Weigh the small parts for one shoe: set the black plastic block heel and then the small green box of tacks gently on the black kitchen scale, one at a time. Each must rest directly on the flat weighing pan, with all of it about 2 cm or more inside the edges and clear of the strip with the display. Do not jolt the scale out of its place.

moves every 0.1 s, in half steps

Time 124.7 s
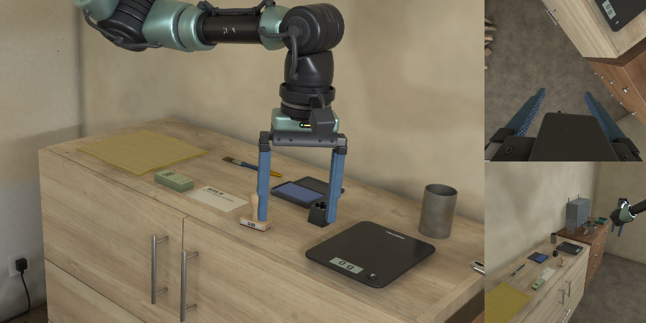C521 R521594453500600500600500505080e460536496

hold
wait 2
R500498500e503506501
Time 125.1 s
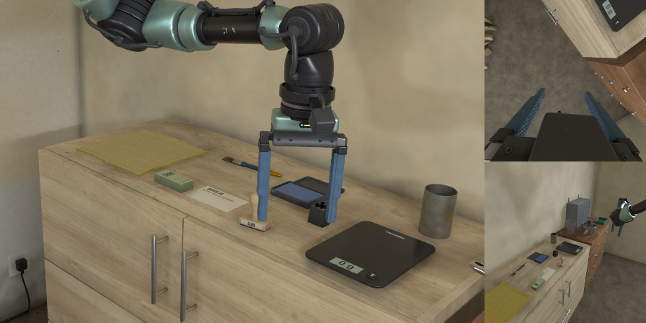C521 R521594453500600500600500505080e460536496

Re503510503
Re503514503
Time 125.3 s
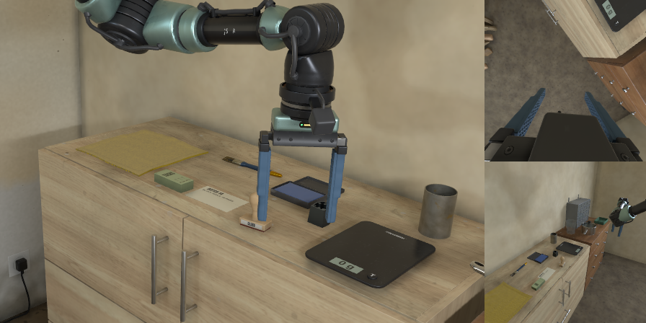C521 R521594453500600500600500505080e460537496

Re503514503
Re506516504
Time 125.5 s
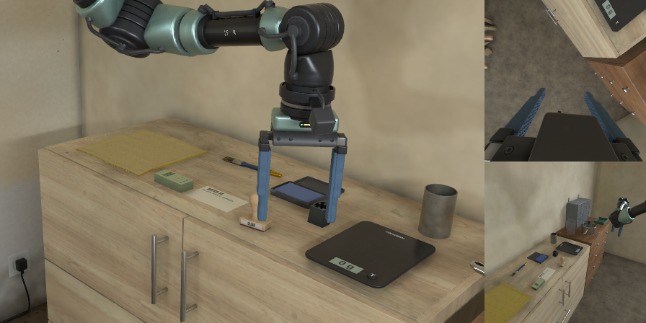C521 R521594452500600500600500505080e461539497

Re508518503
Re508522503
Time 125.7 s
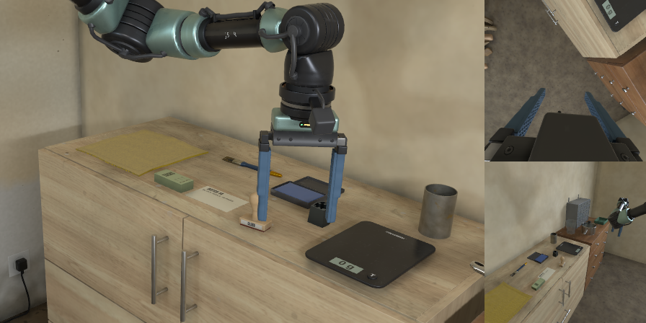C521 R521594453500600500600500505080e461541497

Re508522503
Re509522505
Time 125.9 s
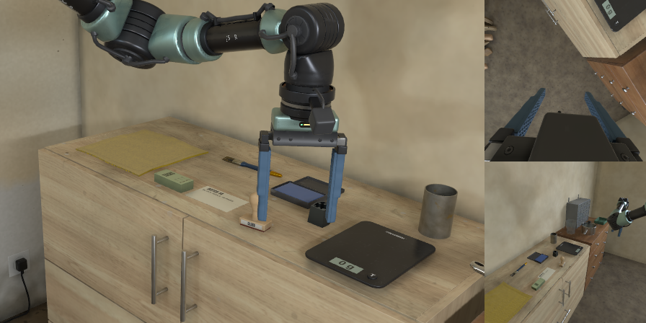C521 R521594453500600500600500505080e462543497

Re510524504
Re512526502
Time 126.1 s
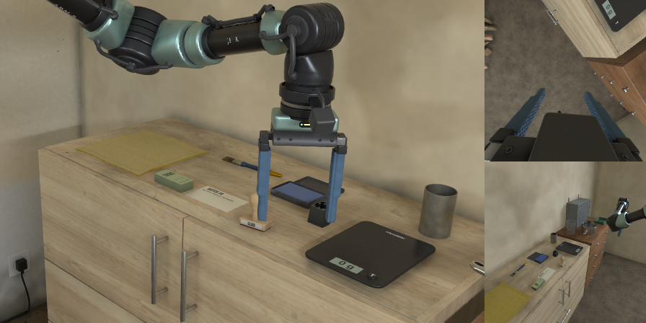C521 R521594453500600500600500505080e463546498

Re512526502
Re512524502
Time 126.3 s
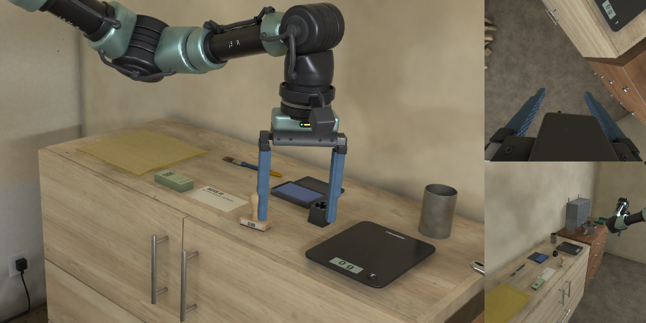C521 R521594453500600500600500505080e464549498

Re512524502
Re512524502
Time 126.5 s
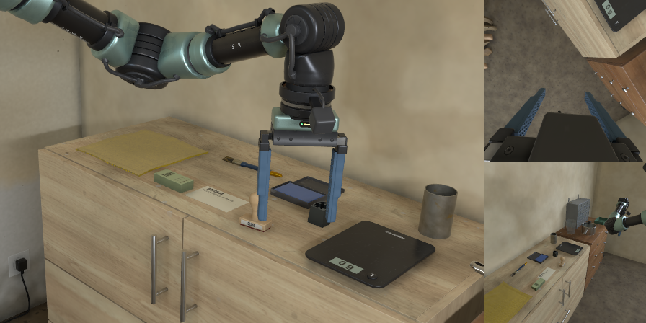C521 R521594452500600500600500505080e466552498

Re512524502
Re513522501
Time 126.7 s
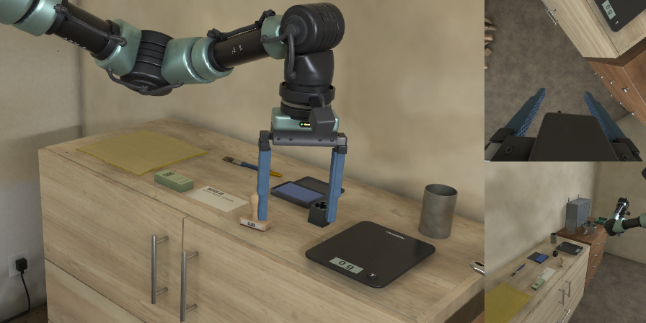C521 R521594453500600500600500505080e467555499

Re513522501
Re513520501
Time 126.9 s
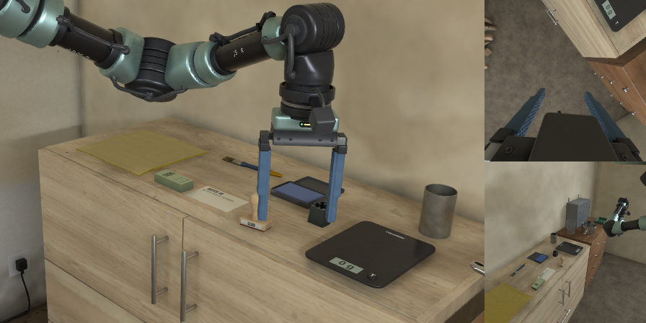C521 R521594453500600500600500505080e468557499

Re513512505
Re512506508
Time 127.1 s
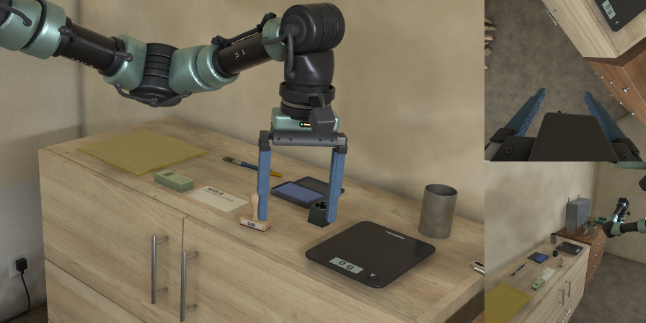C521 R521593453500600500600500505080e470559499

Re510504509
Re509504507
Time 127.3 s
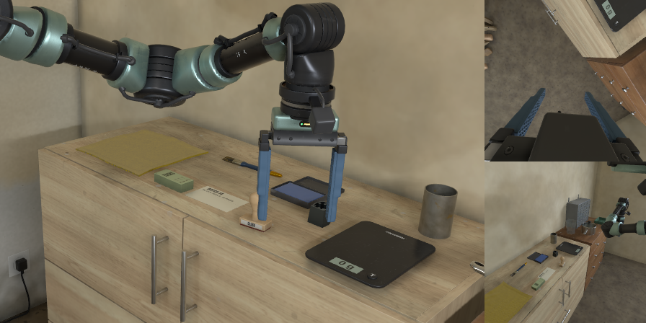C521 R521593453500600500600500505080e471559500

R500502500e509504505
Re506504504
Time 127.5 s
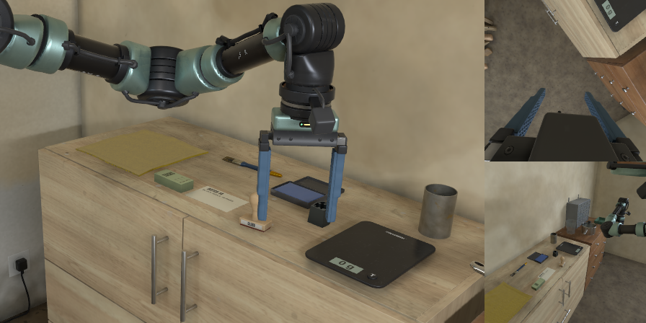C521 R521594453500600500600500505080e472559501

Re504502505
hold
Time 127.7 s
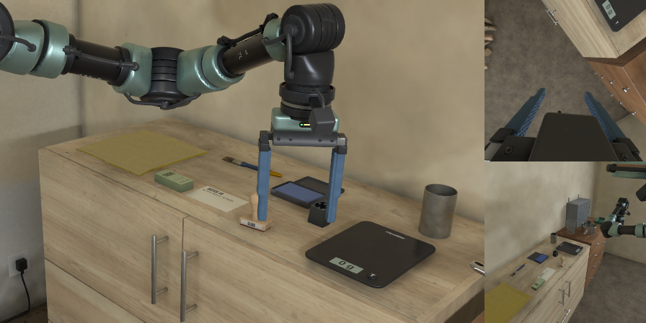C521 R521594452500600500600500505080e472560501

Re503502501
hold
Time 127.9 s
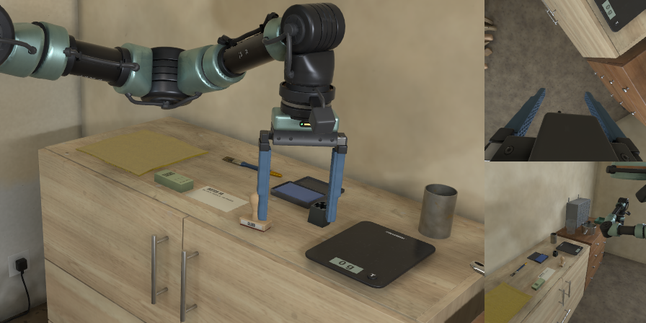C521 R521594453500600500600500505080e473560502

hold
hold
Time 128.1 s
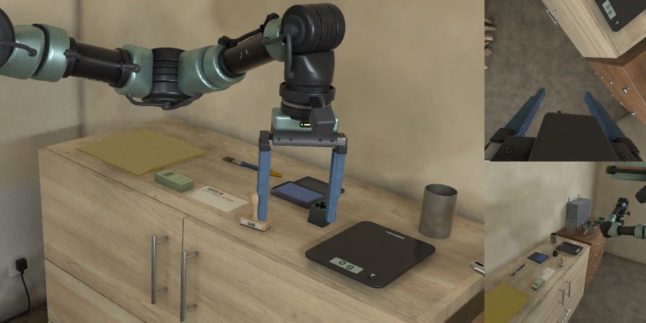C521 R521593453500600500600500505080e473560502

hold
R505502517500500500488e495488515
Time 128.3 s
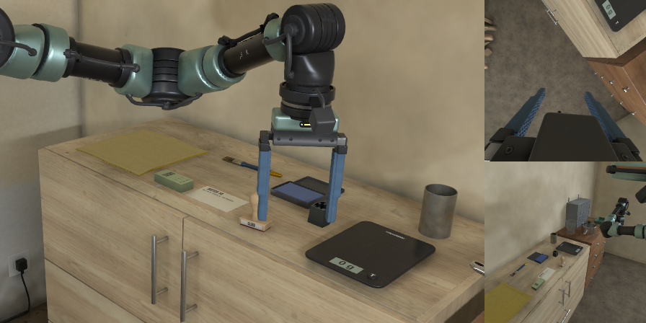C521 R521594453500600500600500505080e473560502

R509502537502502499500e489472531
R513500562506508500500e480452545
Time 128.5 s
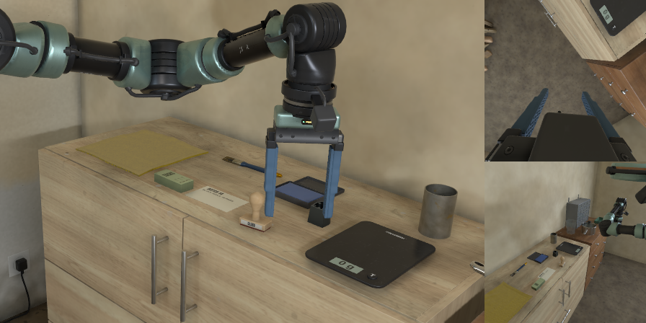C521 R522594458500600501600500504068e471557505

R516500582509514501500e477432549
R520500596511518500500e470426549
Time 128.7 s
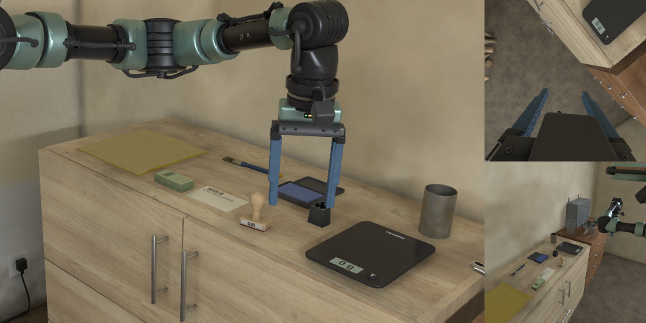C521 R524594468500600505600500498068e469550510

R523500603513520499500e469432541
R522500606514520498500e472454531
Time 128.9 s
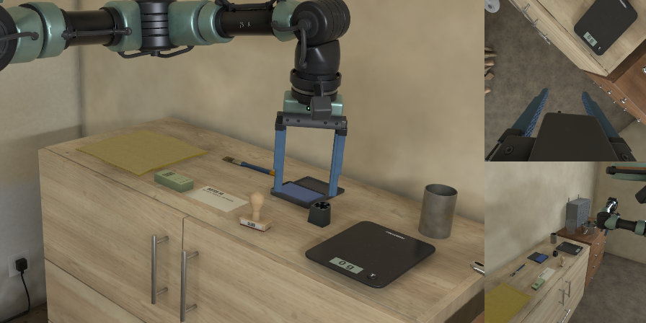C521 R526594480501599510599500490068e465542515

R524498605514520498500e477474523
R524498605514522498500e478486520
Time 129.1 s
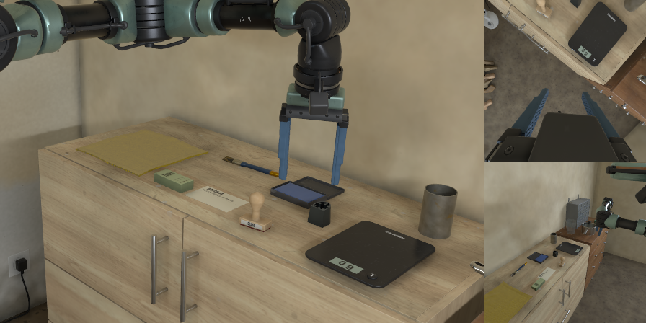C521 R529593491502599515598500482068e463539517

R524500605514522497500e474490521
R525500602515522494500e476492521
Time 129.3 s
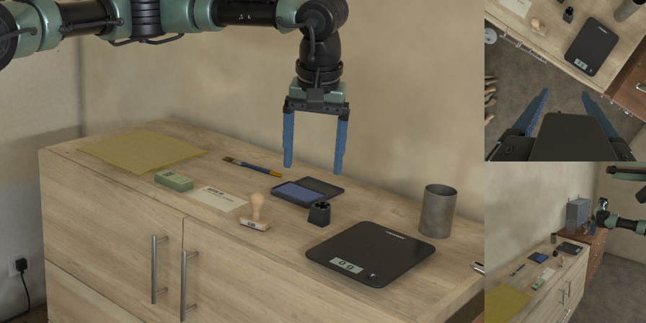C521 R531594503505598520597500474068e460538520

R525500602515520494500e478492515
R526500604516520496500e480494515
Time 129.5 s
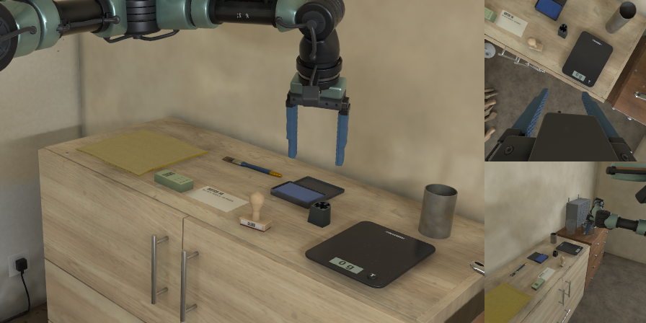C521 R534594514509596525594500466068e458537522

R525496602513522495500
R525498602512522493500
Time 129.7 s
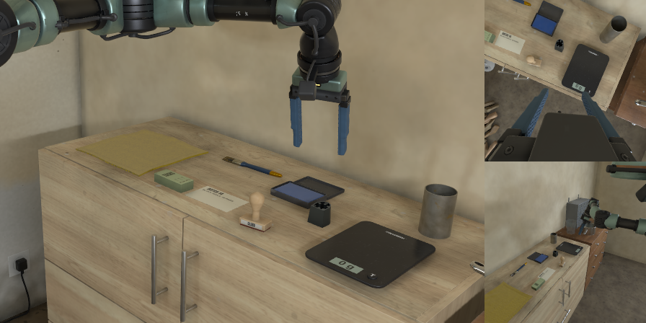C521 R537593526513595528591500458068e456536523

R525502602514520492500
R525498602514520492500
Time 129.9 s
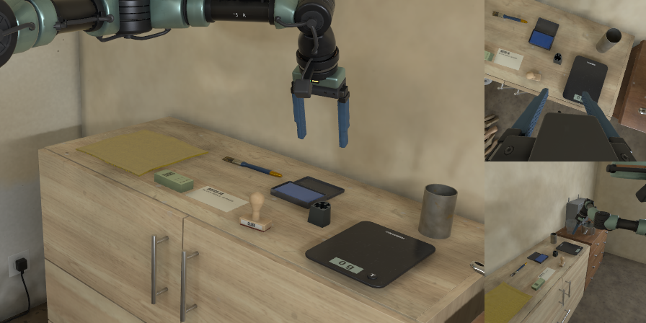C521 R539593537518593532588500452068e454537524

R525498602512522493500
R527498601512522493500
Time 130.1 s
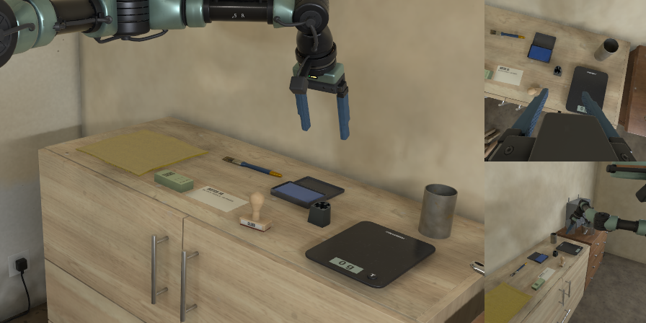C521 R542593549523591534583500444068e452538525

R526498600513520490500
R525498593511518491500
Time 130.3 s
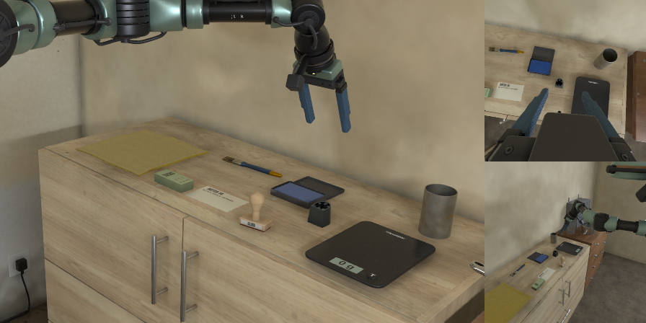C521 R544593560528589536579500438068e452539525

R522498584508516492500
R518498560504510494500
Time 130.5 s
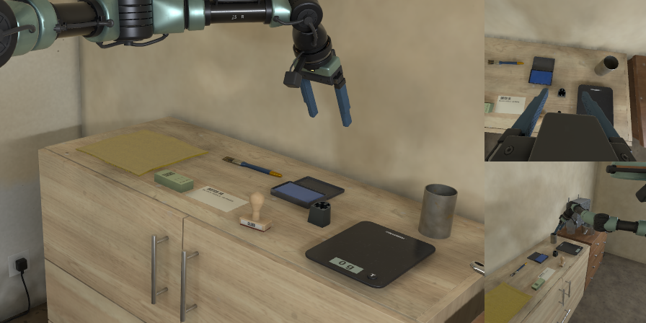C521 R546593569532587537575500434068e453540524

R512498539503504497500
R508500518
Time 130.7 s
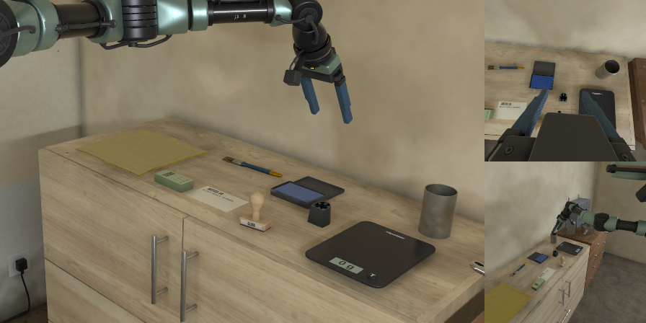C521 R547593572533587537575500433068e455540523

hold
hold
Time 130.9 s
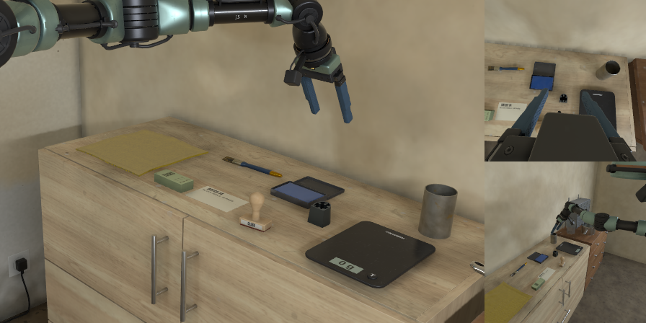C521 R548593573533587537575500434068e456540523

hold
hold
R500506500e500506500
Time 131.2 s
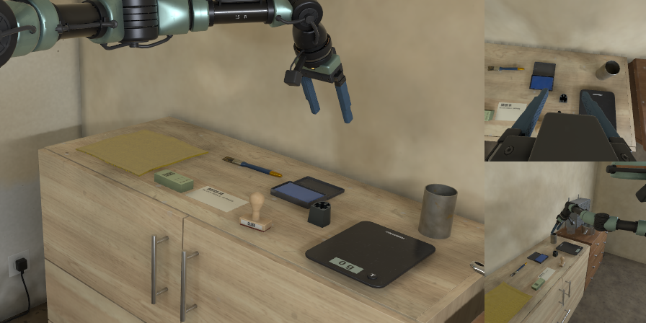C521 R548593572533587537575500434068e456540523

R500518500e500518500
R500530500e500530500
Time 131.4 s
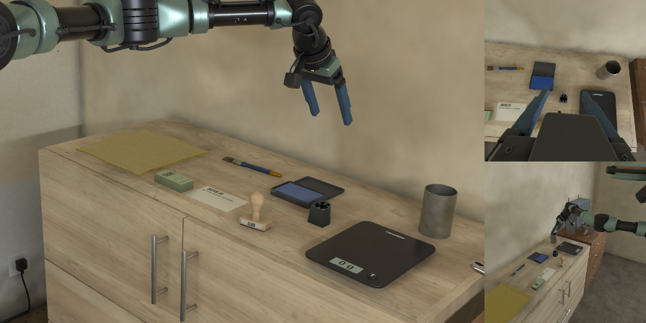C521 R548595573533587537575500434068e456542523

R500540500e500540500
R500550500e500546500
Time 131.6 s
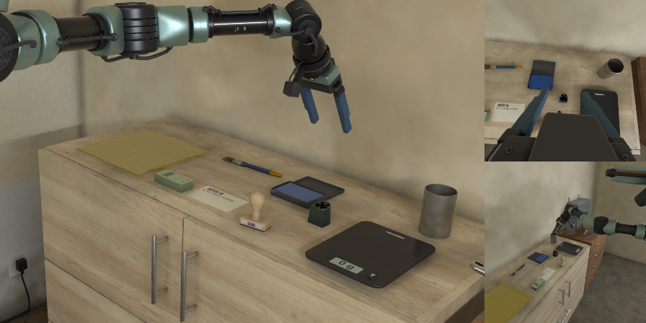C521 R548599573533587537575500434068e456547523

R500550500e500546500
R500546500e500544500
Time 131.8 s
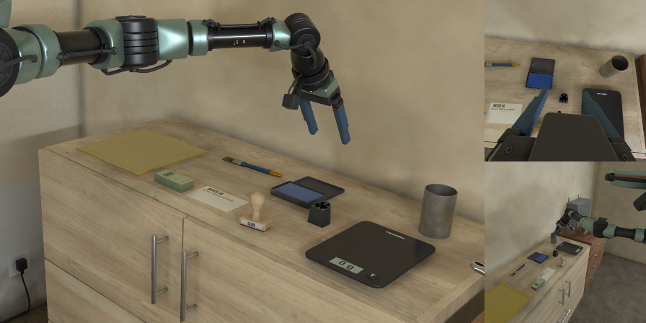C521 R548605573533587537575500434068e456552523

R500542500e500542500
R500540500e500540500
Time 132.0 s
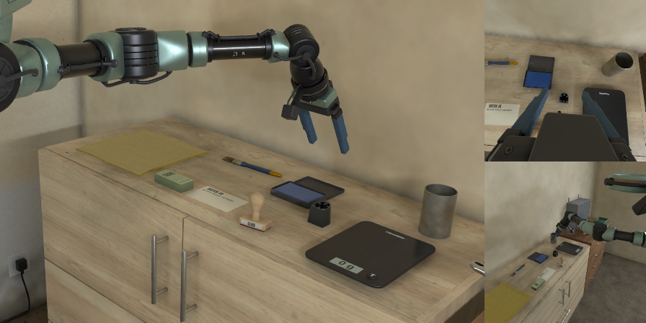C521 R548610573533587537575500434068e456557523

R500540500e500540500
R500540500e500540500
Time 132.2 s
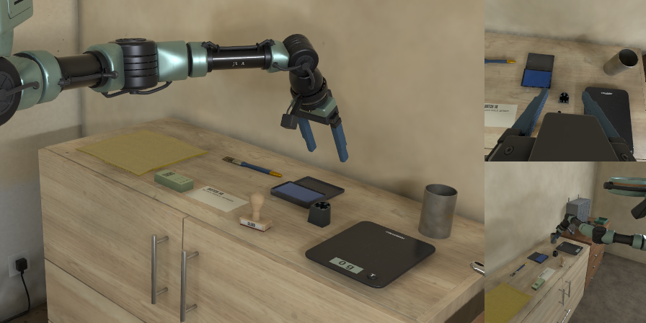C521 R548614573533587537575500434068e456561523

R499540498e498542501
R500538500e500538500
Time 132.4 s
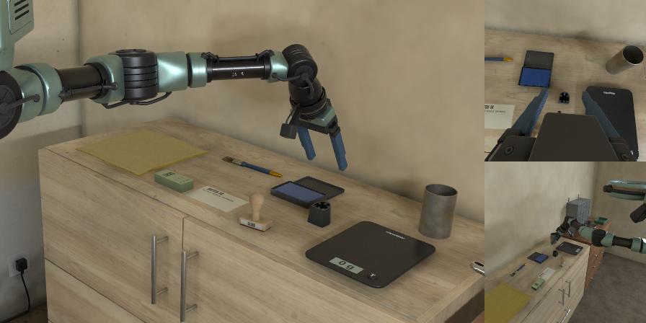C521 R548619572533587537575500434068e456566523

R500534500e500534500
R500532500e500534500
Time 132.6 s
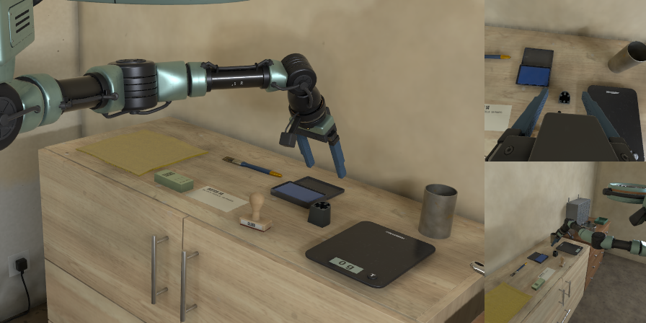C521 R548623572533587537575500434068e456570523

R500534500e500534500
R500534500e500532500
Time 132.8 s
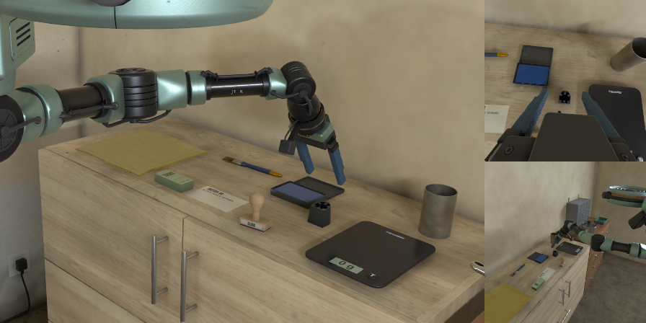C521 R547627572533587537575500434068e456573523

R500532500e500532500
R500528500e500532500
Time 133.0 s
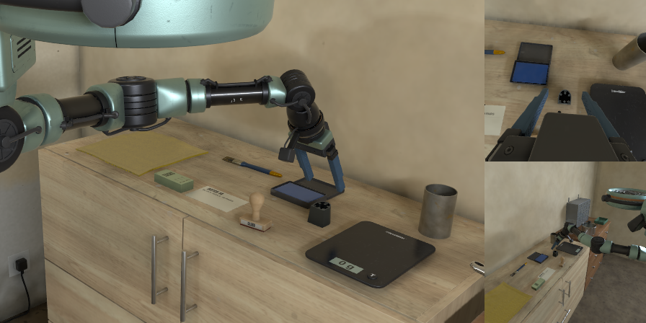C521 R548630572533587537575500434068e456577523

R500520500e501526502
hold
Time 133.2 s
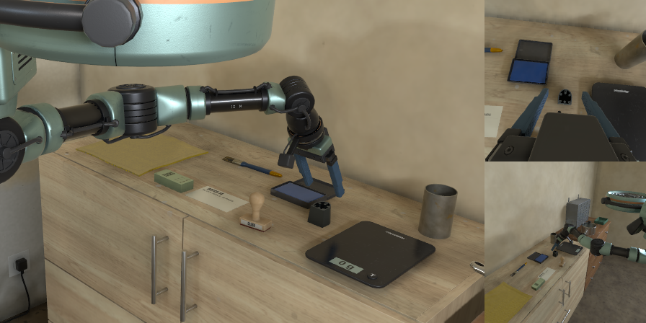C521 R548633572533587537575500434068e456580523

hold
hold
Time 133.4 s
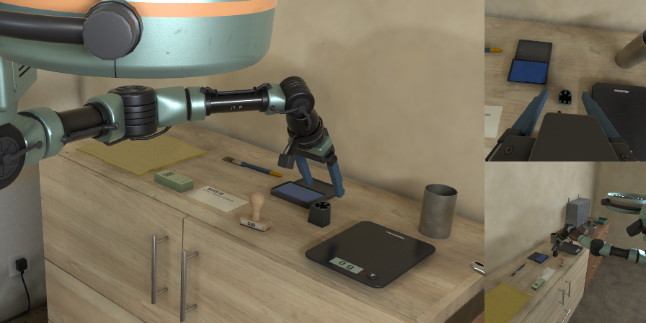C521 R548632572533587537575500434068e456580523

hold
hold
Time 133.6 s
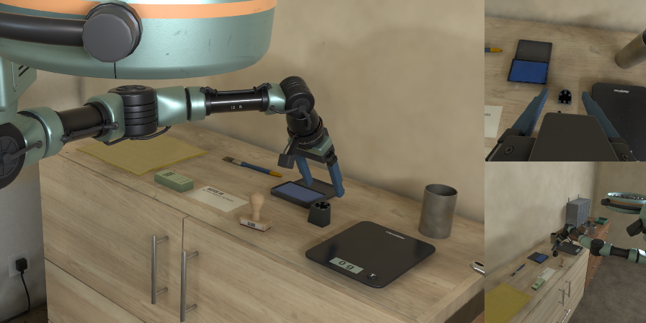C521 R548633572533587537575500434068e456580523

R498518496
R497538493500502500500
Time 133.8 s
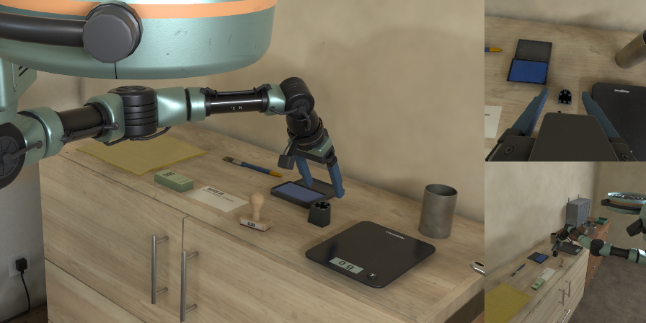C521 R547634572533587537575500434068e455581523

R497552493
R498554496
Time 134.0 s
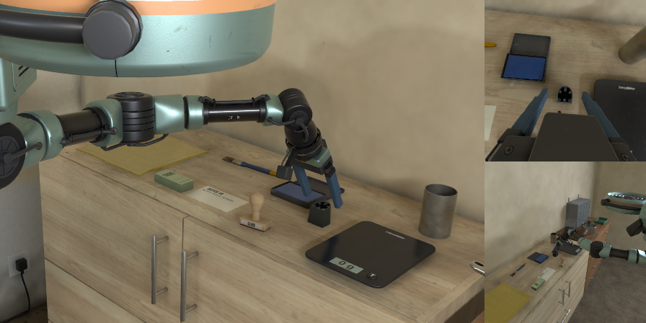C521 R547640571534587537574500433068e455584523

R499544498
R499528498
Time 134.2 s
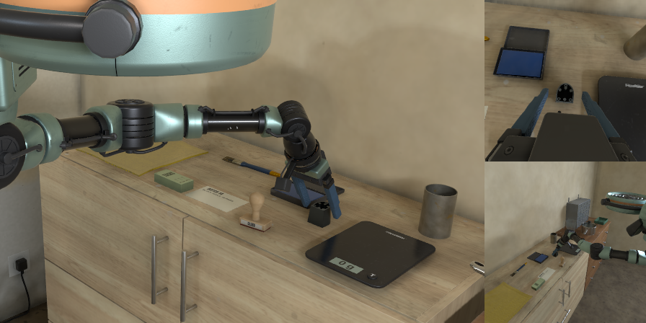C521 R547645571534587537574500433068e455587523

R500516500
R500508500500500500463
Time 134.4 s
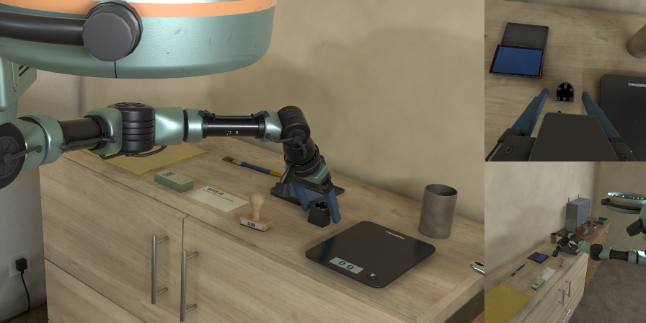C521 R547647571534587537574500433068e455588523

hold
R500502500
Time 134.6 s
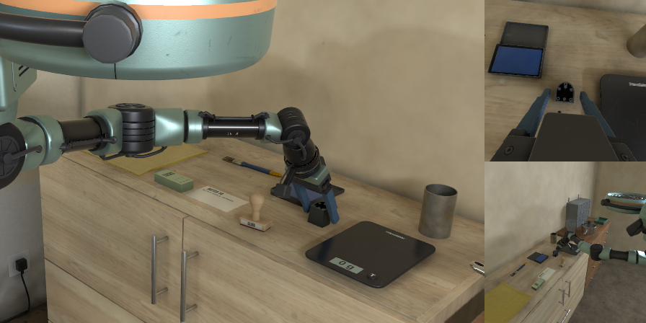C521 R547647571534587537574500433053e455588523

hold
hold
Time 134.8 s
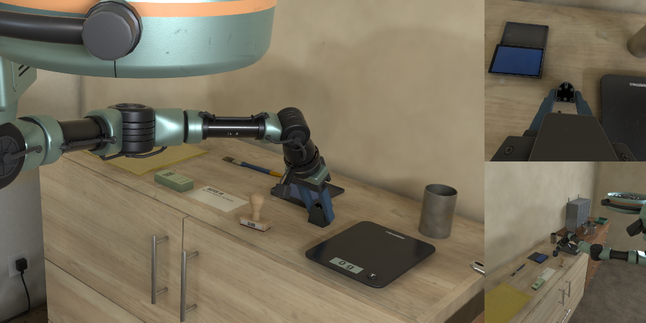C521 R547647571534587537574500433037e455588523

hold
R500500500500500500493
R500500500500500500504
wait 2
R500486500
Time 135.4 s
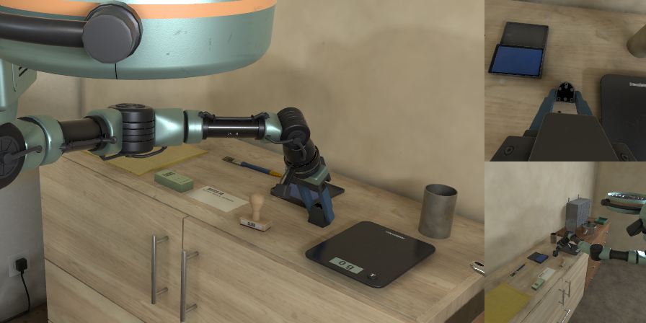C521 R547647571534587537574500433037e455588523

R501468497
R507452486
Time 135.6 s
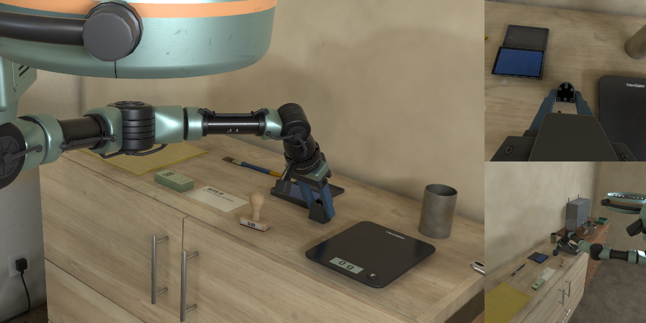C521 R547644571534587537574500433037e454586523

R515442472
R529450449e520468490
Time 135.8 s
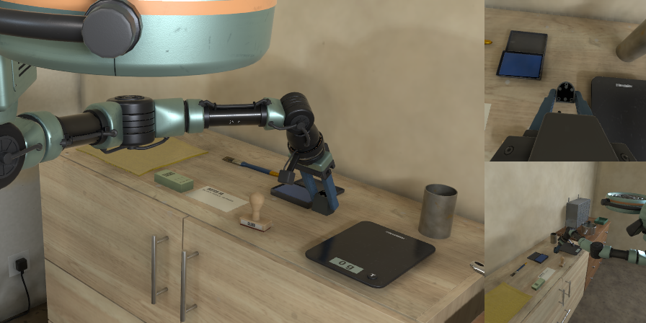C521 R549637568534587537574500433037e455584523

R539466432
R545482421
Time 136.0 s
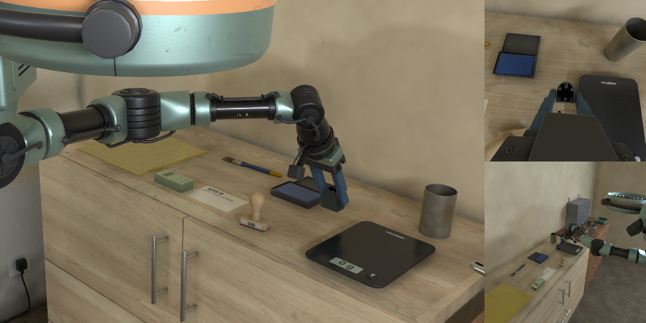C521 R553633560534587537574500433037e458581521

R545494421
R540506429
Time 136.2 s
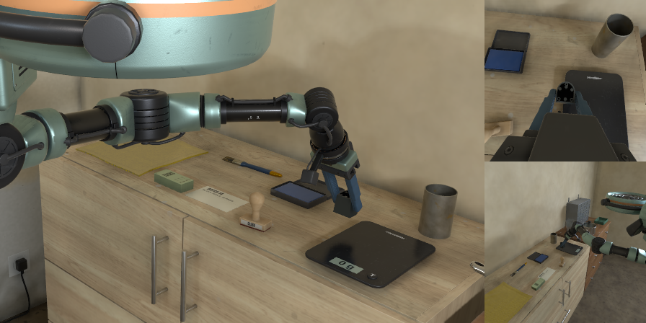C521 R558633552533587537574500433037e462580518

R534516441
R523524460
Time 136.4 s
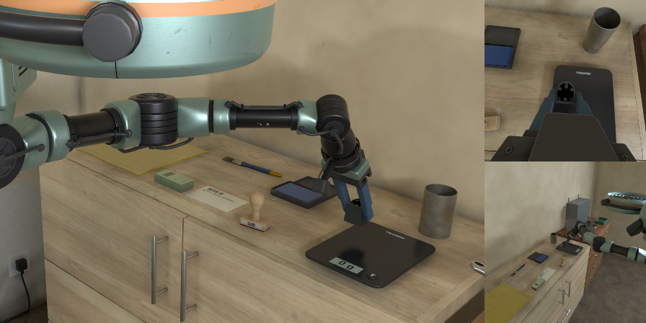C521 R562634545533587537574500433037e466581514

R511526478
R503522492
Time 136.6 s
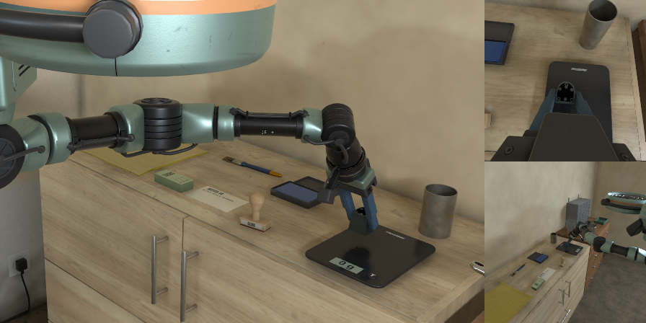C521 R563637542533587537574500433037e467583513

R501514497
R500508500
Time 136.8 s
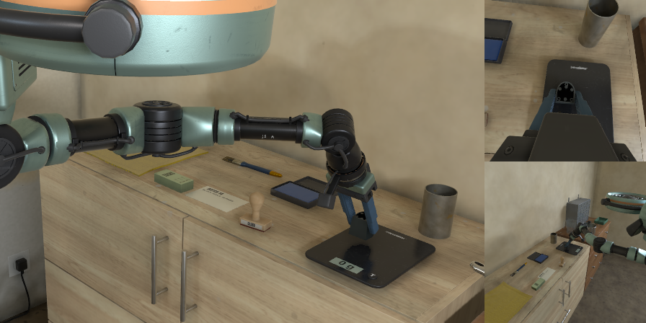C521 R564639542534587537574500433037e467584513

hold
hold
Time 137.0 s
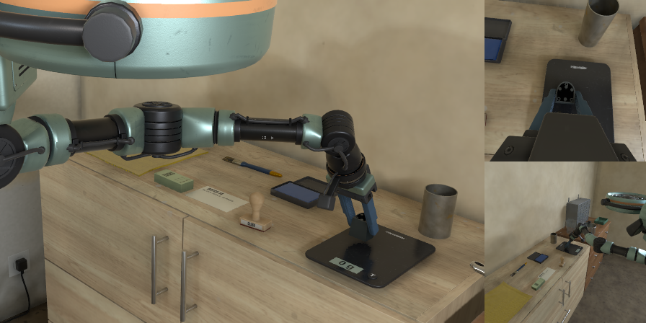C521 R564639542534587537574500433037e467584513

hold
R500506500e498494501
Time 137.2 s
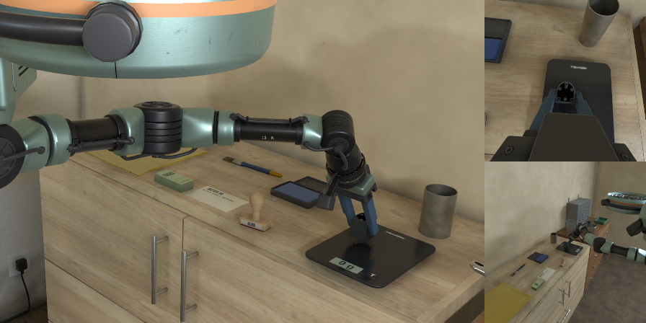C521 R564639542534587537574500433037e467584513

R500510500
R501512502
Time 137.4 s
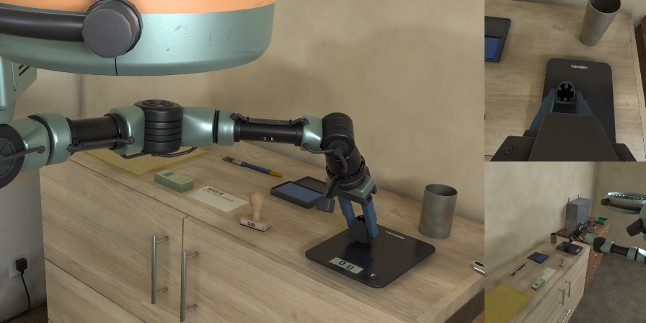C521 R564641542534587537574500433037e467583513

R500512500
R500510500
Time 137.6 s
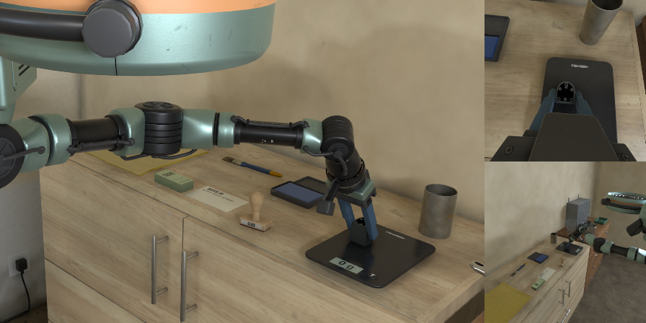C521 R564642542534587537574500433037e467584513

R500506500
R500504500
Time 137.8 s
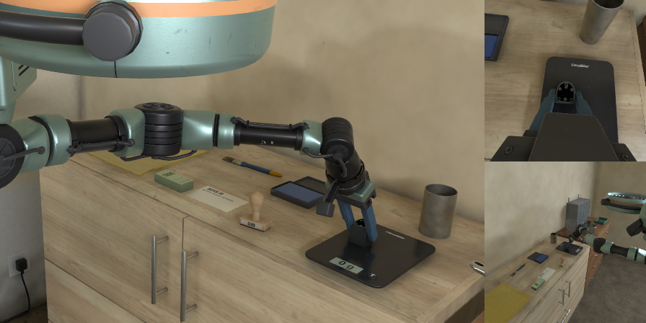C521 R564642542534587537574500433037e467584513

R500502500500500500523
hold
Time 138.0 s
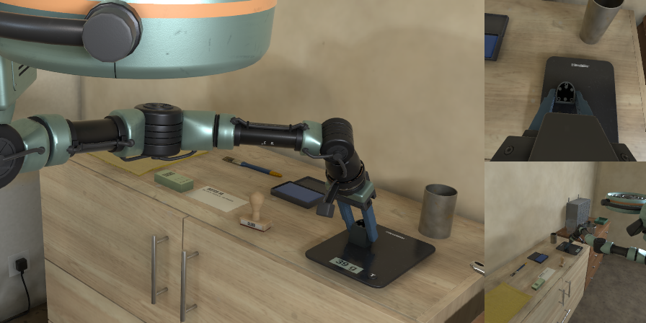C521 R564643542534587537574500433045e467584513

hold
hold
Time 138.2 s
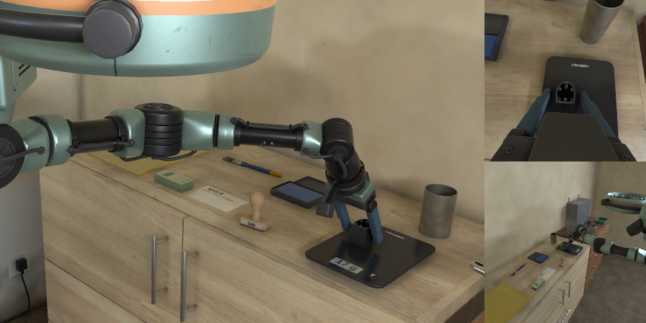C521 R564643542534587537574500433060e467585513

hold
hold
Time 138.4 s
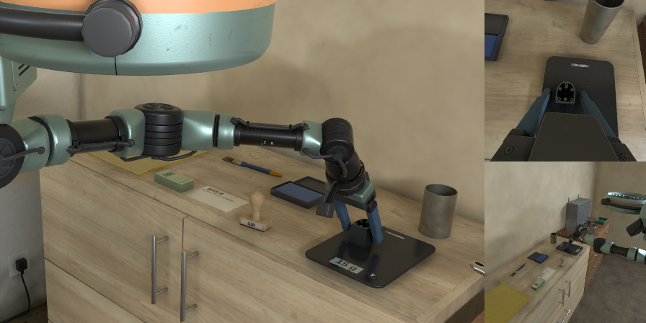C521 R564643542534587537574500433060e467585513

R500482500
R498458501
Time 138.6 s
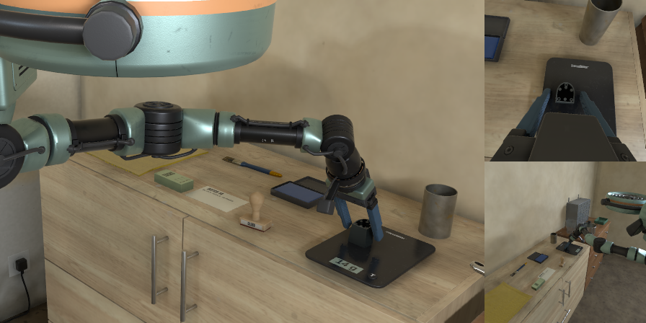C521 R564640542534587537574500433060e467584513

R494432502500498500500
R490414506500492500500
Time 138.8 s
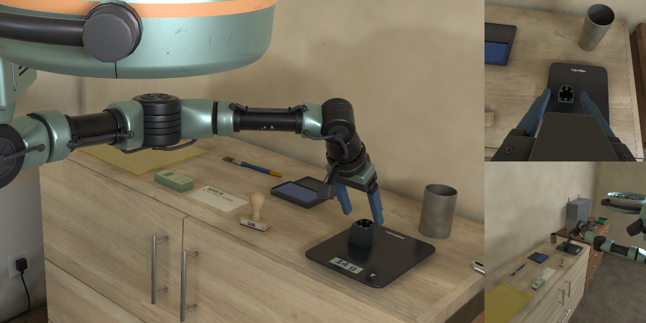C521 R563631543533587538575500434060e467581514

R477414518500480500500
R459424532500470500520e491456510
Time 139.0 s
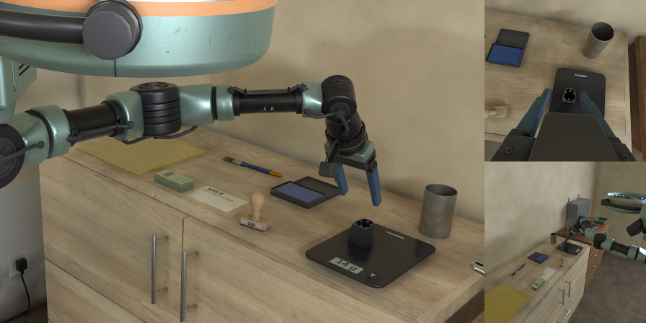C521 R560622545530587540581500441060e466576514

R441444546502464499500e472464522
R426464556502464499500
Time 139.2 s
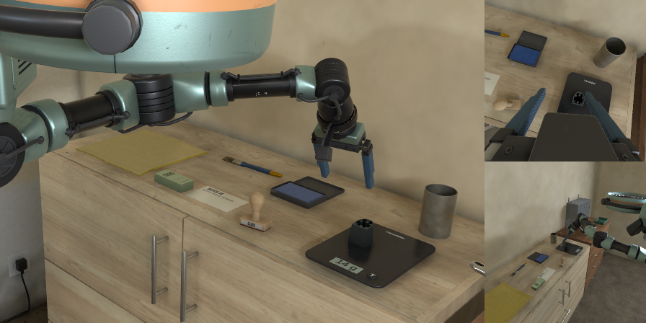C521 R552617550524586545588500453080e464572516

R416484563500466500500
R411494567500466500500
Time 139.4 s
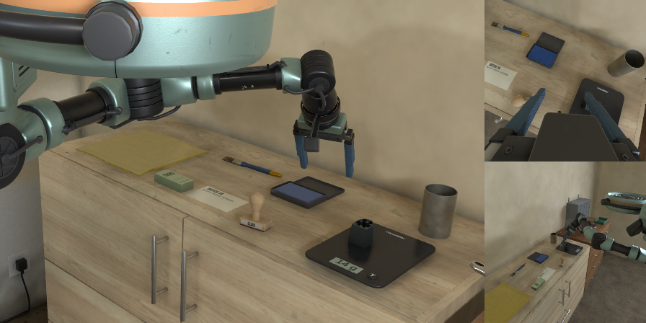C521 R543615558519586548594499465080e458571521

R409500568501466502500
R409500568501468502500e450498531
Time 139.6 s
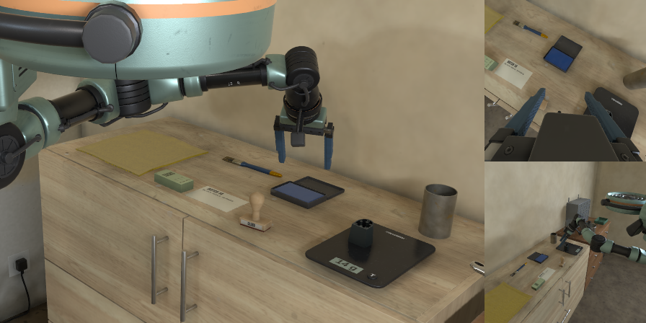C521 R532615565512586550597500477080e452571525

R408502566500468500500e449494529
R408502566500468500500e450494525
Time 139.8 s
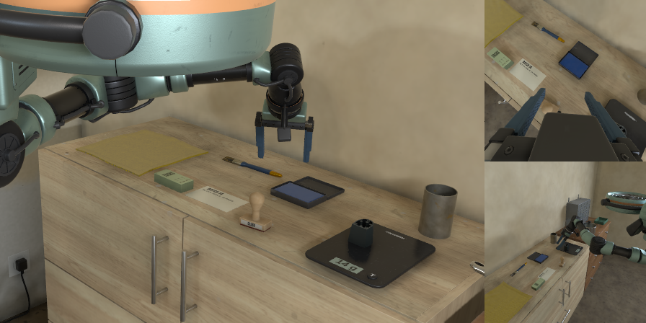C521 R522615572506586551599500489080e446571528

R408500566500468500500
R409498568500468500500
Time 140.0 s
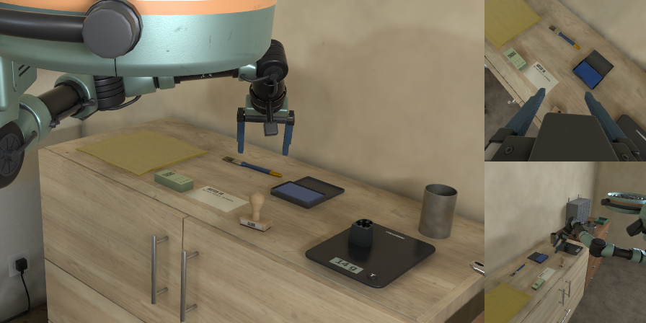C521 R512615579500586551600499501080e440571531

R408500566501466502500
R410502565501466502500
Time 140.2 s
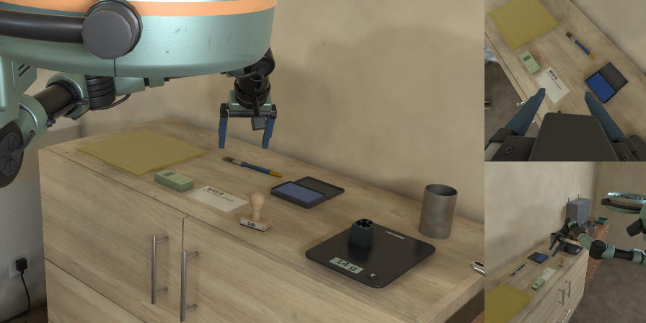C521 R502615587493586551599500514080e436571532

R410502565501468502500e467498509
R408500566502468499500e470494510
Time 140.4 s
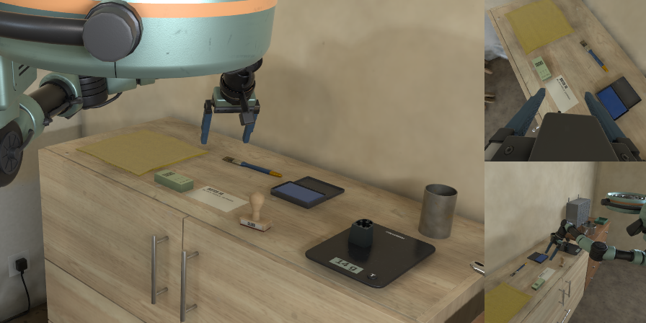C521 R491615594486586550596500527080e432571533

R407502564502468499500e473498509
R411510563501468502500e482502503
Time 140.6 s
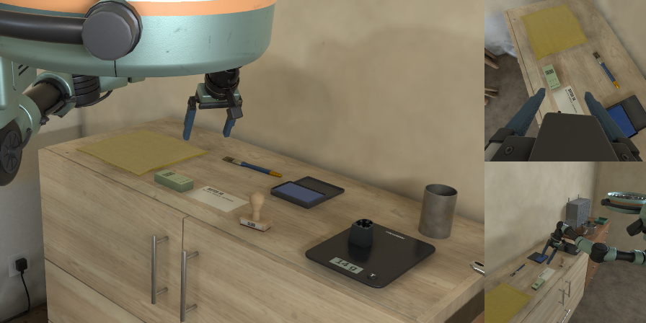C521 R481616601480585548592500538080e429571534

R421528554501464502500
R434546545503464501500
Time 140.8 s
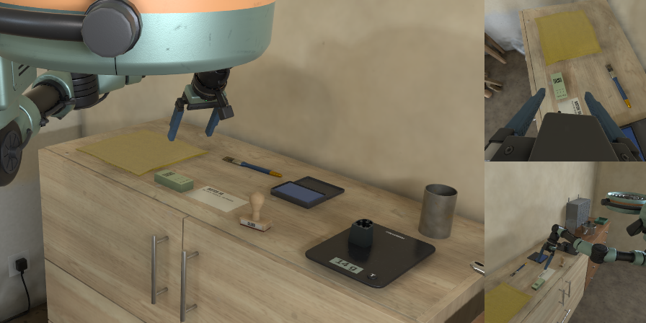C521 R473620606473585545586500551080e428572534

R456562529503470501500
R473568518502476499500
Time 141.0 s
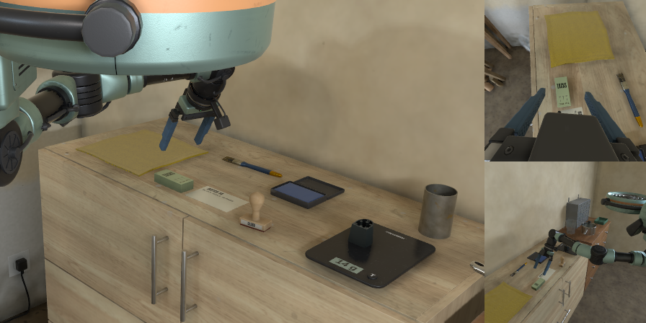C521 R468627609468585542580500560080e430575534

R490560506500484500500
R496544502
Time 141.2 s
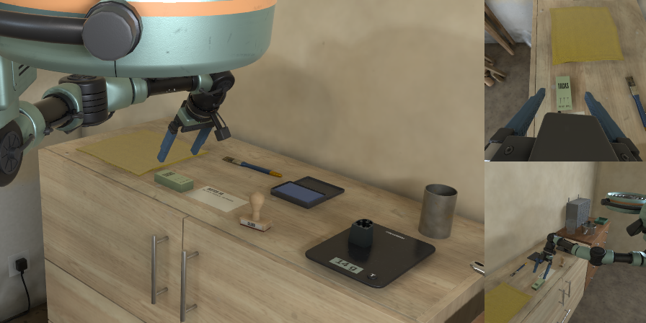C521 R467633610466585540577500564080e433579533

R500526500
R500514500
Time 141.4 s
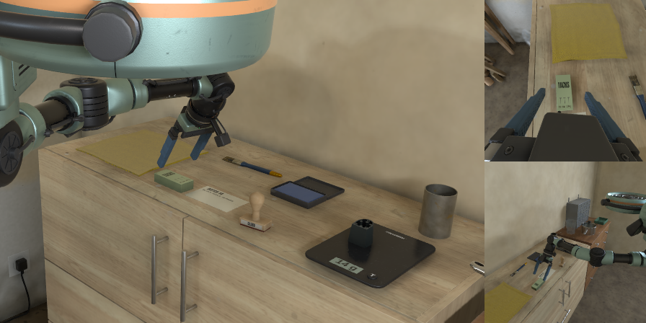C521 R467636610466585541577500564080e433581533

R502506499
hold
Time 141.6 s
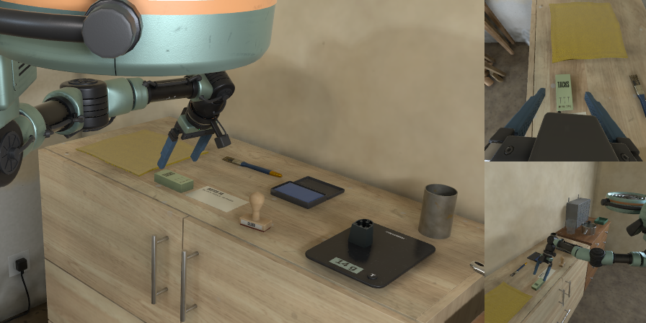C521 R467636610466585541577500564080e433581533

R500500500
hold
R500502500
R500516500
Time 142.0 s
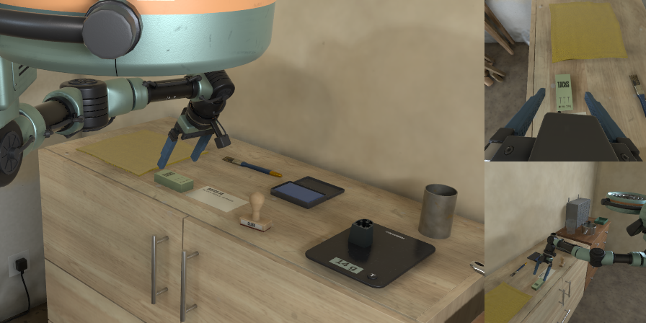C521 R467636610466585541577500564080e433581533

R502530499
R502540499500498500500
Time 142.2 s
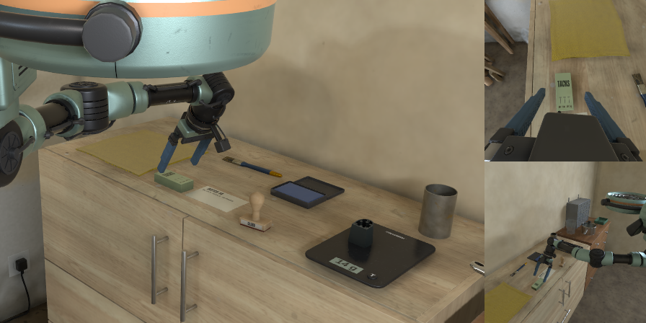C521 R467640610466585540577500564080e434583533

R502542499
R501536497
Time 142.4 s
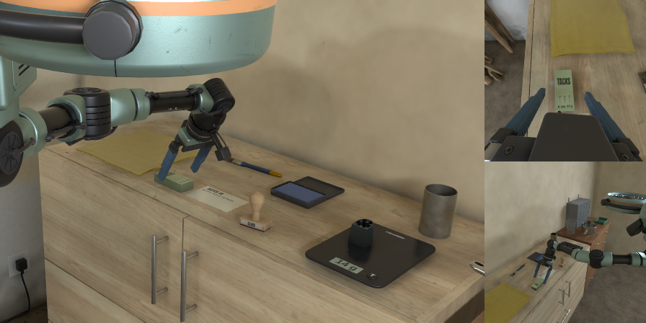C521 R468644610466585540576500565080e435585532

R502524499
R500514500
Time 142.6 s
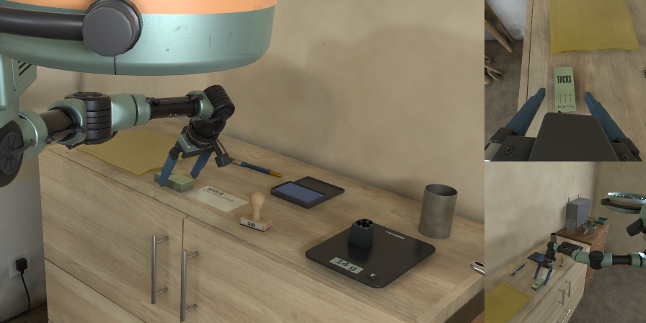C521 R468647609466585540576500565080e435587532

R500506500
R500502500
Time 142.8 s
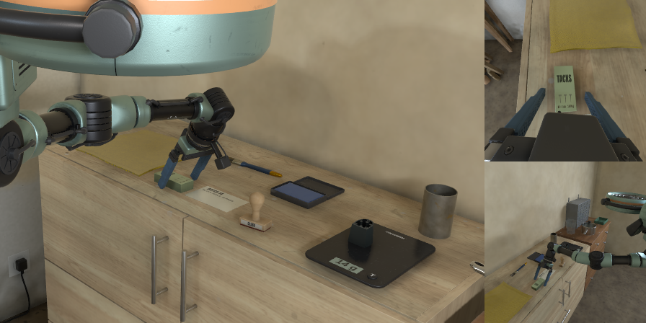C521 R468648609466585540576500564080e435587532

R500502500
R500502500500500500460
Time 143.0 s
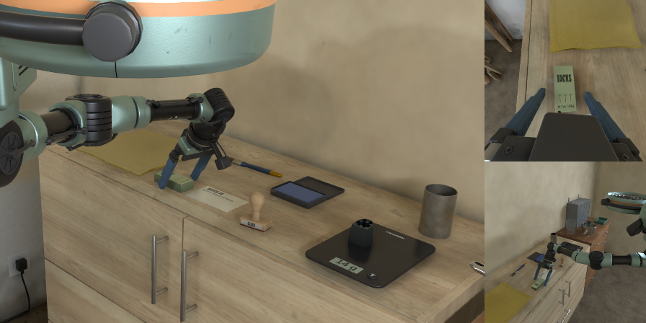C521 R468648609466585540576500564080e435587532

R500500500500500500460
R500500500500500500460
hold
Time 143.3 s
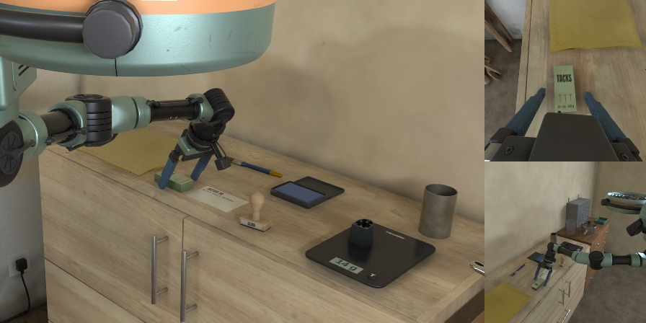C521 R468648609466585540576500564080e435587532

hold
R500500500500500500461
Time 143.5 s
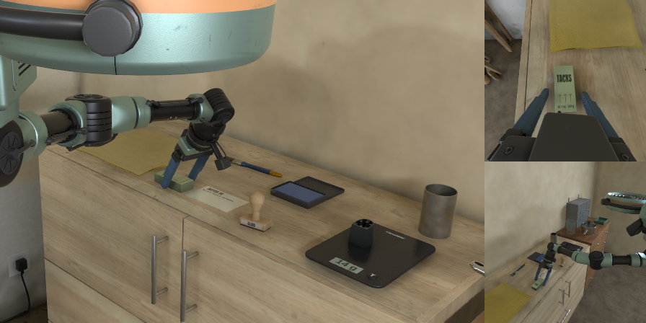C521 R468648609466585540576500564059e435587532

hold
hold
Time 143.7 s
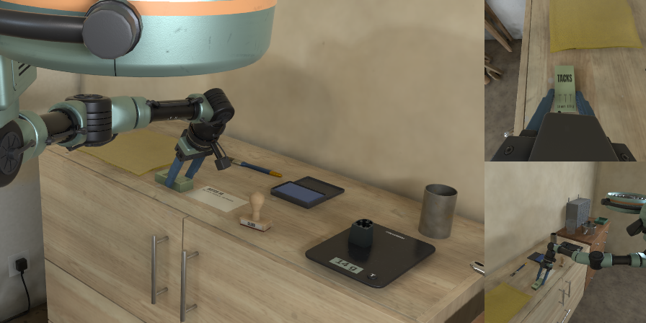C521 R468648609466585540576500564041e435587532

hold
hold
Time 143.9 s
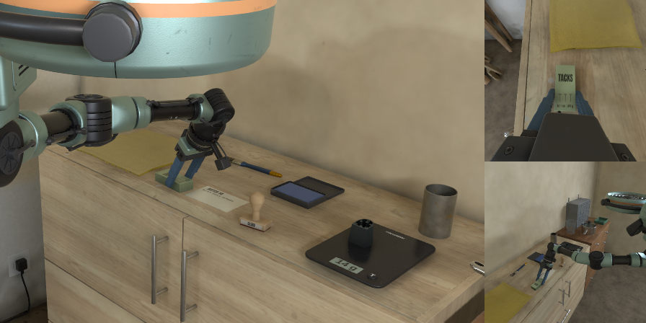C521 R468648609466585540576500564041e435587532

R500480500500500500492e494484502
R500460500e493474505
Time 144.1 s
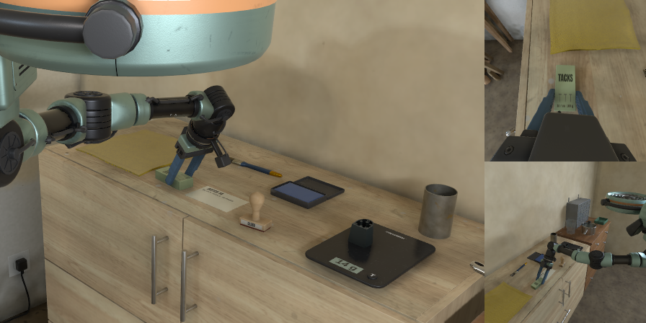C521 R468645609466585541577500564041e435586532

R504434498500506500500e486468508
R510418494500512500500e478462509
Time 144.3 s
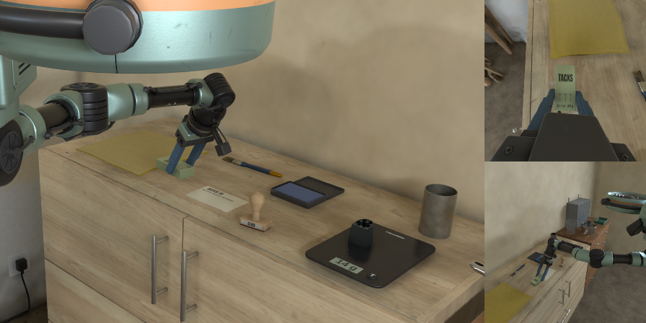C521 R468638609467585542579500562041e433583533

R524414484500522500500e470456510
R542424470500530500500
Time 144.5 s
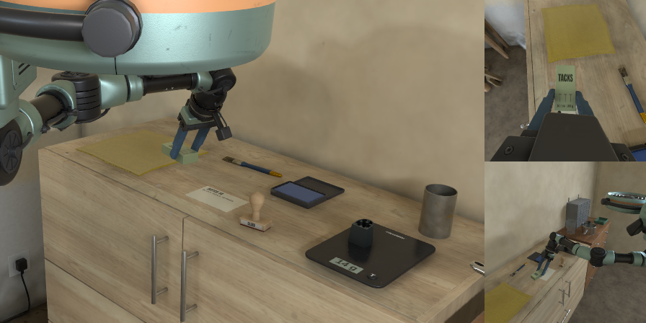C521 R472628607472585545584500554041e430578534

R560444456500534500500
R575464445500534500500
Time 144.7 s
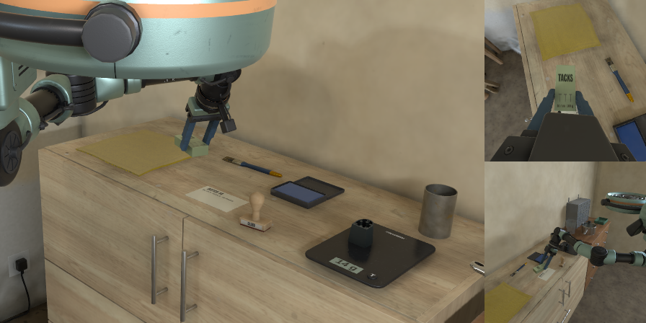C521 R479623602478585548591499542041e427575535

R583482438500532500500
R585494434498532501500e524492495
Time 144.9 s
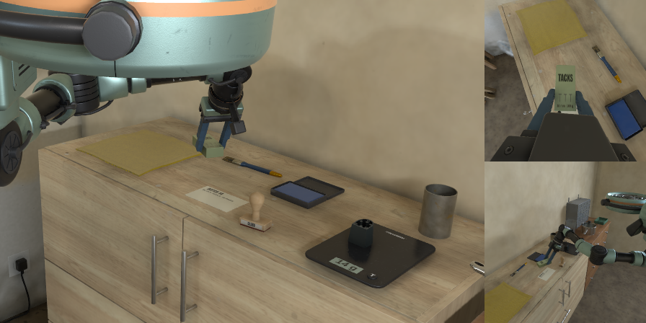C521 R489621594484585551595500531041e429575534

R587500434498530501500
R587500434500530500500
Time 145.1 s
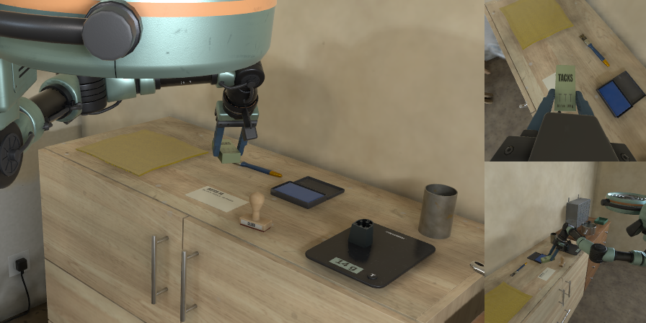C521 R498621587490585552598500519041e432574534

R585500434500530500500
R585500434500528500500
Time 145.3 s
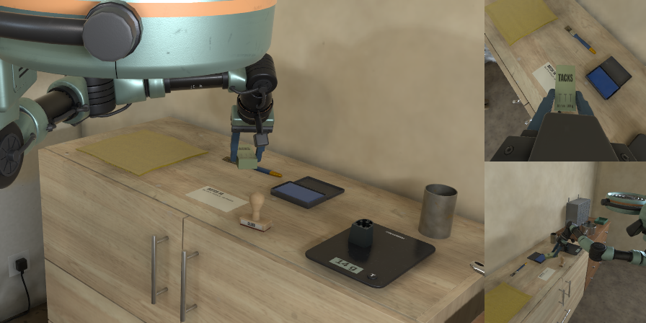C521 R508621580496585553600500508041e436574532

R587500434500528500500e543494482
R587500434500530500500
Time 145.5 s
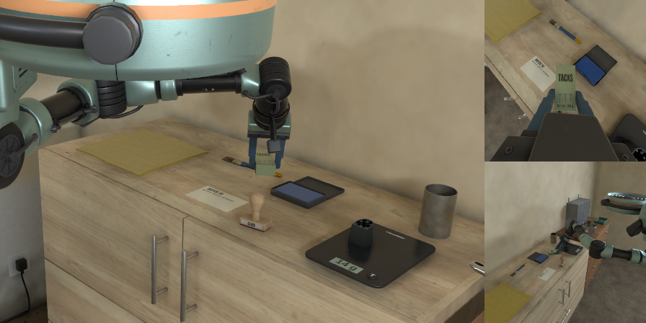C521 R518622573501585553600500497041e441574530

R587498432500530500500
R587498432499530498500
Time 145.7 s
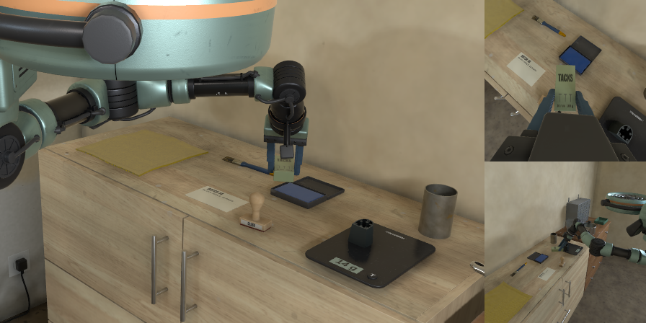C521 R528621565507585552599500485041e447574528

R587500432499530498500
R585500433502530499500e548494469
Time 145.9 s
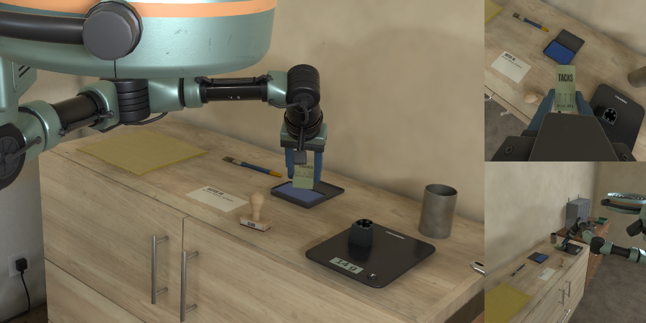C521 R537622558514585551597500474041e452574525

R587500432502530499500
R587498432500530500500
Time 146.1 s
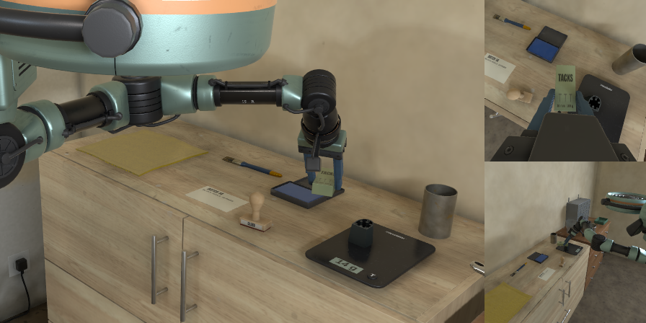C521 R547622550519585549593500463040e458574521

R586500430499530498500
R586502430499530498500
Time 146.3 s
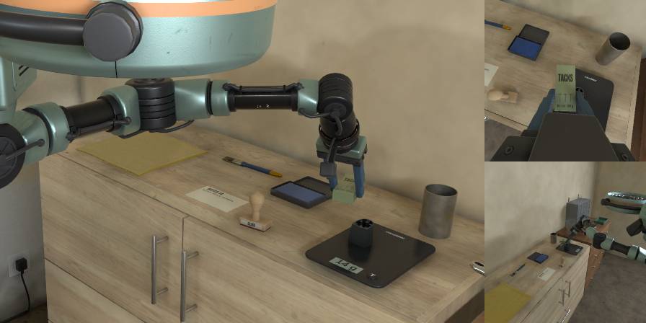C521 R557622543525585546588500453040e464574516

R585512433502530499500
R578526438502530499500
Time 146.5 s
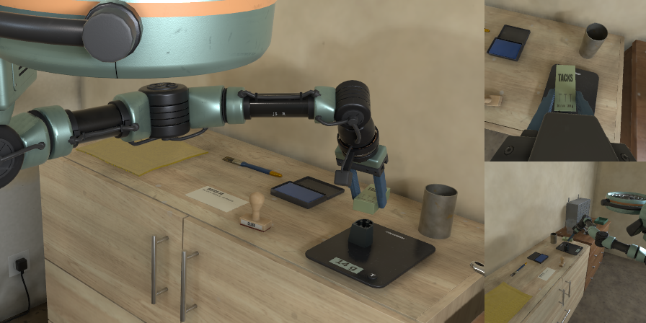C521 R566624535530585544582500443040e471575509

R562548451499528498500
R544564465499520498500e522528469
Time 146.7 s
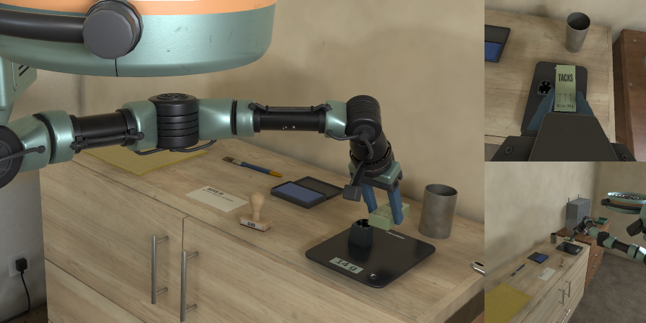C521 R572630531534585540576500435040e475578504

R523564482502510499500e509526481
R508550494e503524490
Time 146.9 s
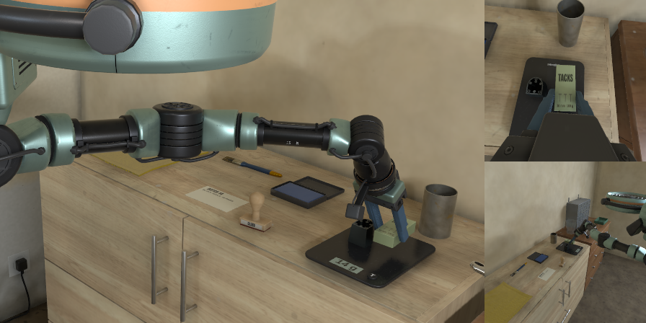C521 R574637529535585540574500433040e476581502

R500532500e497518499
R498518501e496510502
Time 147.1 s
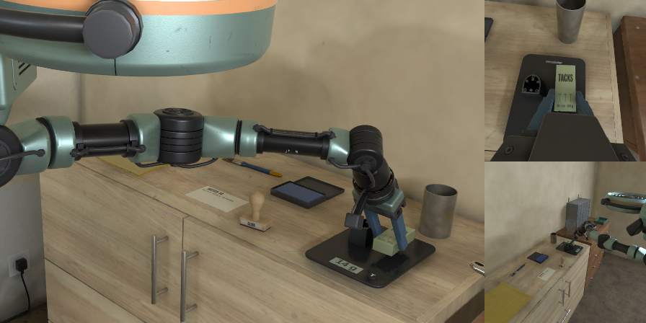C521 R574640529536585540574500433040e476583501

hold
R500502500
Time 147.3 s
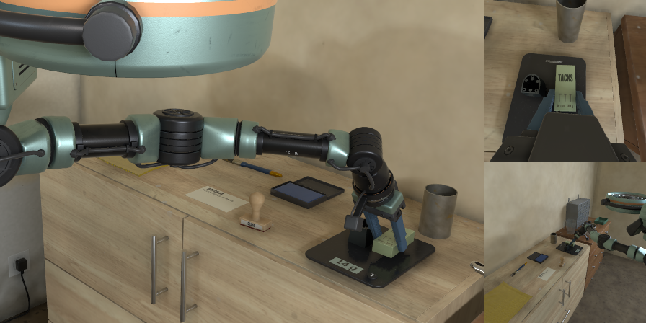C521 R574640529536585540574500433040e476583501

hold
R500500500
hold
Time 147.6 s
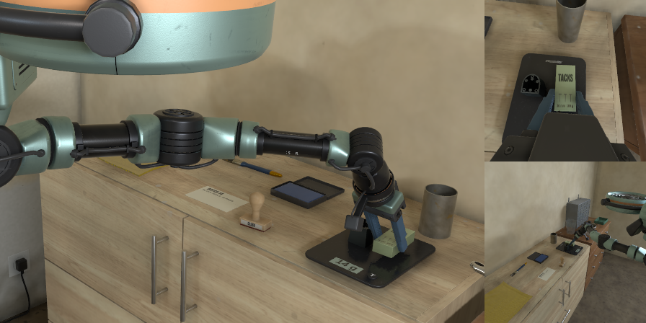C521 R574640529535585540574500433040e476583501

R498506501
R500510500
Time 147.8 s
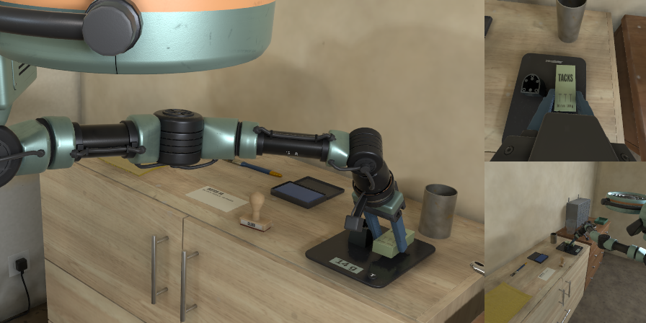C521 R574641529535585540574500433040e476584501

R500512500
R500512500
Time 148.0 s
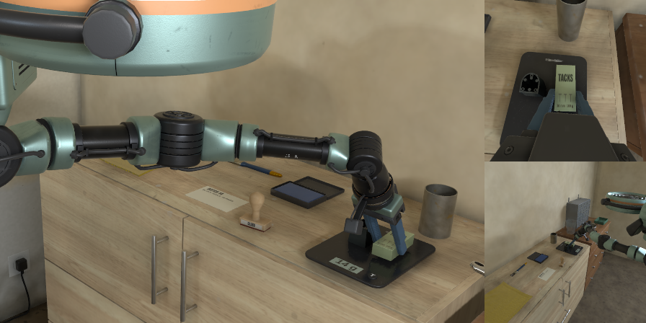C521 R574642529535585540574500433040e476584501

R500508500
R500504500
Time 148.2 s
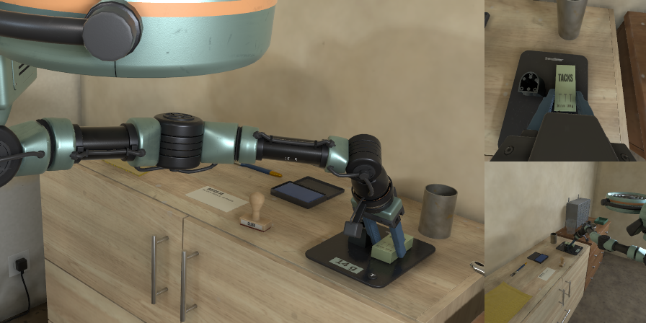C521 R574643529535585540574500433040e476585501

R500502500
R500502500500500500511
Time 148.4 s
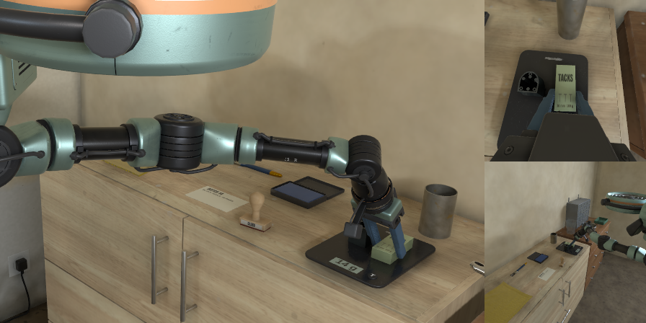C521 R574644529535585540574500433040e476585501

hold
hold
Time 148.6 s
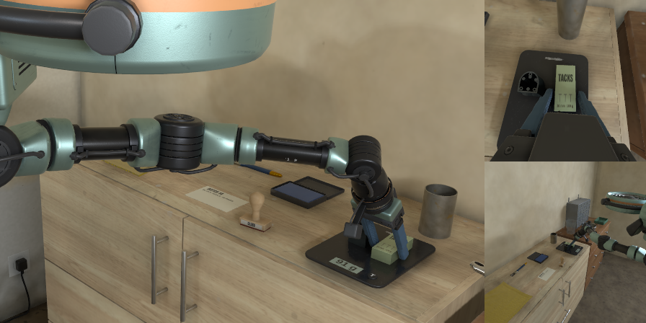C521 R574644529535585540574500433051e476585501

hold
hold
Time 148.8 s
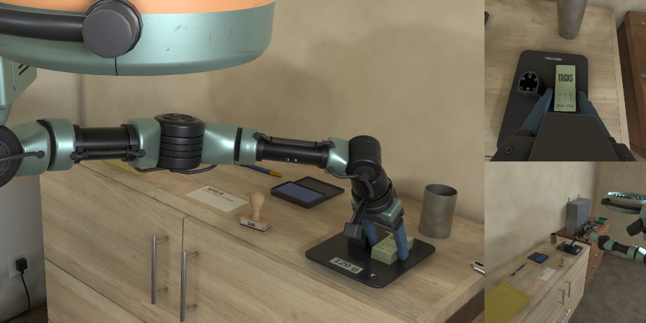C521 R574644529535585540574500433051e476585501

hold
R500486500
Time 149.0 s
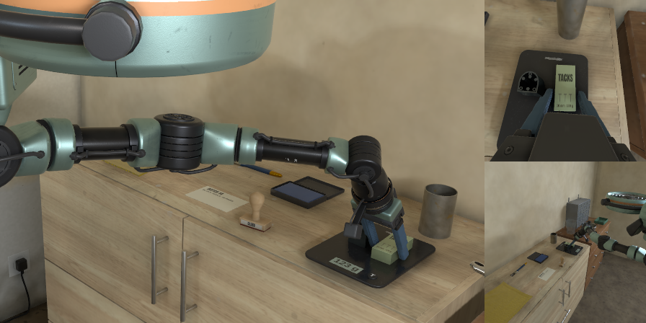C521 R574644529535585540574500433051e476585501

R500468500
R500446500
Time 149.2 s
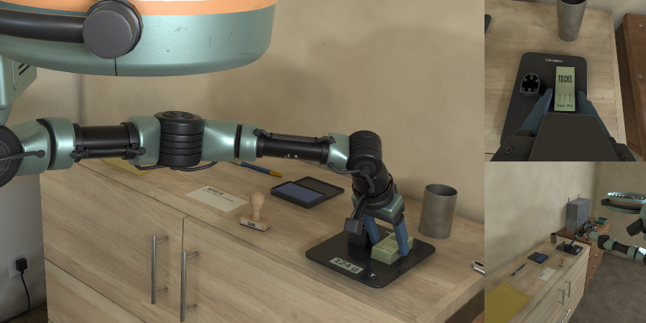C521 R574640529536585540574500433051e476584501

R500432500500500500529
R500424500
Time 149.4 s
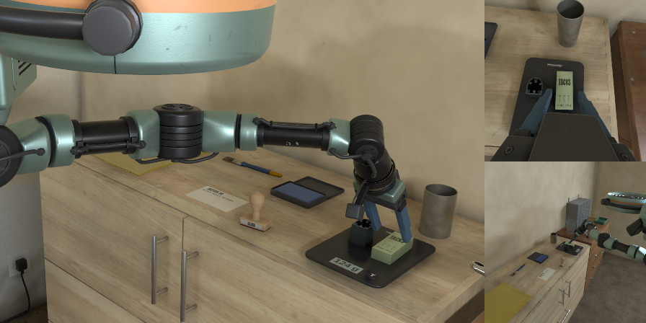C521 R574633529536585540574500433060e476580502

R500424500
R500436500e502460495
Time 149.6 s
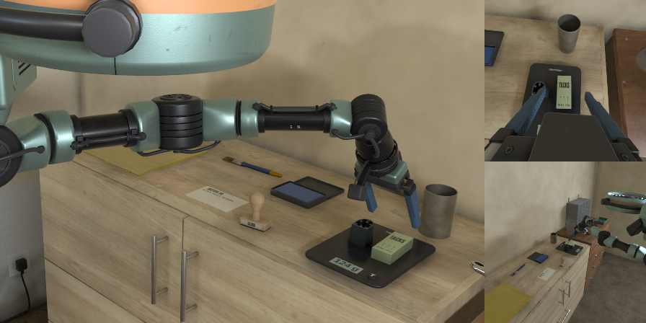C521 R574624529536585540574500433080e476576502

R500454500
R500470500
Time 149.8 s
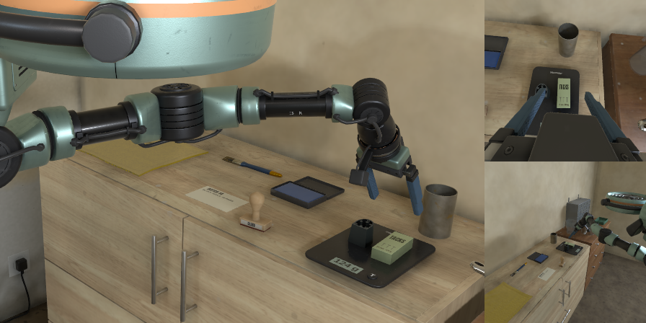C521 R574619529536585540574500433080e477573501

R500480500
hold
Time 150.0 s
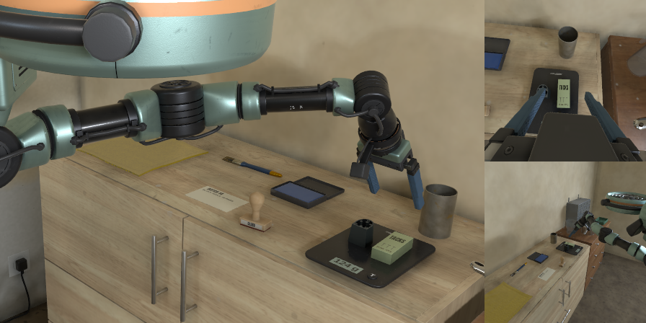C521 R574617529536585540574500433080e477571501

R500498500
hold
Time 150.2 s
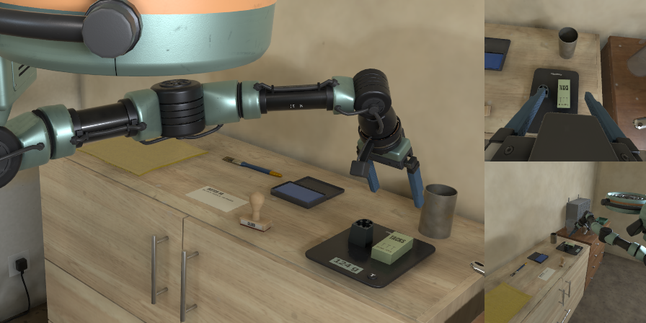C521 R574616529536585540574500433080e477571501

hold
hold
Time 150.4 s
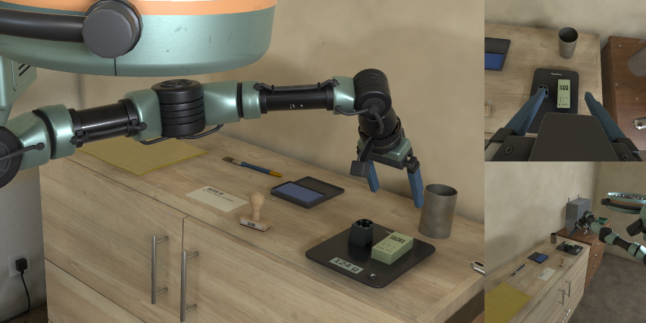C521 R574616529535585540574500433080e477571501

hold
hold
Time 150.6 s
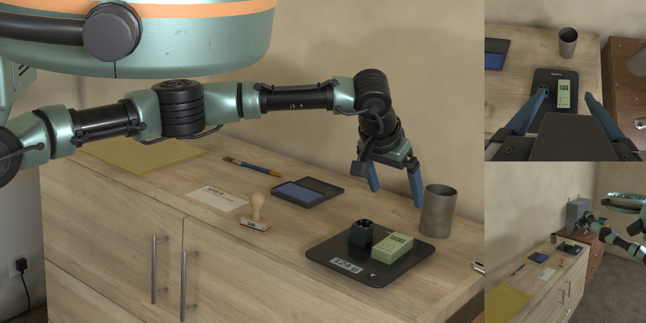C521 R574616529536585540574500433080e477571501

hold
hold
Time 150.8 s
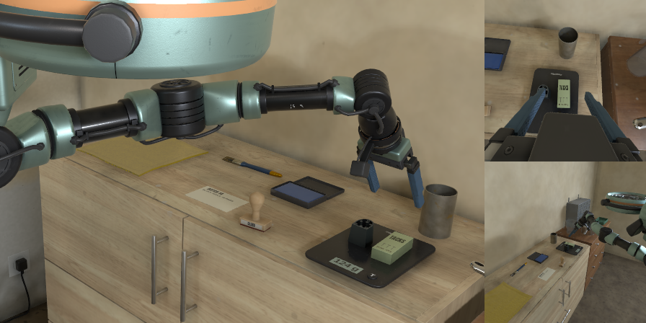C521 R574616529536585540574500433080e477571501

done
